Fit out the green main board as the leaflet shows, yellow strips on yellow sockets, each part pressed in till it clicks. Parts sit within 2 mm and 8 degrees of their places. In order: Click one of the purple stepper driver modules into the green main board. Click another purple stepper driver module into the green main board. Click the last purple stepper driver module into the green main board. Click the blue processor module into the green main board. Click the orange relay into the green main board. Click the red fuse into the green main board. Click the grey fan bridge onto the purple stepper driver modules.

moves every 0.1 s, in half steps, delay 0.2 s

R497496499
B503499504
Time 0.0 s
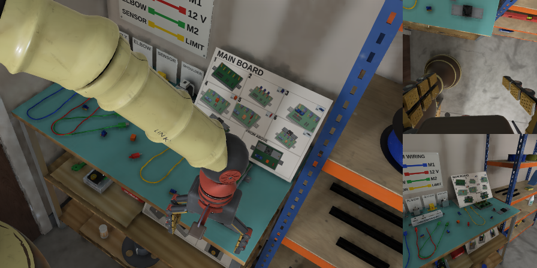C548 R524689342500600500593500464132e449548324

B510496516
B520493531
B529490544
B535488552
B537488556
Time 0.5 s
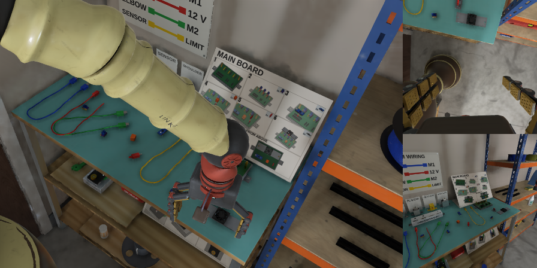C548 R526688357500600501596500471132e453548334

B536488554
B531490547
B523492535
B513496519
hold
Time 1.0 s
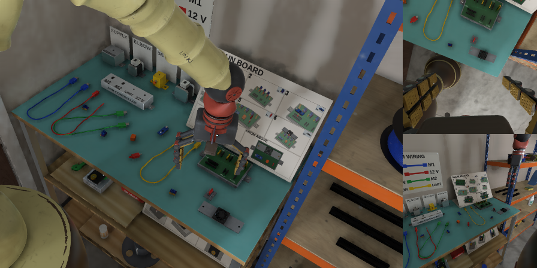C548 R525689393500600499599500488132e457547357

hold
hold
hold
hold
hold
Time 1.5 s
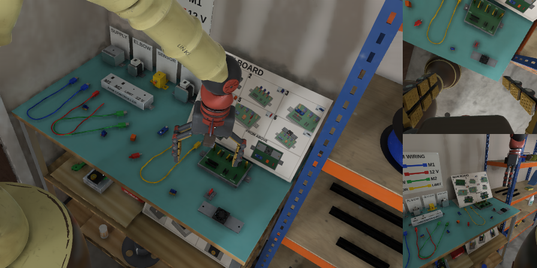C548 R525688395500600500599500489132e458548358

hold
hold
R494502500500494500460
R489512506500484500460
R483528512500470500460
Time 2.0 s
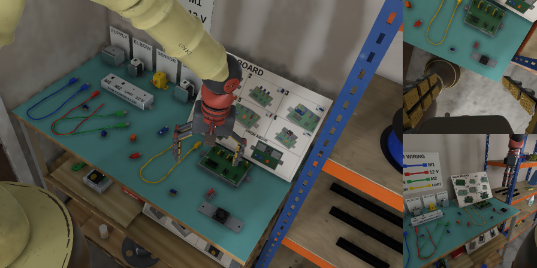C548 R525689395500600500600500492132e458548359

R476542517500460500500
R471552519502450499500
R468558522502444499460
R468560522502442499460
R468562522502444499460
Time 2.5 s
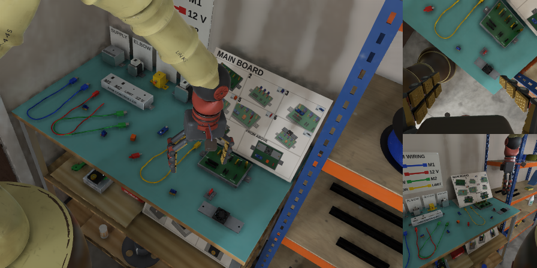C548 R518703401500600500594500534110e461552364

R468562522502444499460
R468562522500444500460
R468564522500444500460
R469566521502446499460
R471568519502450499460
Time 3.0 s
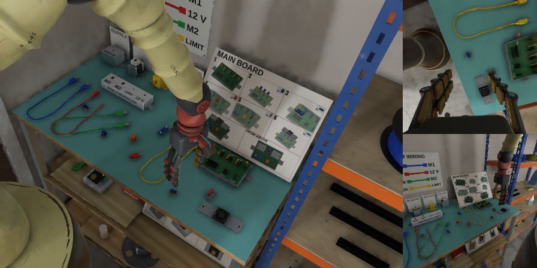C548 R512718407500600499569501572069e466561373

R472566516502454499460
R477560512502464499462
R484548510502474499500
R491534503502484499500
R494522500
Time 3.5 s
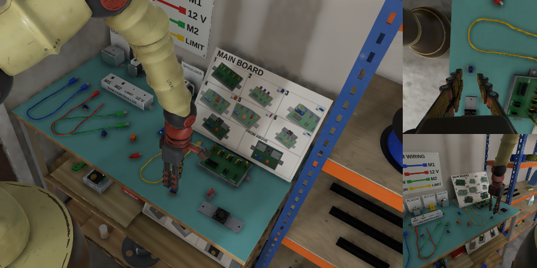C548 R506735411500600500538500593024e472571382

R497508499
R497500499500500500500
hold
hold
hold
hold
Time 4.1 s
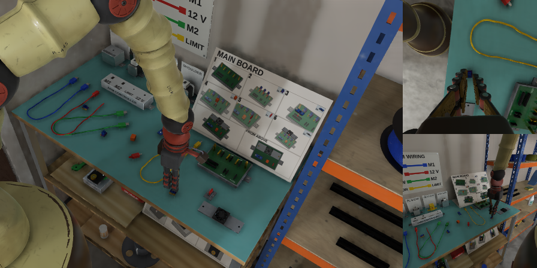C548 R505739411500600500535500594013e473574384

R497494497
R497492497
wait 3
R499500498
R499504496500502500500
R501508496
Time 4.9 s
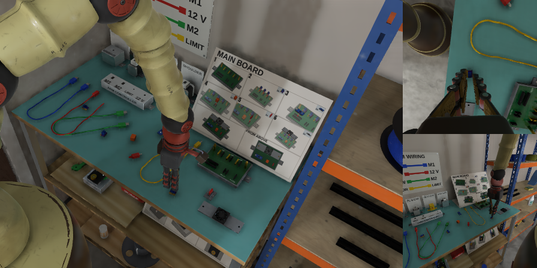C548 R505738411500600500535500594013e473573384

R501508496500502500500
R499508496
R497508499
R497508499
R497508499
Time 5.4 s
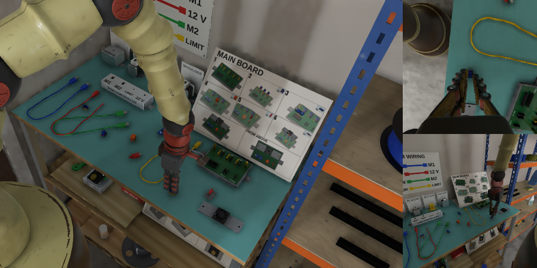C548 R506741411500600500536500593013e474576384

R497508499
R499510498
R499510496
R497508497
R497508499
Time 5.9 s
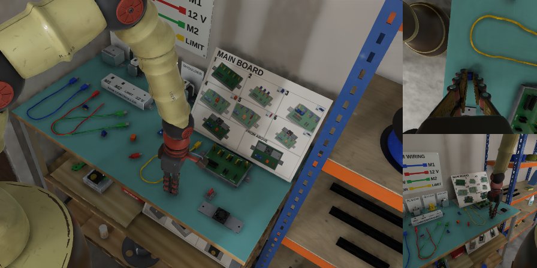C548 R506744411500600500536500593013e476578386

R497508499
R497508499
R497496499
hold
hold
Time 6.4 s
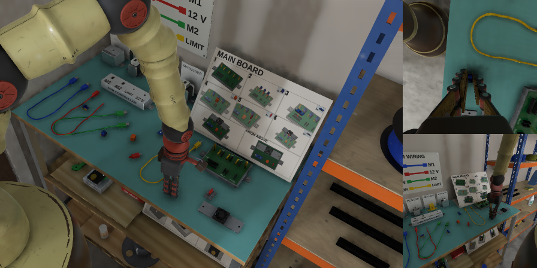C548 R505746411500600500536500593013e476580386

hold
hold
hold
R499496498500500500494
R499496498500500500487
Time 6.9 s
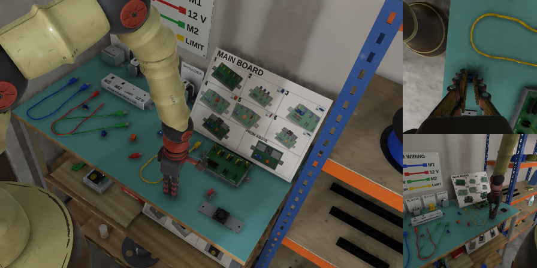C548 R505746411500600500536500593013e476579386

hold
hold
hold
hold
hold
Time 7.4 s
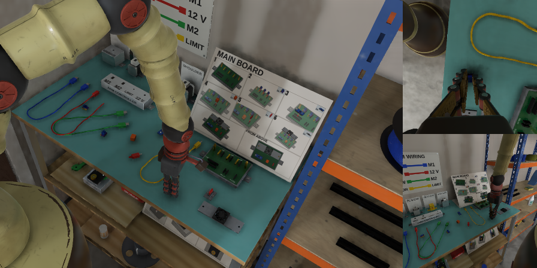C548 R506746411500600500536500593009e476579386

hold
hold
R497488499
R500474500502502499500
R509456507502512499500
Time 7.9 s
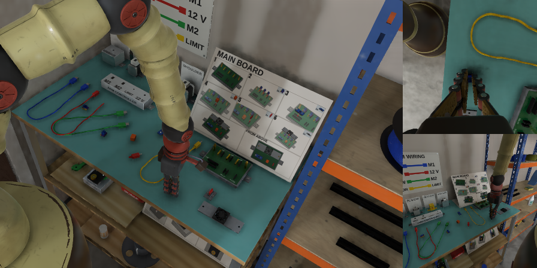C548 R505746411500600500536500593008e476579386

R520446514500526500500
R535448526498540501500
R546458535498552501500
R553468541500558500500
R555472540500560500500
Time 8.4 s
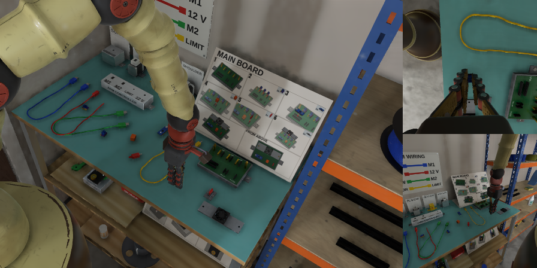C548 R511735415500600500555500583008e474573384

R552476539502562499500
R552480539501562497500
R552484539501562497500
R555486540501560497500
R555490540500562500500
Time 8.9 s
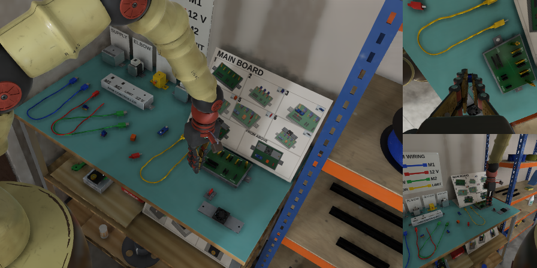C548 R525730426500600500591500542008e478576387

R553494541500562500500
R553498541501562497500
R553502541501562497500
R552506539501560497500
R549512536501556497500
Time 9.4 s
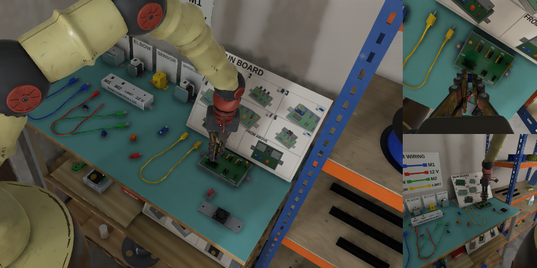C548 R540729437500600500599500487008e484585391

R540520528502546499500
R529526522502536499500
R517524513501522497500
R506520506501512497500
R500508500
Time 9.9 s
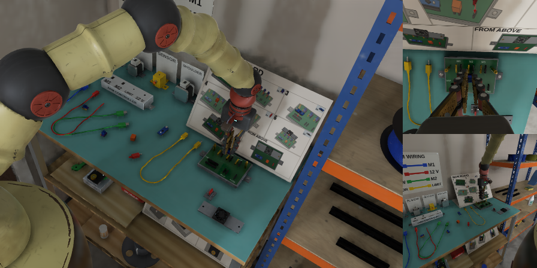C548 R551735445500600500585500447008e490596396

hold
R499496498
hold
R497498499
R497500499
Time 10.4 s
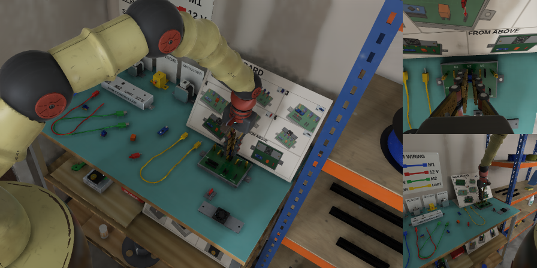C548 R552737446501600500583499445008e490597396

R497504497499500503500
R496508495
R496508495
R497508497
R497506497
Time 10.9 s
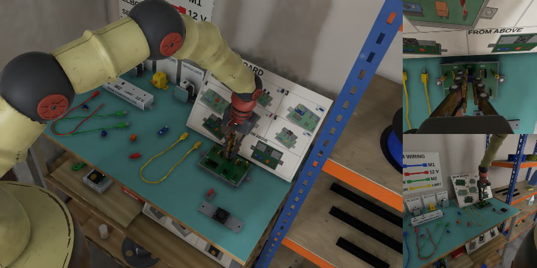C548 R552739445500600499583500445008e491599396

R497504499
R498504501
R499504503
R501504504
R501504504
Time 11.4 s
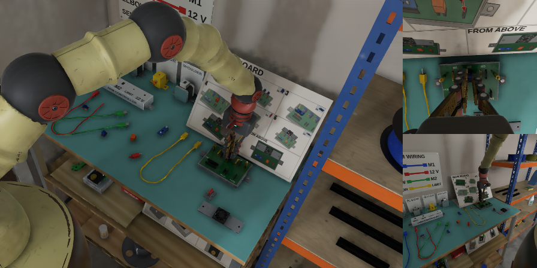C548 R552740446499600499583500445008e491601397

R501502502
R499502498
R499504496
R499508496
R497512497
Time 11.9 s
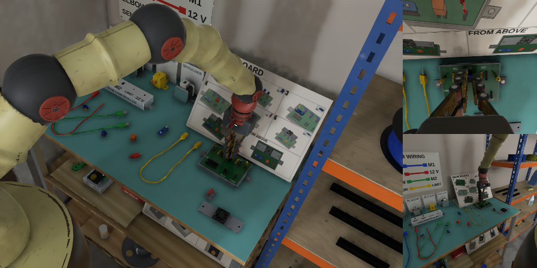C548 R552741446499600499583500445008e491601397

R497514497
R497516497
R499516496
hold
R499506498
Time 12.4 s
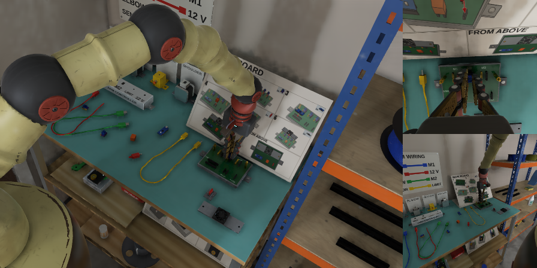C548 R552742446500600500583500445008e492602397

R499500498
R499496496
R499492496
hold
hold
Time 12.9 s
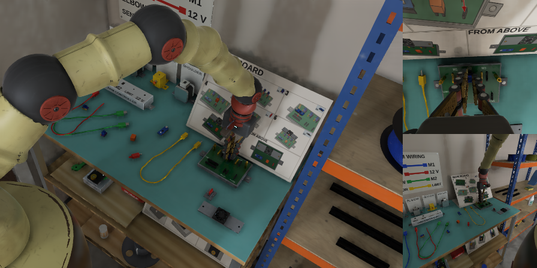C548 R552742446499600500583500445008e492602397

R499492498499500498510
R499492498499500498505
hold
R499492498500500500500
hold
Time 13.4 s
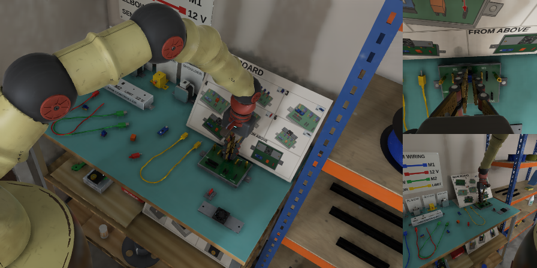C548 R552742446500600500583500445009e491601397

R497496497
R497492499
R497480499
R489466500
R469456502
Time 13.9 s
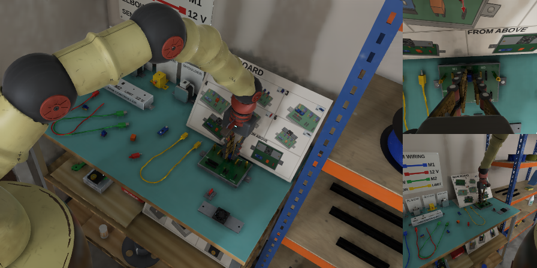C548 R552740446500600499583500445013e491600397

R444452509
R418458514500498500500
R402468518
R394476518
R392482519
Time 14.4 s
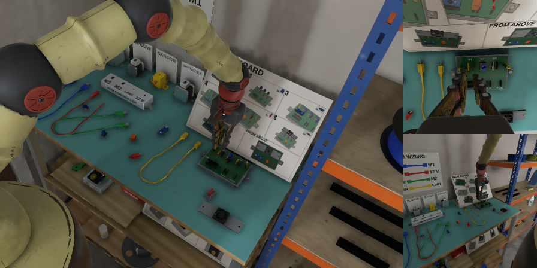C548 R534730450501600500584499446013e481587397

R392488519
R392490519501498502500
R392492519
R390494518
R390496520
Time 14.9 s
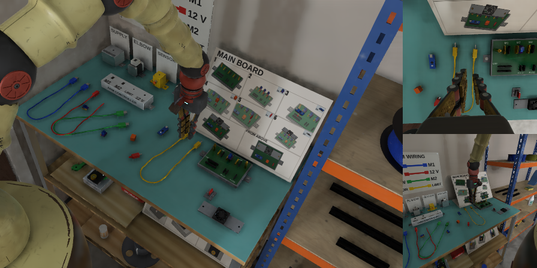C548 R509728454501600500584500446013e466578401

R392498519499498503500
R392500519
R392504519501498502500
R392506519
R392510517
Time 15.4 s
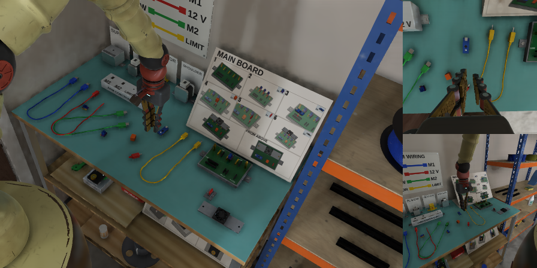C548 R478729461500600500585500447013e451574405

R393510521500498500500
R394516518
R400520516
R414524516
R434528513
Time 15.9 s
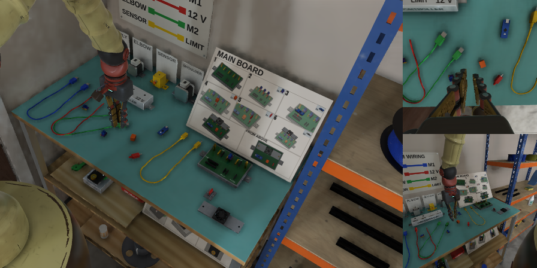C548 R454733465501600499585499448013e437575411

R456528507
R478522504
R491514499
hold
hold
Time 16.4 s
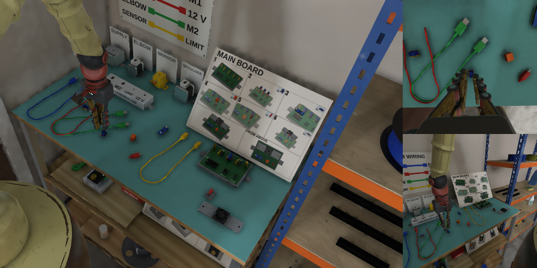C548 R443740468501600499585499448013e431580416

hold
hold
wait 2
R504498499
hold
hold
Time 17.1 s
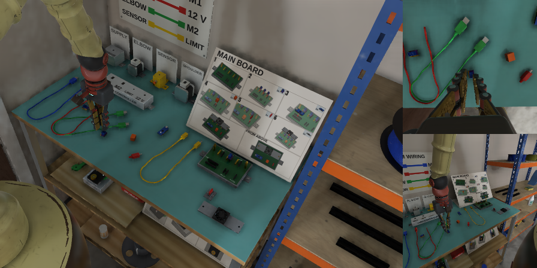C548 R443740468500600499585499448013e432580416

hold
R501498497500496500500
R501502496501488502500
R502506493503484501500
R502510495502486499500
R502510495500490500500
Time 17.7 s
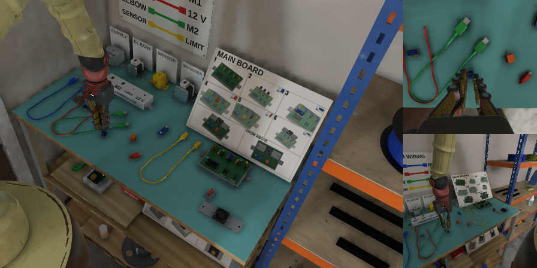C548 R443741467499600499588500453013e432580416

R501508497500494500500
R501508497
R499508498
R499508498
R500508500
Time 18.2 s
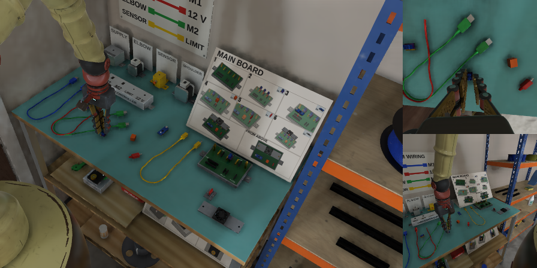C548 R444744467500600500591500459013e433583417

R502508499
R501510497
R501506496
R501496497
hold
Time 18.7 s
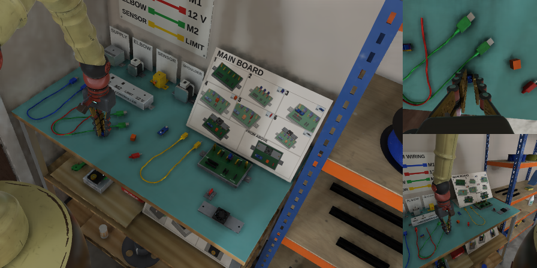C548 R444746467500600500591500459013e433584418

hold
R499498496
hold
hold
hold
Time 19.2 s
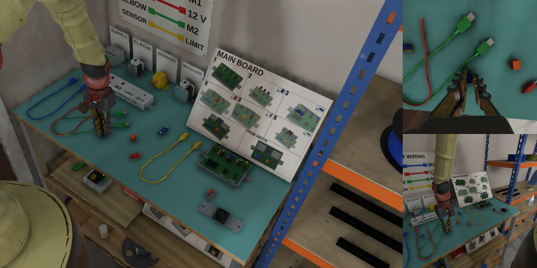C548 R444746467500600500591500458013e433584418

R501498497500500500487
hold
hold
hold
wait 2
R499496498
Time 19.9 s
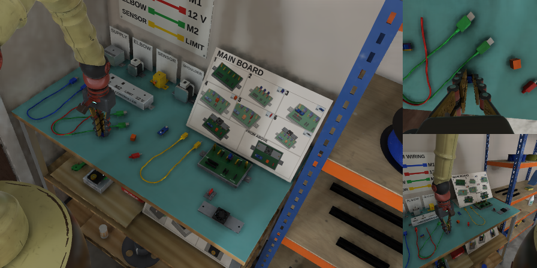C548 R444746467500600500591500458009e433584418

hold
hold
hold
hold
R501486497
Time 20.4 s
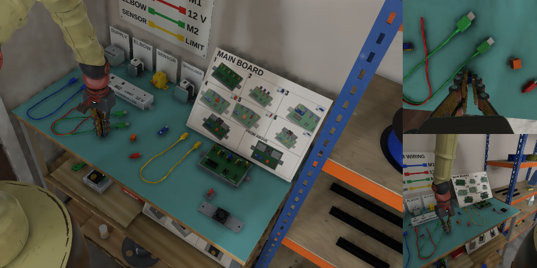C548 R444746467500600500591500458008e433584418

R506472498
R525456493
R551448488500502500500
R580450480500504500500
R599458475500504500500
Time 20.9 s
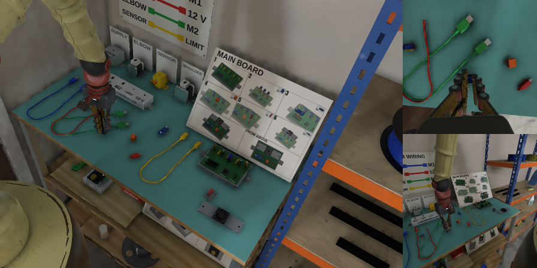C548 R447740466500600500591500458008e435579414

R608468475498504501500
R610472476497504499500
R610476476499504498500
R610478474499504498500
R609480472499504498500
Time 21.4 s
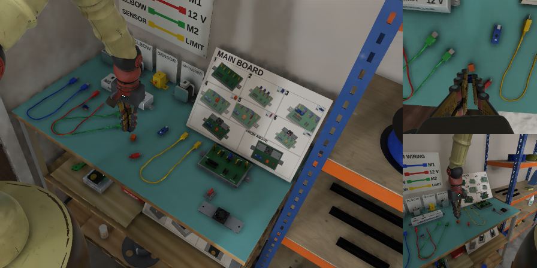C548 R473731460499600500589501455008e450575406

R611484473499506498500
R611488473
R610488476499504498500
R610490474499504498500
R610494474499504498500
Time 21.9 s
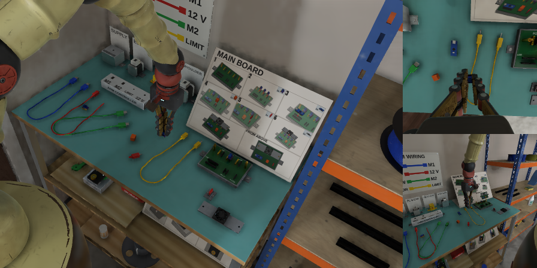C548 R502728454499600500588501452008e465577400

R610496474501504497500
R610498474501506496500
R610502474
R608508475499504498500
R603516474499504498500
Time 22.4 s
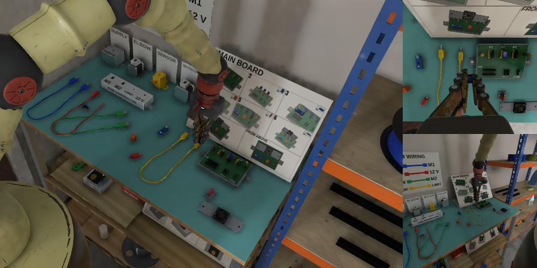C548 R532727448499600500585500448008e479585395

R598520476499504498500
R580528480501504497500
R557532486
R528530490
R511520496
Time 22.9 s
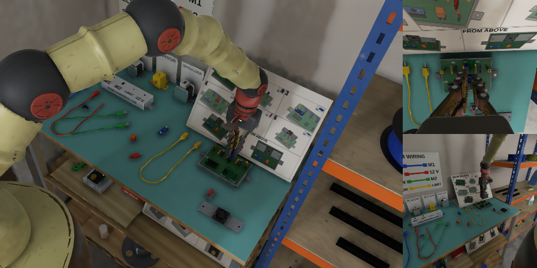C548 R557734442499600500584501445008e493598393

R501508497
hold
hold
hold
R497498499
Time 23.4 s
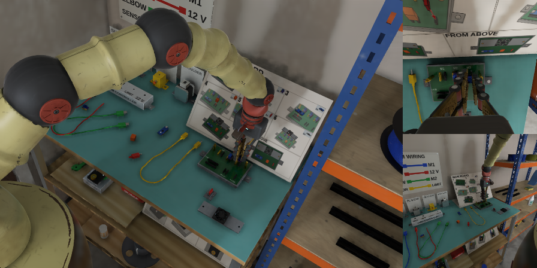C548 R560738441500600500584500445008e494601393

hold
R494496500
hold
hold
hold
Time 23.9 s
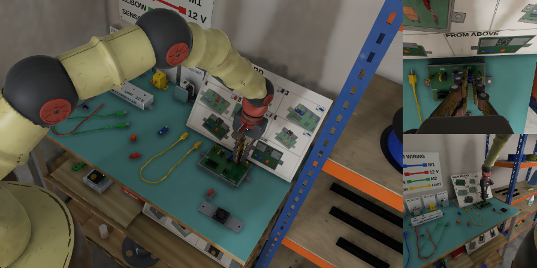C548 R559738442500600500584500445008e494601393

hold
R497500497
R495504493
R495508493
R497508497
R497506499
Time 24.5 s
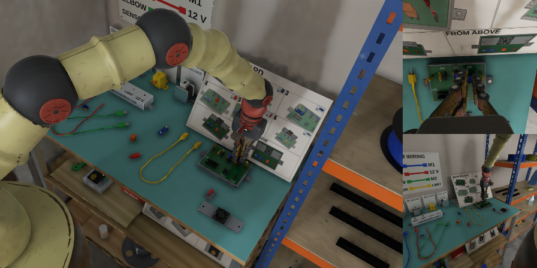C548 R559740441500600500584500445008e494602393

R498502501
R501502502
R501502504
R501502504
R501502502
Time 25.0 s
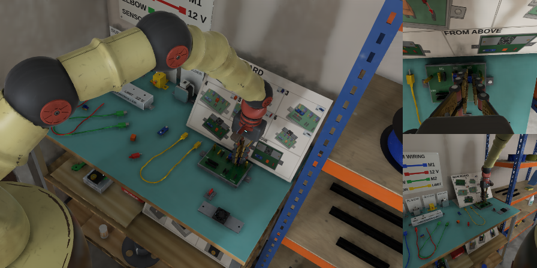C548 R559740441500600499584500445008e494603394

hold
R497502497
R496506495
R497510497
R497514497
R497516497
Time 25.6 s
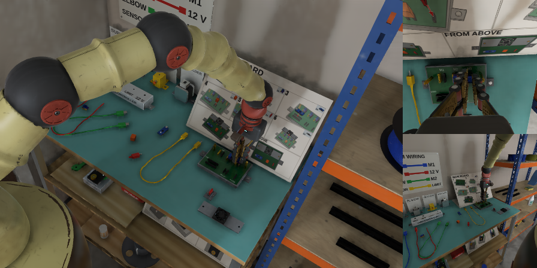C548 R559741442500600500584500445008e495603394

R497516497
hold
R497506497
R497500497
R497496497
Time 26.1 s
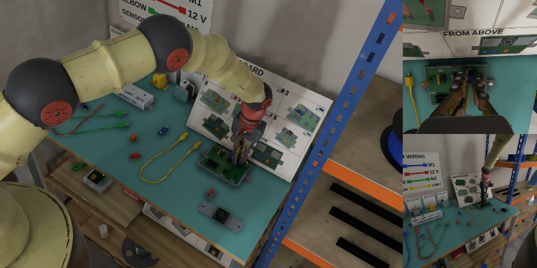C548 R559742442500600500584500445008e495605394

R497492497
R497492497500500500500
hold
hold
R497492497500500500510
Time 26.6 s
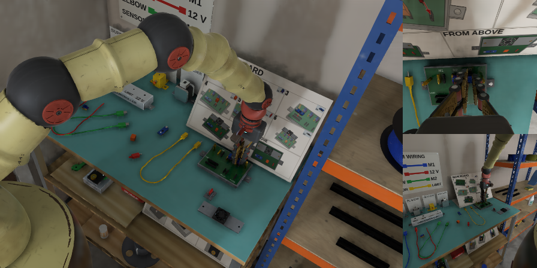C548 R559742442500600500583500445008e495604394

R497492497500500500505
hold
hold
hold
hold
R499492498
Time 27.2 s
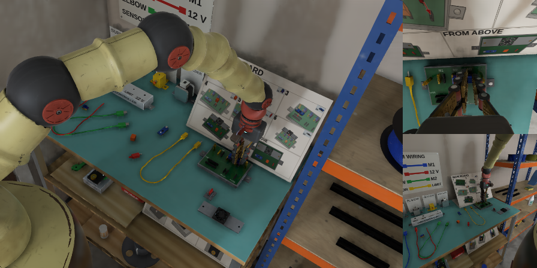C548 R559741441500600500583500445013e494603393

R499482498
R494470502
R477460508500492500500
R454458514500484500500
R430460525500476500500
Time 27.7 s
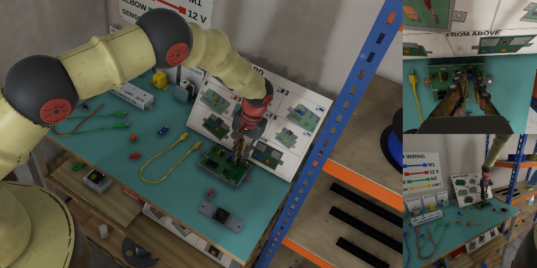C548 R556736442500600500585500448013e493599393

R412468533500470500500
R405478536500466500500
R405482538500466500500
R405486536499466503500
R405486536499466503500
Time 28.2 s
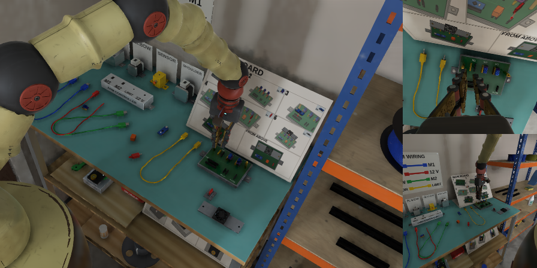C548 R537730451501600500596499470013e480588397

R403488537501466502500
R403490537501466502500
R403492537501466502500
R405492538500466500500
R403494537500466500500
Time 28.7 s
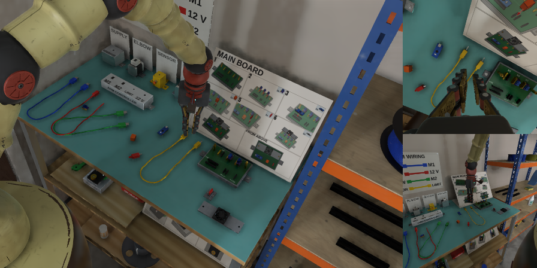C548 R512728461500600500600500501013e467582403

R403496537501466502500
R405498536501466502500
R405498538501466502500
R403498537501464502500
R403498537501464502500
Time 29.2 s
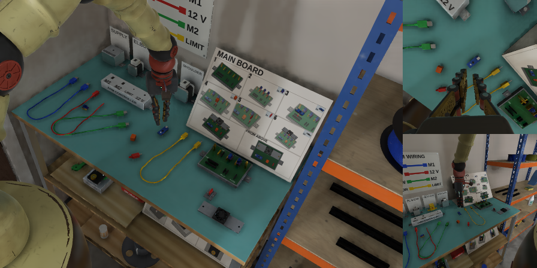C548 R487728471500600500595500531013e454580409

R405500536501466502500
R405502538500466500500
R405504538500466500500
R405504536501466502500
R405506536501466502500
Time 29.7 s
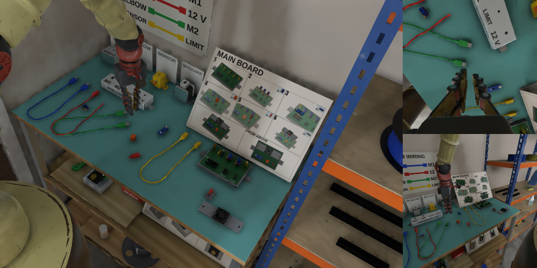C548 R460729482501600499578500562013e440580416

R405508536501466502500
R406510535501466502500
R409512536503466501500
R411516536503468501500
R418520531501470502500
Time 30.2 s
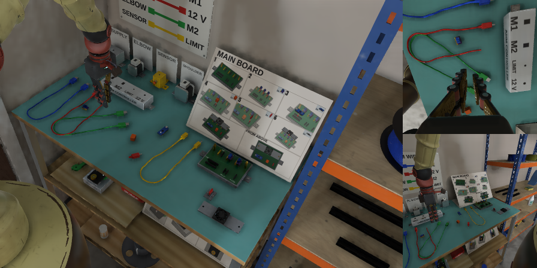C548 R435733492501600500556500583013e427584422

R433522526501476502500
R450522520501482502500
R472520510503488501500
R488516502
R499506498
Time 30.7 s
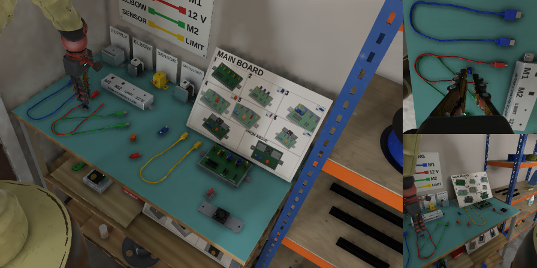C548 R421739498501600499541500591013e418591427

hold
hold
hold
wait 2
R503496497
R505496496
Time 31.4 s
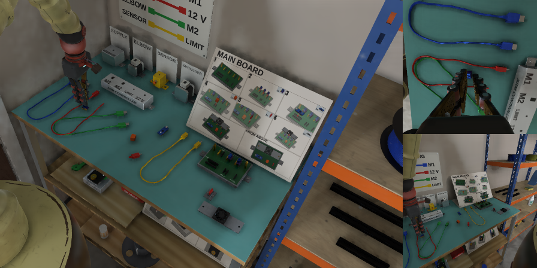C548 R421740498500600500541500591013e418591428

hold
R504496499
hold
hold
R501498497
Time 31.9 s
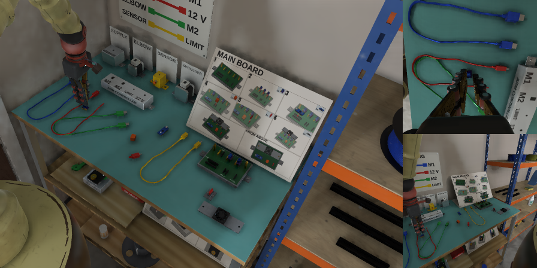C548 R422740498500600500541500591013e418591427

R501502496500502500500
R501506496500506500500
R501510496
R501510496500504500500
R501510496
R501508497
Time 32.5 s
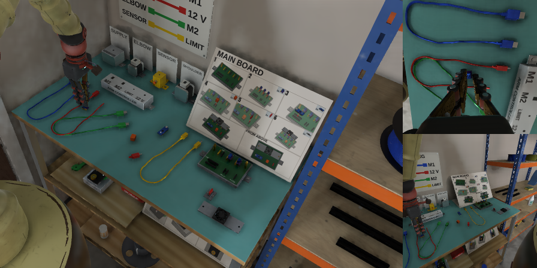C548 R421742498500600500543500590013e418593428

R503508497
R503508497
R501508497
R501508497
R501508497
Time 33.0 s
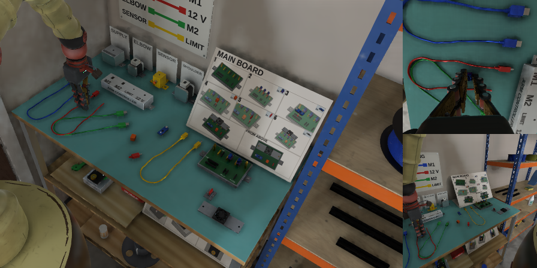C548 R422745497500600500544500590013e418595429

R501506497
R501496497
hold
hold
hold
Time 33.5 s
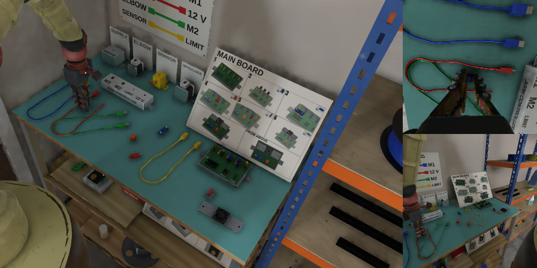C548 R421746497500600500544500590013e418596430

hold
hold
hold
hold
R502496499500500500487
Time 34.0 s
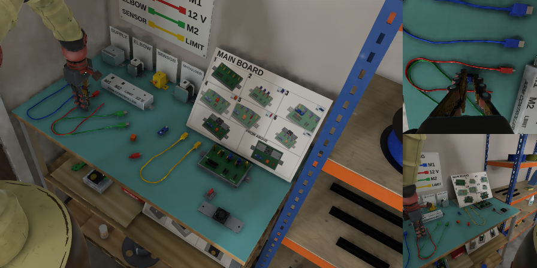C548 R421746497500600500544500590013e418596430

hold
hold
hold
hold
hold
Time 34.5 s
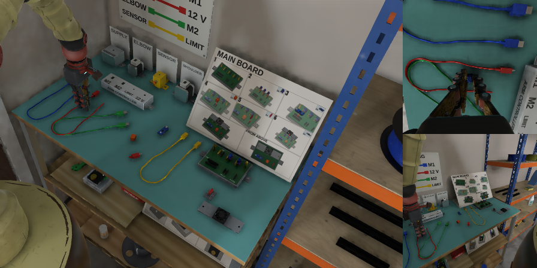C548 R421746498500600500544500590009e418596430

hold
hold
hold
R501488497
R503476497
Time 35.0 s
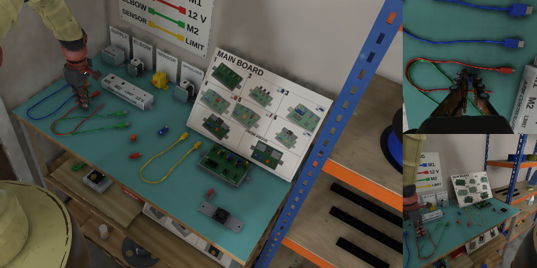C548 R421746498500600500544500590008e418596430

R518458491501506502500
R538444482500514500500
R563444474500524500500
R580452468498532501500
R591464464498536501500
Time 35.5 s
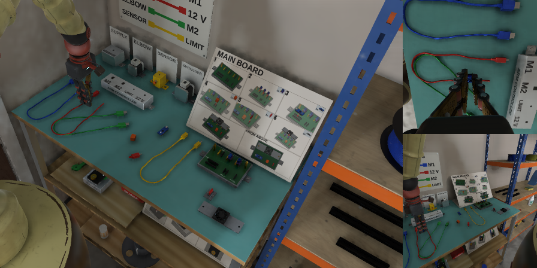C548 R431735494500600500555500584008e422588425

R594470465500536500500
R593476463500536500500
R593478463499536498500
R594482460497536499500
R595482462499536498500
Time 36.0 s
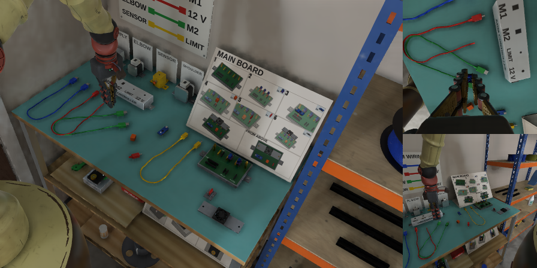C548 R455729485499600500579500561008e435581418

R595486462499538498500
R592488461499538498500
R592490461500536500500
R593490463500536500500
R593490463499536498500
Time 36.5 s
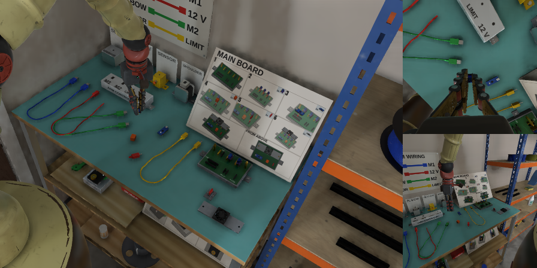C548 R479726475499600500595501532008e448579411

R591492464499538498500
R591494464499538498500
R591496464499538498500
R590496462499536498500
R593498463499536498500
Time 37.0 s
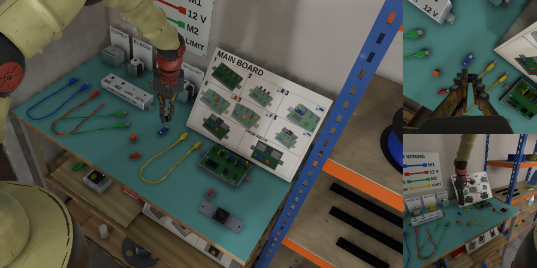C548 R502726467499600500600501502008e461581406

R593500463499536498500
R590504462499538498500
R590506462501538497500
R591508464501536497500
R585514466499534498500
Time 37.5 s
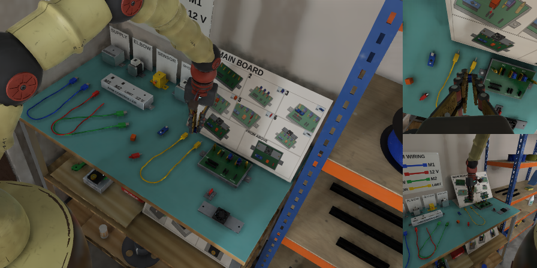C548 R529727457499600500594501465008e474586400

R578520468499532498500
R558530473499526498500
R538534482501516497500
R516534490501508497500
R502524495
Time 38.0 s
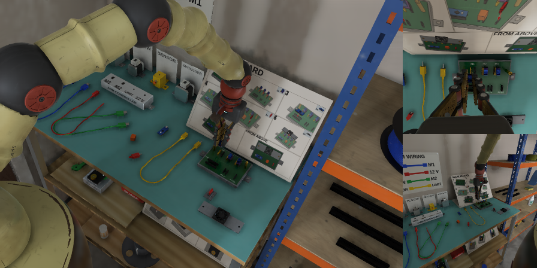C548 R545734451499600500584501446008e485595398

R497512499
hold
hold
hold
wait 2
R495496498
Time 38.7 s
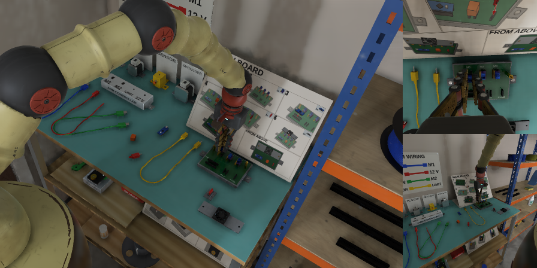C548 R545738450500600500583500445008e487598398

R493496498
hold
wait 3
R499500496
R496504495
R496508495
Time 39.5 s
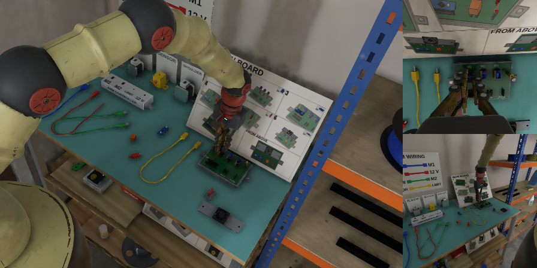C548 R545739450500600500583500445008e486598398

R497508497
R498504501
R500502500
R501502502
R501502502500500500500
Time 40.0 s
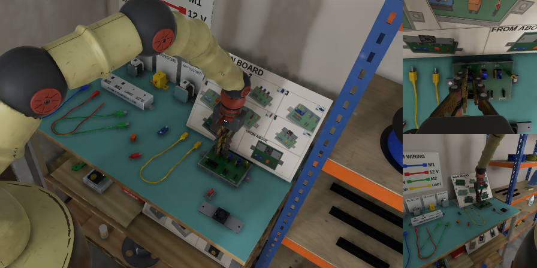C548 R545740450500600500584500445008e487599399

R501502502
hold
R499502498
R499504496
R499508496
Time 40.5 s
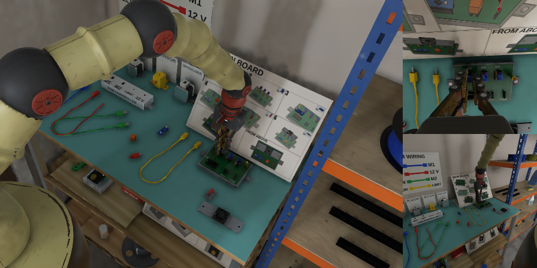C548 R545740451500600500584500445008e487600399

R499512496
R499514496
R499516496
hold
hold
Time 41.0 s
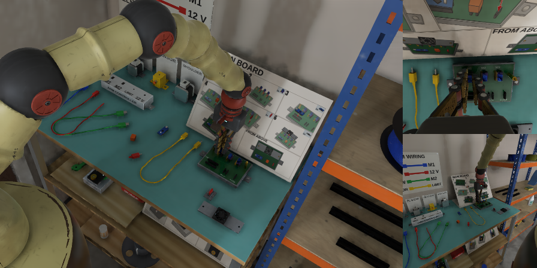C548 R545742451500600501584501445008e488601399

R499504496
R499498496
R499494496
R499492496
hold
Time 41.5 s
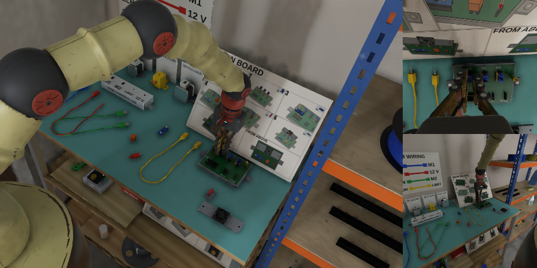C548 R545742451500600500584501445008e487601399

R499490496
hold
R497494497
hold
R497496497500500500500
hold
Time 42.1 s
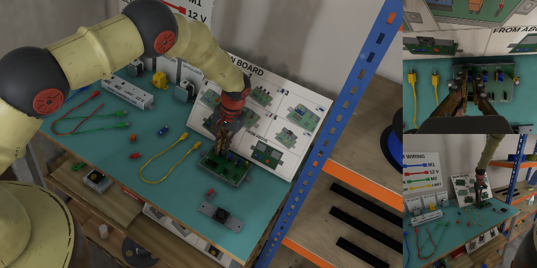C548 R545742451500600501584501445008e487600399

hold
R497496499
hold
hold
hold
R497496499500500500510
R497496499500500500505
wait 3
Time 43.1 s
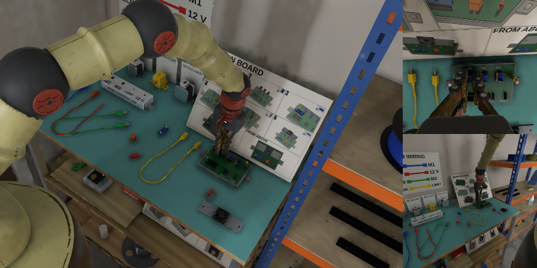C548 R545742451500600501584501445012e487600399

hold
R499492496
R499478496
R495464498500502500500
R484450503500512500500
R472448510498524501500
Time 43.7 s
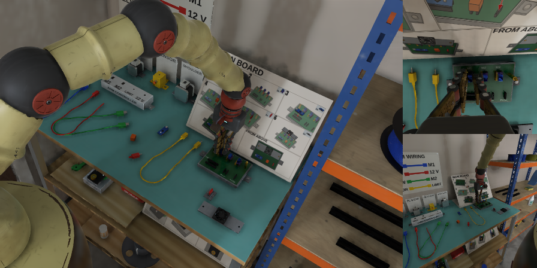C548 R545740451500600501583501445013e486598398

R456450520500540500500
R444462526500550500500
R436472529500556500500
R436480529498558501500
R436486529498558501500
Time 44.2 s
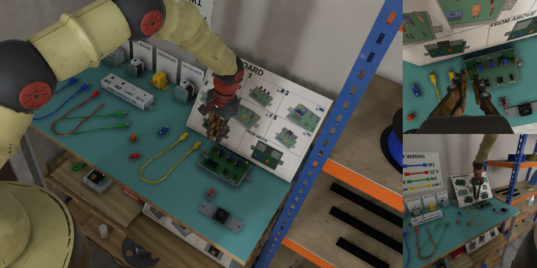C548 R535729455500600501563500422013e478588400

R436490529500558500500
R433494528500560500500
R433494528501560502500
R434498530503558501500
R436502529502558499500
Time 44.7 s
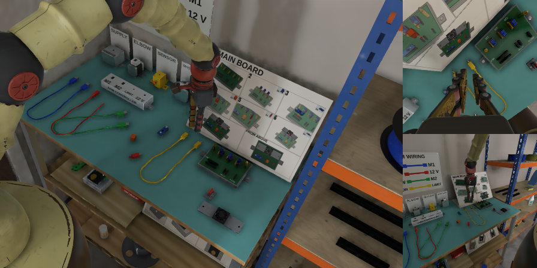C548 R517727464500600500509500400013e469585404

R436508529500558500500
R436512529501558502500
R439520526501556502500
R447524523500550500500
R457528517500538500500
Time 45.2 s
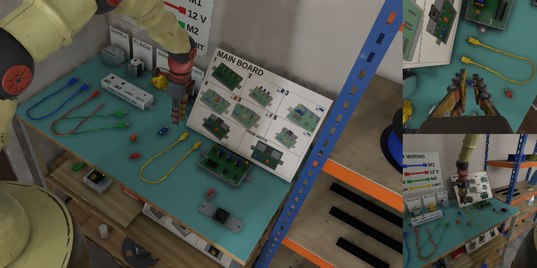C548 R502729471500600500463500407013e461585409

R471528513502526499500
R482524504502514499500
R492516501
R497504499500502500500
R497498499
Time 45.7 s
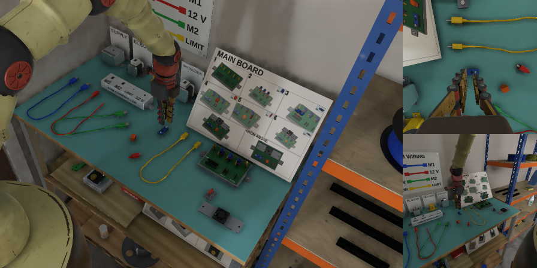C548 R494737475500600500440500420013e459590414

hold
hold
R497498497502500499540
R498502494503500501540
R497506492501500502540
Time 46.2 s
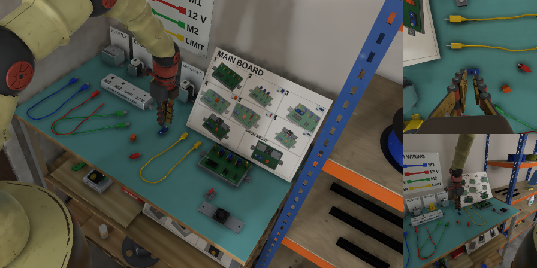C548 R494738475500600500439500420013e459590414

R498508494500500500540
R499508496500500500538
R499508496
R499508496
R497508497
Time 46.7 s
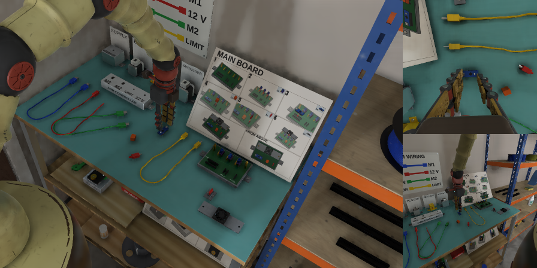C548 R494741475499600500439500420045e460592414

R497508499
R497508499
R499508498
R499506498
R499508496
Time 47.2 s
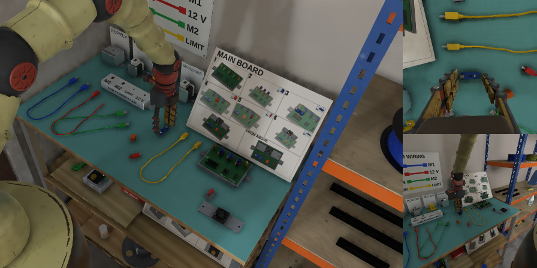C548 R494744475499600500439500420054e460594415

R497508497
R497508497
R497508499
R497506499
hold
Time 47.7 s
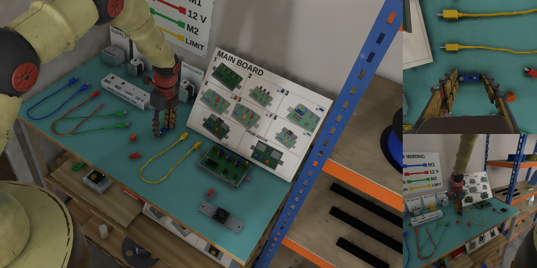C548 R494747474499600500439500420054e461596416

hold
R499496498
hold
hold
R497496499500500500478
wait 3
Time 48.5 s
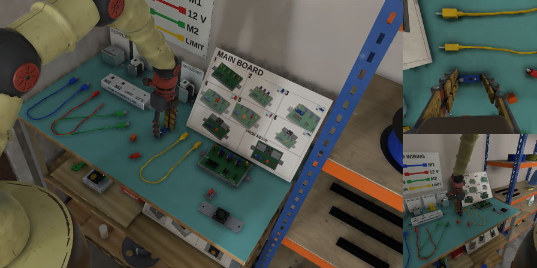C548 R494748474499600500439500420054e461597416

hold
hold
hold
hold
hold
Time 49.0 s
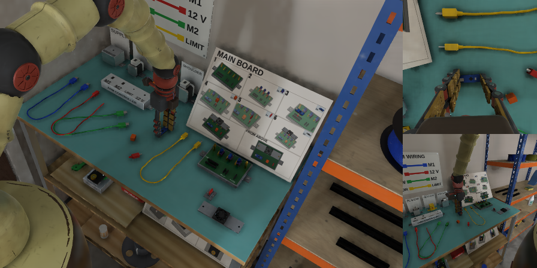C548 R494748474499600500439500420044e461597416

hold
R499494498
R499486498
R499474498499498498500
R507458489499488498500
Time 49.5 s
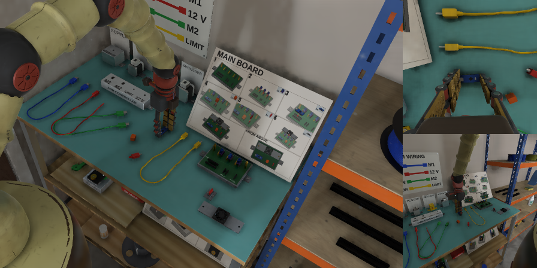C548 R494747474499600500439500420042e461596416

R518448479500476500500
R531448468501464502500
R542456462500452500500
R549466457500446500500
R549472457498444501500
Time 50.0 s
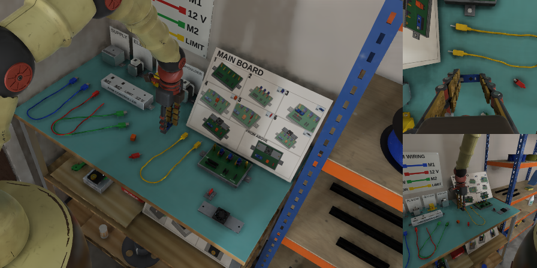C548 R502735468500600501466501406042e463588409

R550478457498442501500
R550482455499442498500
R549486453499442498500
R549488453500442500500
R550492455500442500500
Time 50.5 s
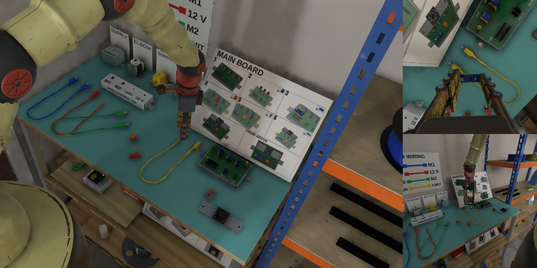C548 R514731458500600500512500401042e469584402

R550496457500442500500
R550500455499442498500
R550504455499442498500
R546510456499446498500
R543516459500450500500
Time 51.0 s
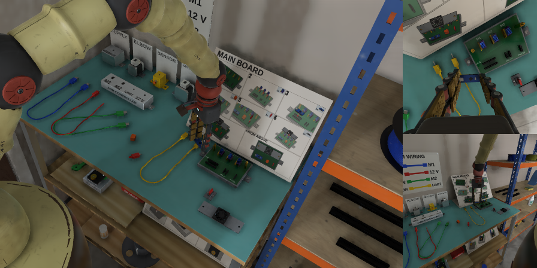C548 R529732445499600500564501424042e477585396

R533524467500458500500
R524526477499468498500
R512524485499482498500
R504518492
R501508497502498499500
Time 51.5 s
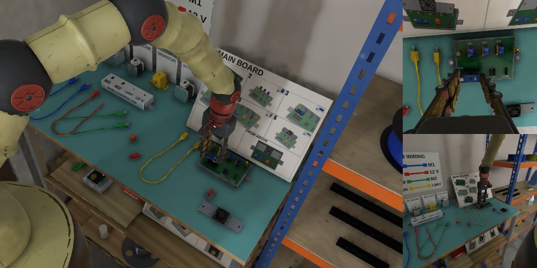C548 R536739439499600499583500445042e483590393

R499500498
hold
hold
R497498497503500503500
R497502497509498514500
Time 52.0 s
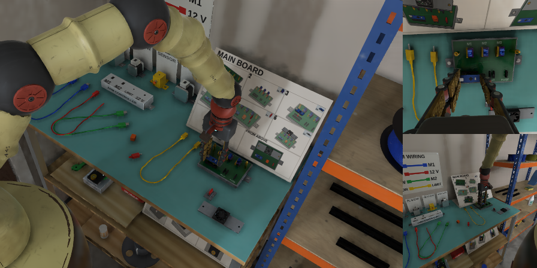C548 R537740439499600500584501445042e484591393

R497504497512498517500
R499506498508498512500
R501504497
R501502497
R501498496499500498500
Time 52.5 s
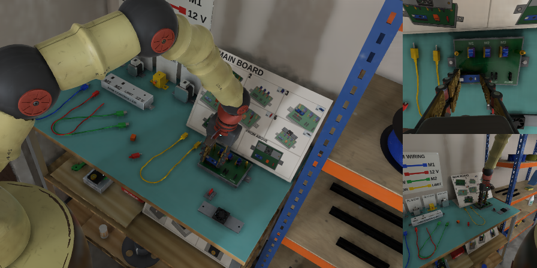C548 R537741439490599506584512447042e488594391

R502498495498500494500
R501500496495500493500
R497500497492500490500
R495502498492500488500
R495504498494500489500
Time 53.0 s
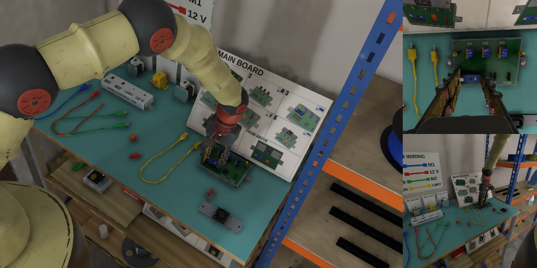C548 R537742439496600502584505446042e486594392

R496506499495500493500
R495508498
R497512497
R497516497
R497516497
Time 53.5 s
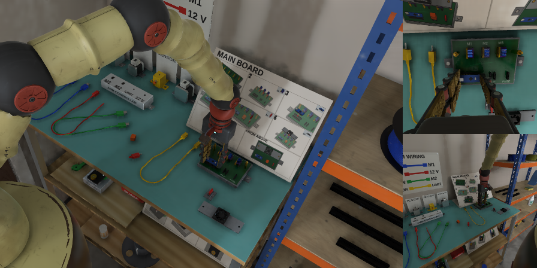C548 R537742439500600500584500446042e484593394

R497516497
R497510497
R497504497
R497500497
R497494497
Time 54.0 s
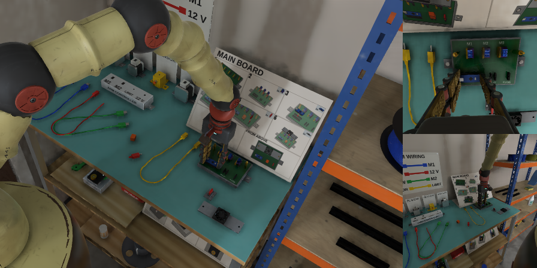C548 R537743439500600499584500446042e485594395

hold
R497492497
hold
hold
R497492497500500500511
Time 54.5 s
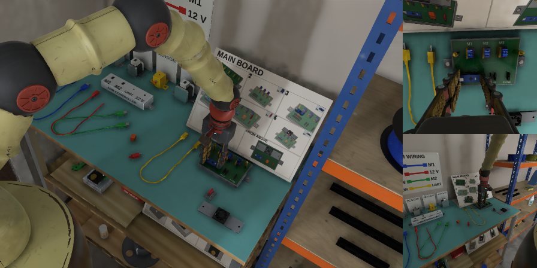C548 R537743439500600500584500446042e484593394

hold
hold
hold
hold
hold
R498496501
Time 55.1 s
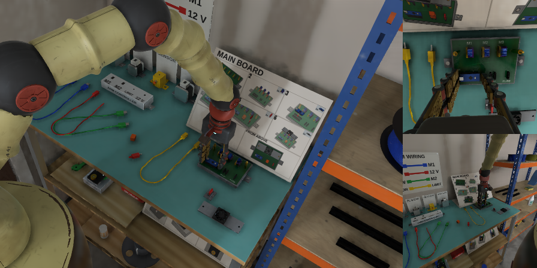C548 R536742439500600499584500446054e484593394

R497484499
R496470499
R482454504502498499500
R462448511500494500500
R436450523500490500500
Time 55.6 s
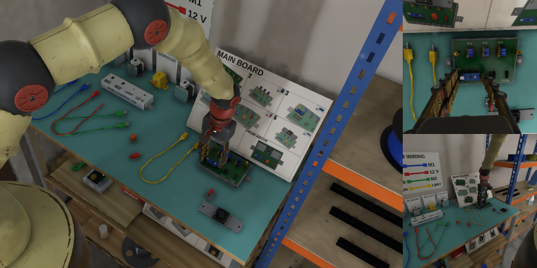C548 R536739439500600500584500446054e482589393

R413460529500488500500
R401474533500486500500
R402482535500486500500
R401490533499486503500
R402492535499486503500
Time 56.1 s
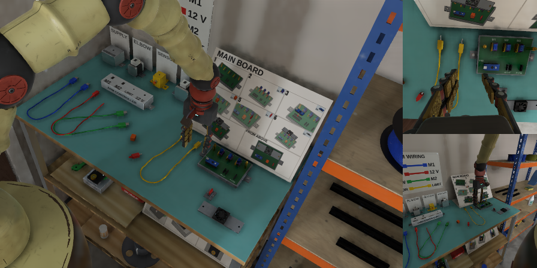C548 R517729446501600500589499455054e469579396

R399498534501486502500
R399502534501486502500
R399508534501484502500
R402514535501486502500
R407522531501486502500
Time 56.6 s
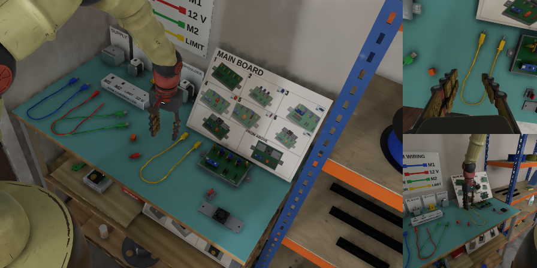C548 R489730457501600499595499468054e455576403

R418528527501488502500
R437532520501490502500
R456532513
R477524508502498499500
R490518501502498499500
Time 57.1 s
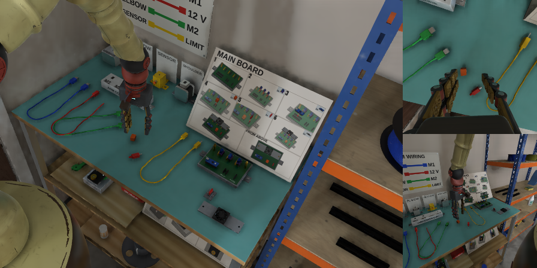C548 R471737463500600499597500477054e447581410

hold
hold
R499496498
hold
hold
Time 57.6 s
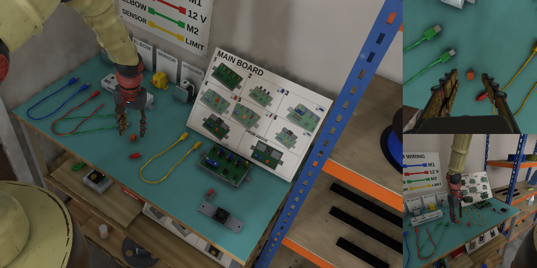C548 R469740464500600500598500478054e446582411

hold
hold
R501498497
hold
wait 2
R499496498500500500469
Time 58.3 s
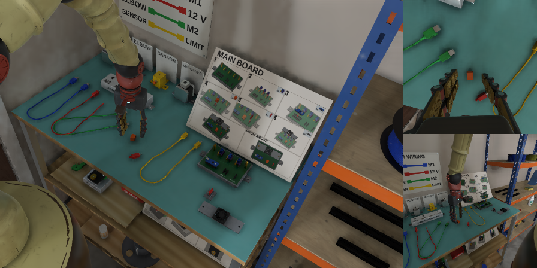C548 R469741464500600500598500478054e447583412

R499500498500502500500
R501506497500504500500
R501506496501504502500
R501504497
R499506498
R497508497
R497510497
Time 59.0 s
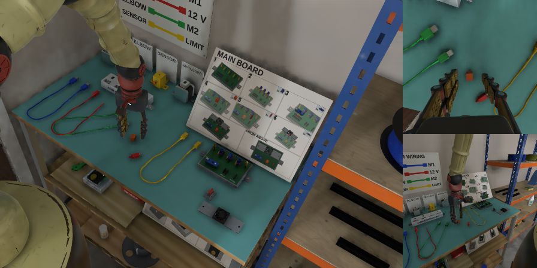C548 R470742464499600500597501476054e448584412

R499508498
R499508498
R499508498
R497508499
R499504498
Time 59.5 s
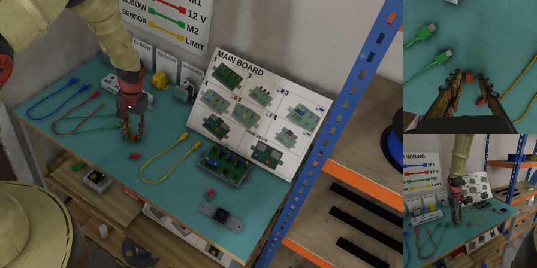C548 R469746464499600500597501476026e448587413

R499500498
hold
hold
R497496499499500498484
hold
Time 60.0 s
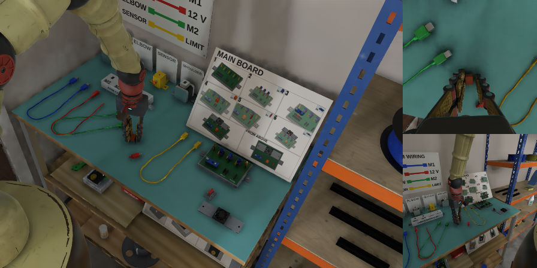C548 R469747464499600500597501476023e448587414

hold
hold
hold
hold
hold
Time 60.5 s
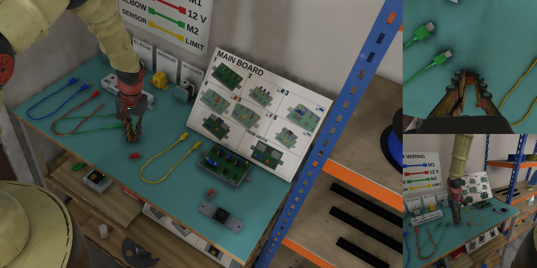C548 R469747464500600500597500476015e448587414

hold
hold
R499486498
R501472497
R521454488502504499500
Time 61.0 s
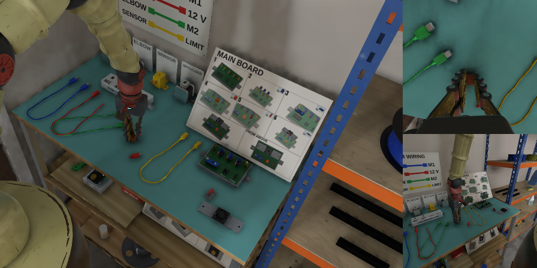C548 R469746464500600500597500476014e448587414

R547444477501506502500
R573446468501510502500
R592456461498512501500
R604468457497512499500
R606472458499512498500
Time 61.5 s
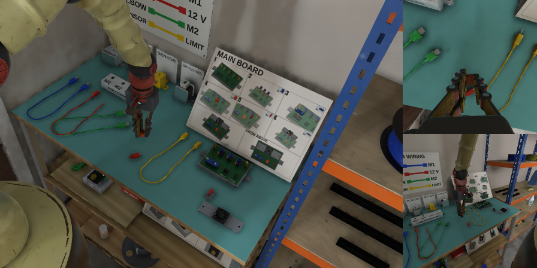C548 R486734457499600500595501469014e454579405

R605480456499514498500
R605484454499514498500
R605488454499512498500
R605492454499512498500
R605496456499514498500
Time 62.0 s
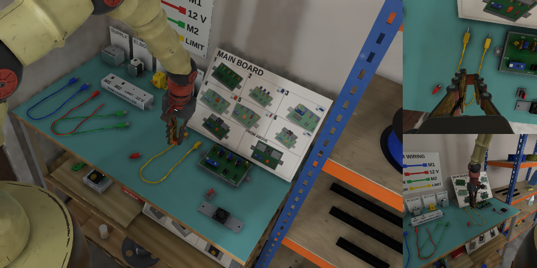C548 R511730447499600500591501459014e468579396

R605500456499514498500
R602508458499512498500
R597514457499512498500
R580524463499510498500
R562528472501508497500
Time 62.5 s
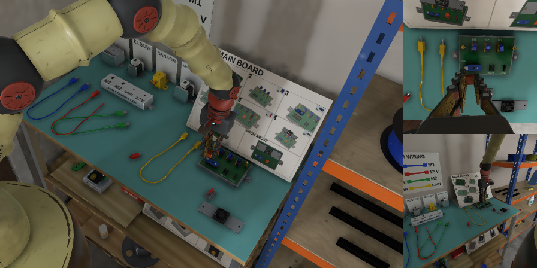C548 R541733435499600500585501448014e483587390

R534528484
R514520493
R501510497499502496500
R497502499499502498500
hold
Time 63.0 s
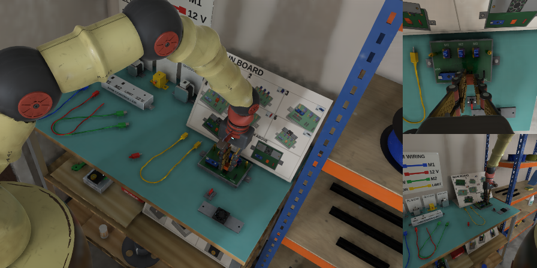C548 R548739432500600500584500445014e489593389

hold
R499496496
R497500497
R496504495
R494508496
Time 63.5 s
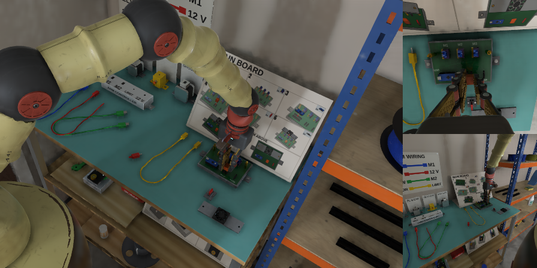C548 R548740431500600500583500445014e489593389

R497508497
R497506499
R500504500
R501504502
R501504504
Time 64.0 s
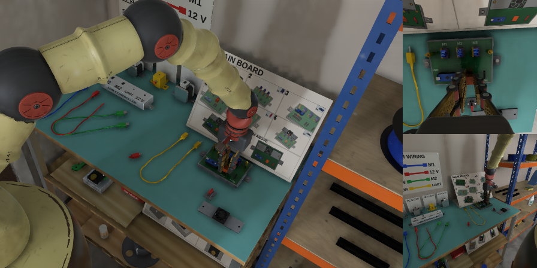C548 R548741431500600500583500445014e490595389

R501504504
R503504501
R500502500
R499504496
R499506496
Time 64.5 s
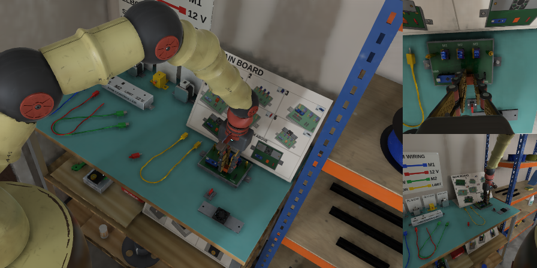C548 R548741432499600500583500445014e490596390

R499510496
R499514496
R499516496
hold
R499512496
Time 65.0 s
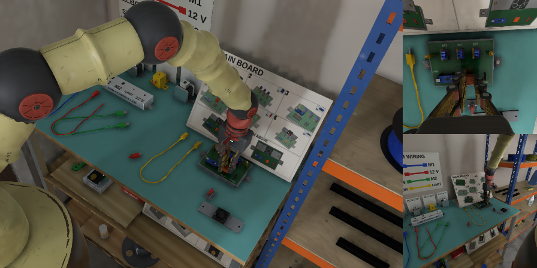C548 R548742432500600500583500445014e491596389

R499508496
R499502496
R499498496
R499494496
hold
hold
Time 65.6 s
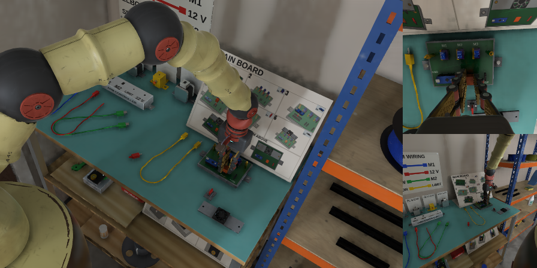C548 R548742432499600500583500445014e490596389

R497494497
hold
hold
hold
R497494497500500500510
R497494497500500500509
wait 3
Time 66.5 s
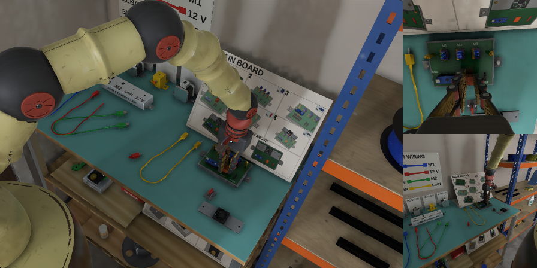C548 R548742432500600500583500445014e490595389

hold
hold
R499488498
R499476498
R495456491
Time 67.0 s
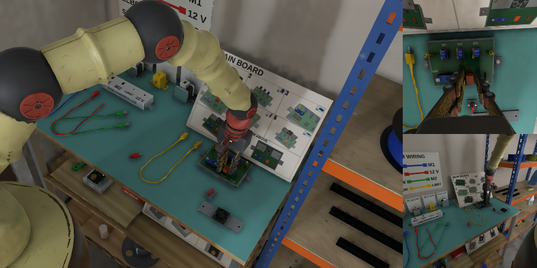C548 R548742432500600500583500445024e490595389

R486446479
R472448457
R458462434
R452486426
R456506431
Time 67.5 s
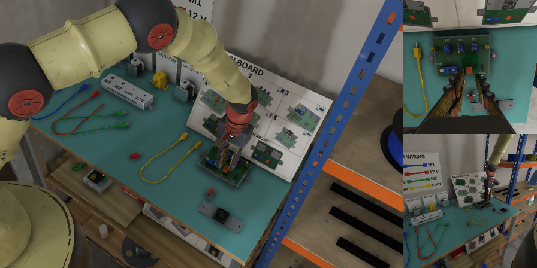C548 R544732426500600500583500445024e485583383

R464526447
R477534466
R487528481
R493518492
R497506497
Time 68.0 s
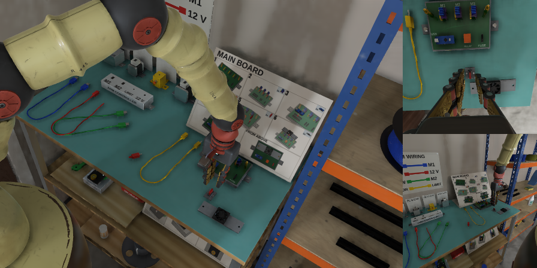C548 R536737412500600500583500445024e484582379

hold
hold
hold
hold
R499500498500498500492
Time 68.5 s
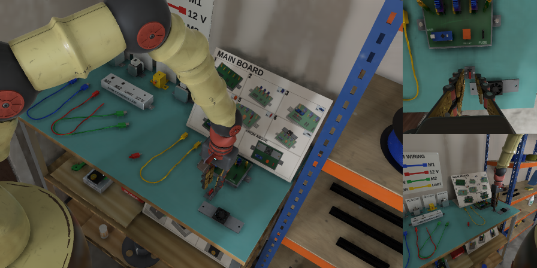C548 R535738412500600500583500445024e485583379

R499504498
R499506498
R499508498
R497508497501498497500
R497508497
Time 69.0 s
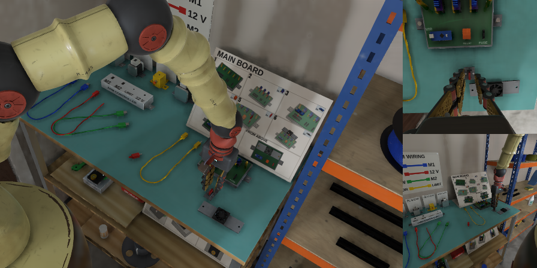C548 R536740412500600500584500445016e486585380

R497508499
R499508498500500500500
R497510499
R497508499
R497508499
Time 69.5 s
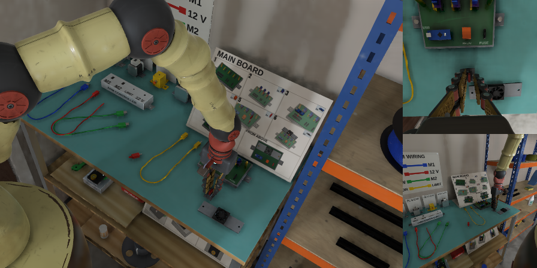C548 R536744412500600500584500446016e487587380

hold
hold
hold
R497496497
hold
hold
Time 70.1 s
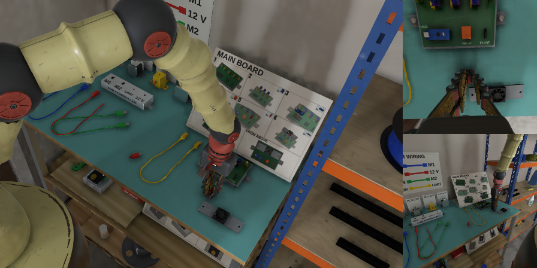C548 R536745412500600500584500446016e487588380

hold
hold
hold
R497496497500500500485
hold
R497496499
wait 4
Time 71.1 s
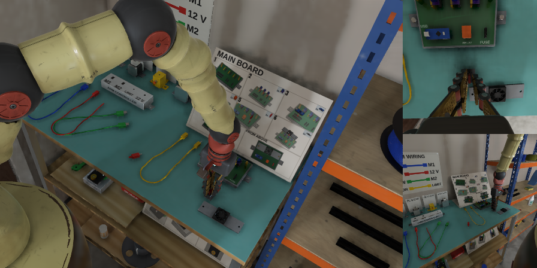C548 R536745411500600500584500446005e487588380

hold
hold
hold
R497490499
R497480499
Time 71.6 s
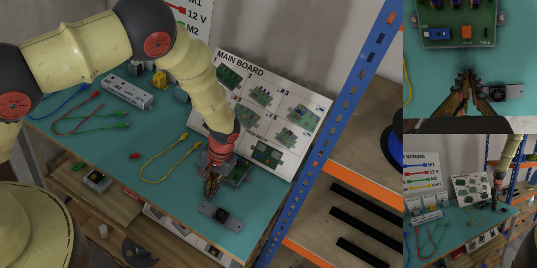C548 R536745411500600500584500446004e487588380

R503464501
R508448506
R526440520
R549446538
R564468549
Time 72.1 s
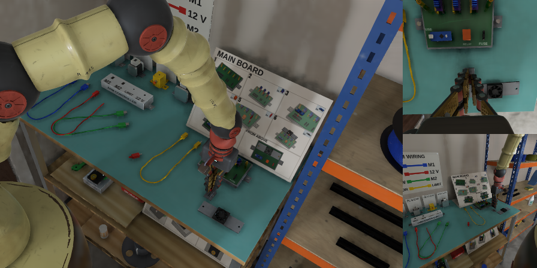C548 R537737413501600500584500446004e484582379

R572490553500502500500
R561510546
R543524531
R521528516
R506522506
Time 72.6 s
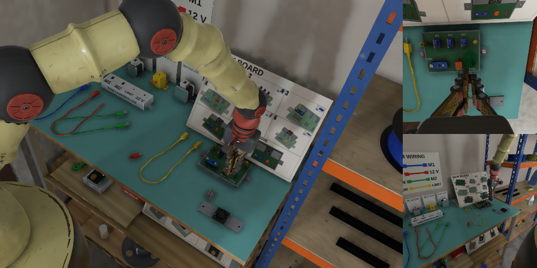C548 R553734425499600499584500446004e491592384

R500510500
hold
hold
hold
R500498500498500501500
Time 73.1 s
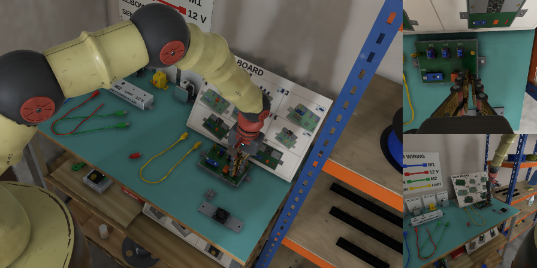C548 R555738427500600500584500446004e492595385

R500500500490502508500
R498504501481502513500
R500508500481500513500
R498508501489500506500
R498506501496500501500
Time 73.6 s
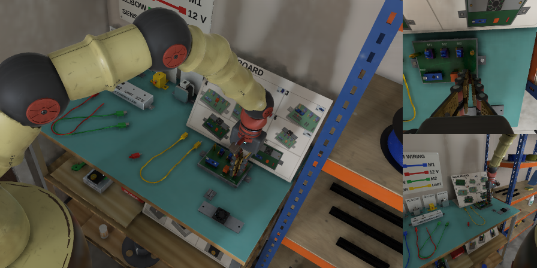C548 R556739427494599492583500445004e495601389

R498500501
R501500502502500499500
R501500504505500496500
R501500502511500494500
R497502499514500491500
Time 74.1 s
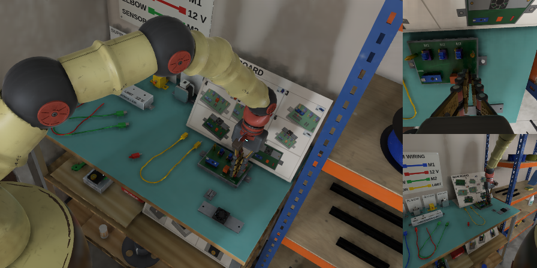C548 R556741428493599489583500445004e496603390

R497502497514500491500
R496504495512500492500
R496506495509500495500
R497510497505500496500
R497512497
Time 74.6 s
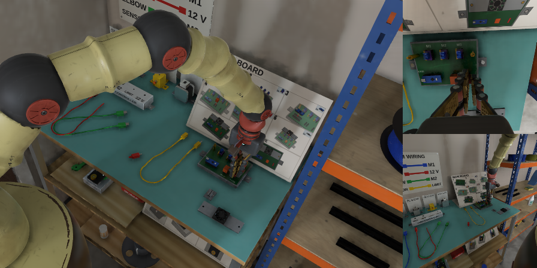C548 R556741427499600499583500445004e494598386

R497514499500500500500
R497516499
hold
hold
R497504497
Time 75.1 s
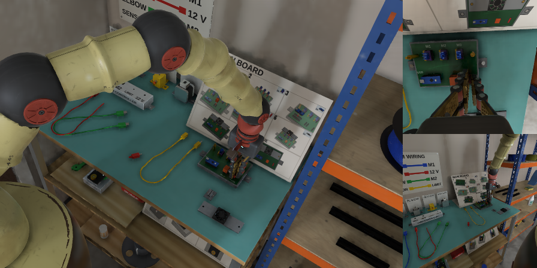C548 R556742427500600500584500445004e494598387

R497500497
R497494497
R497492497
hold
hold
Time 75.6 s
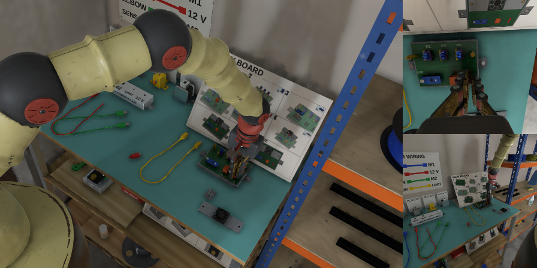C548 R556742427500600500584500445004e494597386

R497492497500500500510
R497492497500500500509
hold
hold
hold
hold
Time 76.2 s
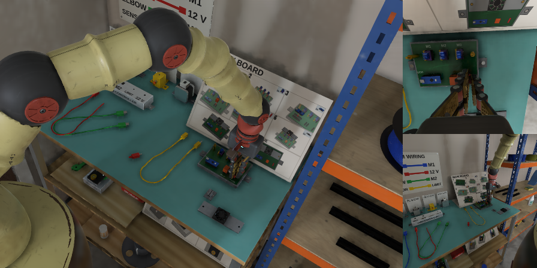C548 R556741427500600500584500445011e493597386

R500496500
R500486500
R497474497
R492456484
R486448467
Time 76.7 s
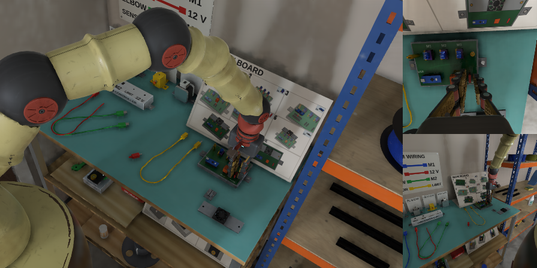C548 R556740427500600500584500445015e493595386

R479450442500498500500
R469466418500496500500
R462482405
R464492405501496502500
R466506410499496503500
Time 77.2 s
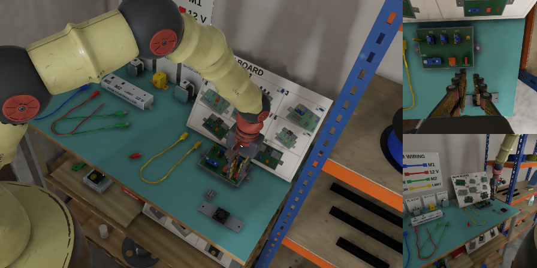C548 R551730413501600501584500446015e488582376

R470516421
R477526440498498501500
R483528457
R489524476
R494516489
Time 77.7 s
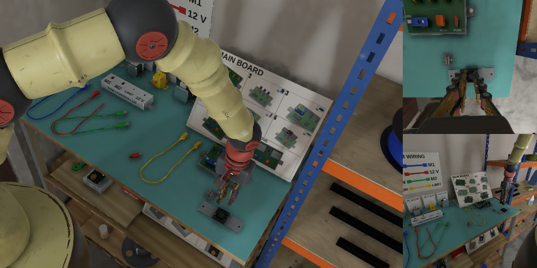C548 R543735393500600501586501449015e488580367

R497506497
hold
hold
R497496497500500500535
R497500499
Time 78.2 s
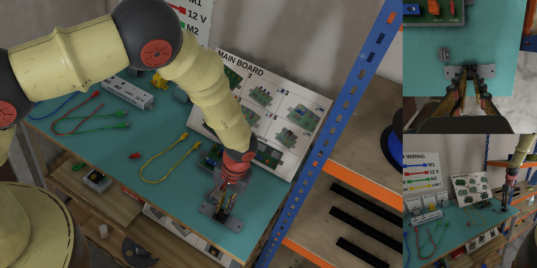C548 R543738392500600500586500449015e489582367

R499504498
R500508500
R499508498499500498500
R497508499
R497508499
R497508499
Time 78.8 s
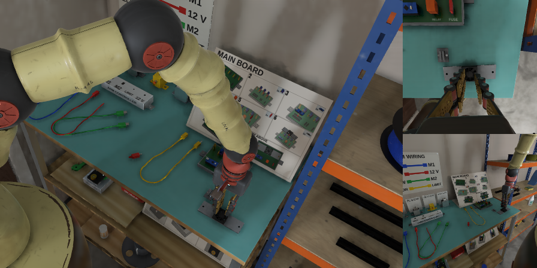C548 R543740392500600500586500449029e490583368

R497508499
R497508499
R497508499
R499508498
R499508498
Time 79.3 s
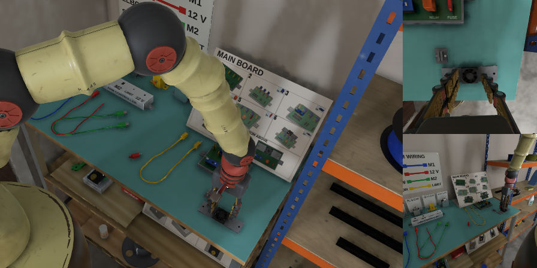C548 R543743392500600500586500449050e491586369

R499508498
R497508499
R497508499
R497508499
R497508497
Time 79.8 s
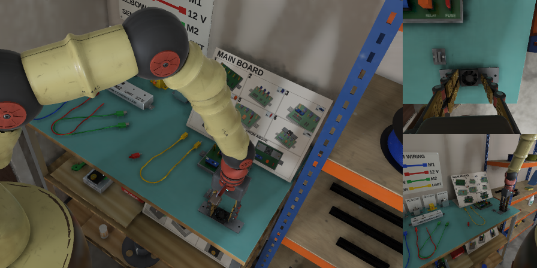C548 R543746392500600500586500449050e492588369

R497504497
R497496499
hold
hold
hold
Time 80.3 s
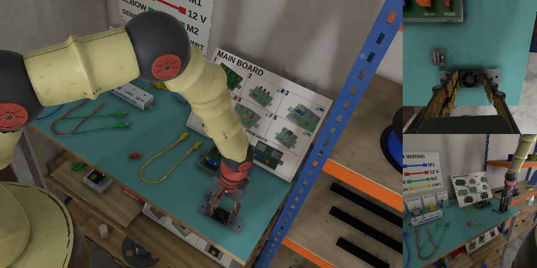C548 R543747392500600500586500449050e493589369

hold
hold
R497496497500500500478
hold
hold
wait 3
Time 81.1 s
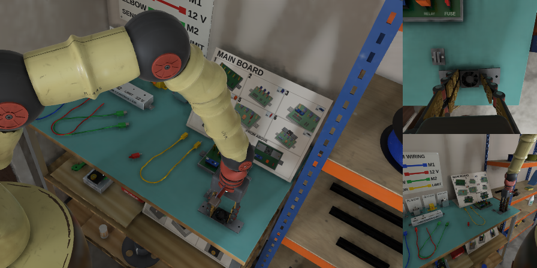C548 R543747392500600500586500449043e493589369

hold
hold
R499496498
R499484498
R499470503
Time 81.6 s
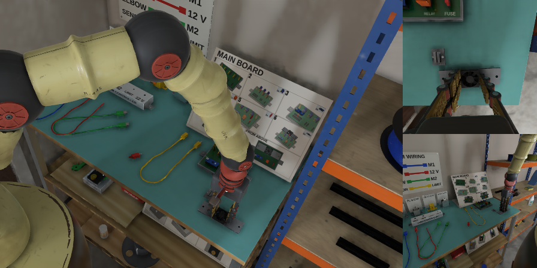C548 R543747392500600500586500449039e493589369

R501448521
R504434541500502500500
R511430568
R512442587
R516454600501502502500
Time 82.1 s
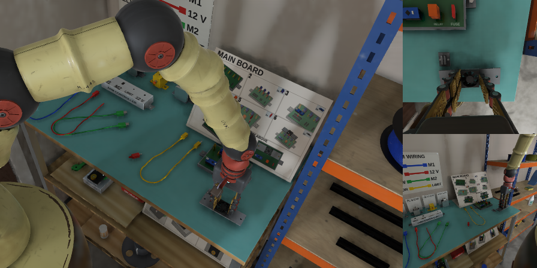C548 R544737398501600500585499448039e488582372

R515462603
R516470605502502499500
R516478605502502499500
R515490603502504499500
R513502597
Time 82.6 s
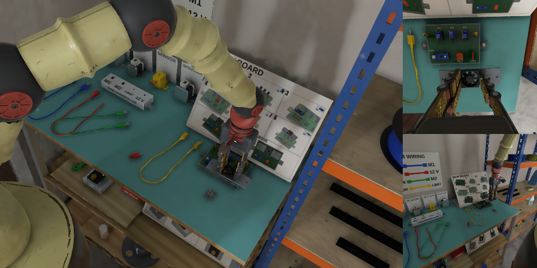C548 R549727425500600499584500446039e486585384

R510516577
R506526553
R503526527
R499520509
hold
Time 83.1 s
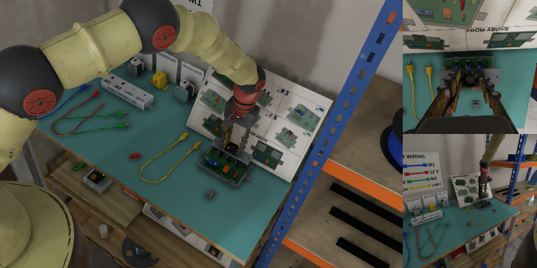C548 R552731445499600499584500445039e488596394

R497500497
hold
hold
hold
R497500497
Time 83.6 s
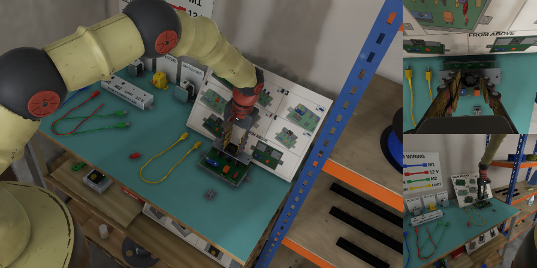C548 R552733446500600500584500445039e489597395

R494504496
R494508494
R496508495
R499504498
R500506500
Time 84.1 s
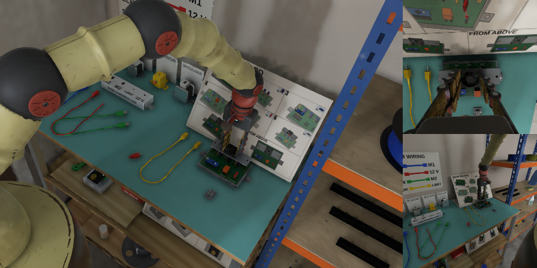C548 R552735446500600500584500445039e489597395

R501506502
R501504502
R501496502
R501494502
hold
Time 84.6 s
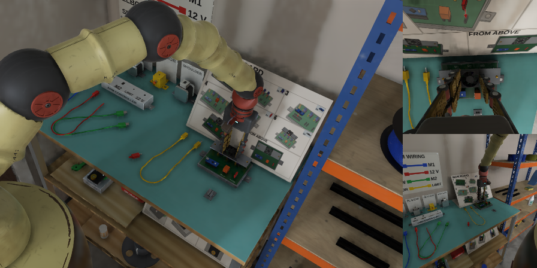C548 R552736446500600500584500445039e489599395

R497496499
R497498499
R497504499
R499508498
R499512498
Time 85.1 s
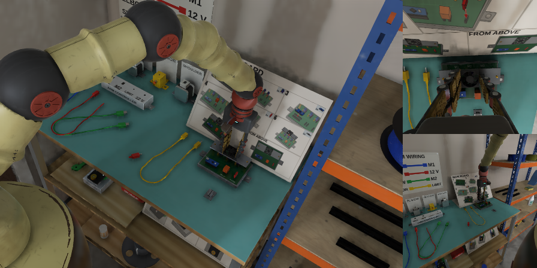C548 R552737446500600500584500445039e489599395

R499516498
R497520499
R497522499
hold
R497520499
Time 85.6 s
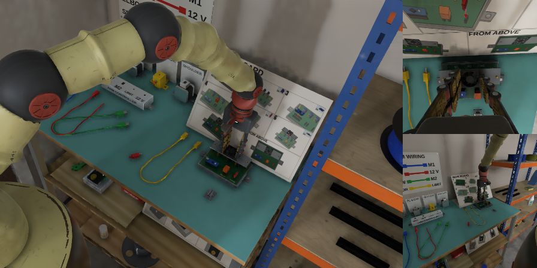C548 R552737446500600500584500445039e490600396

R499514498
R499510498
R499504498
R499500498
R499494498
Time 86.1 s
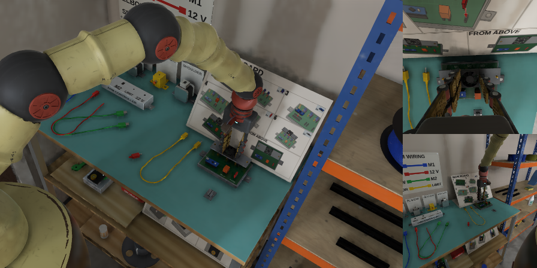C548 R552737446500600500584500445039e490600396

R499492498
hold
hold
R497494497
hold
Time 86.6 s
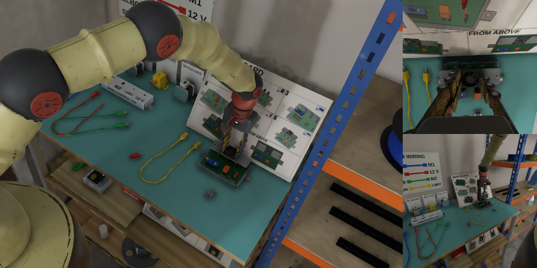C548 R552737446500600500584500445039e489599395

hold
hold
R497494497500500500516
hold
hold
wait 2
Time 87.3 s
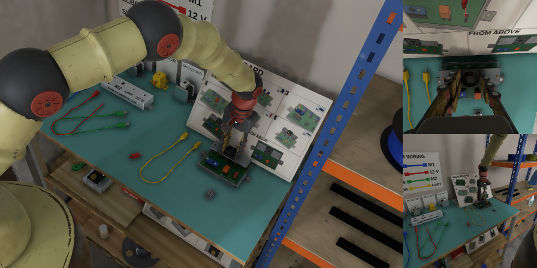C548 R552737446500600500584500445040e489599395

hold
hold
hold
R497492499
R499482498
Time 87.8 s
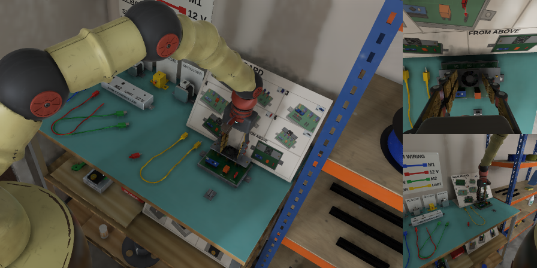C548 R552737446500600500584500445055e489599395

R497464499
R494442494
R486422490
R479408482
R473404478
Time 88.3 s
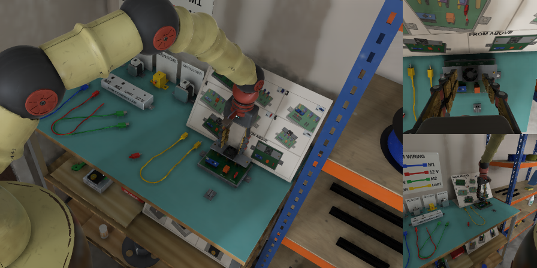C548 R551726445500600500584500445055e486591393

R472408474
R472420476
R475436477
R479458482
R485482486
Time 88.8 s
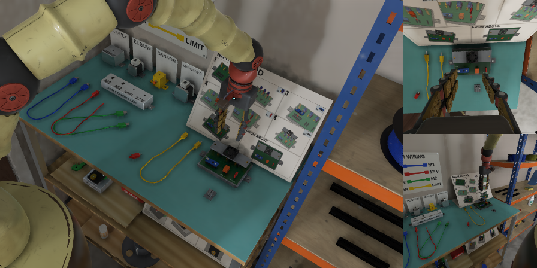C548 R544705439500600500584500445055e477574385

R488498491
hold
R497498499
hold
hold
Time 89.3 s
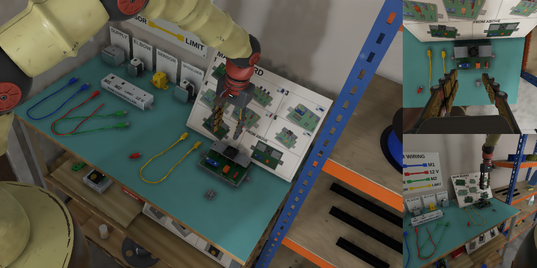C548 R542704438500600500584500445055e476572384

hold
hold
hold
hold
hold
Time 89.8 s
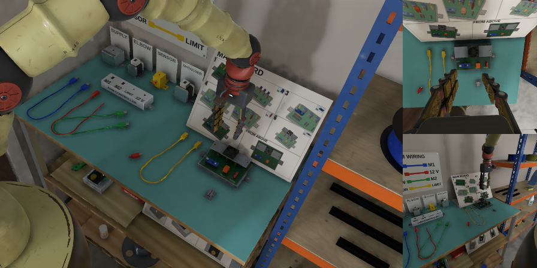C548 R542704438500600500584500445055e476573384

hold
hold
hold
hold
hold
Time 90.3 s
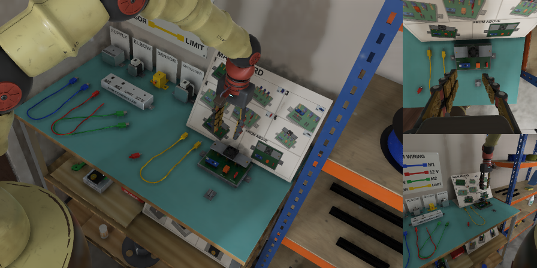C548 R542704438500600500584500445055e476573384

done
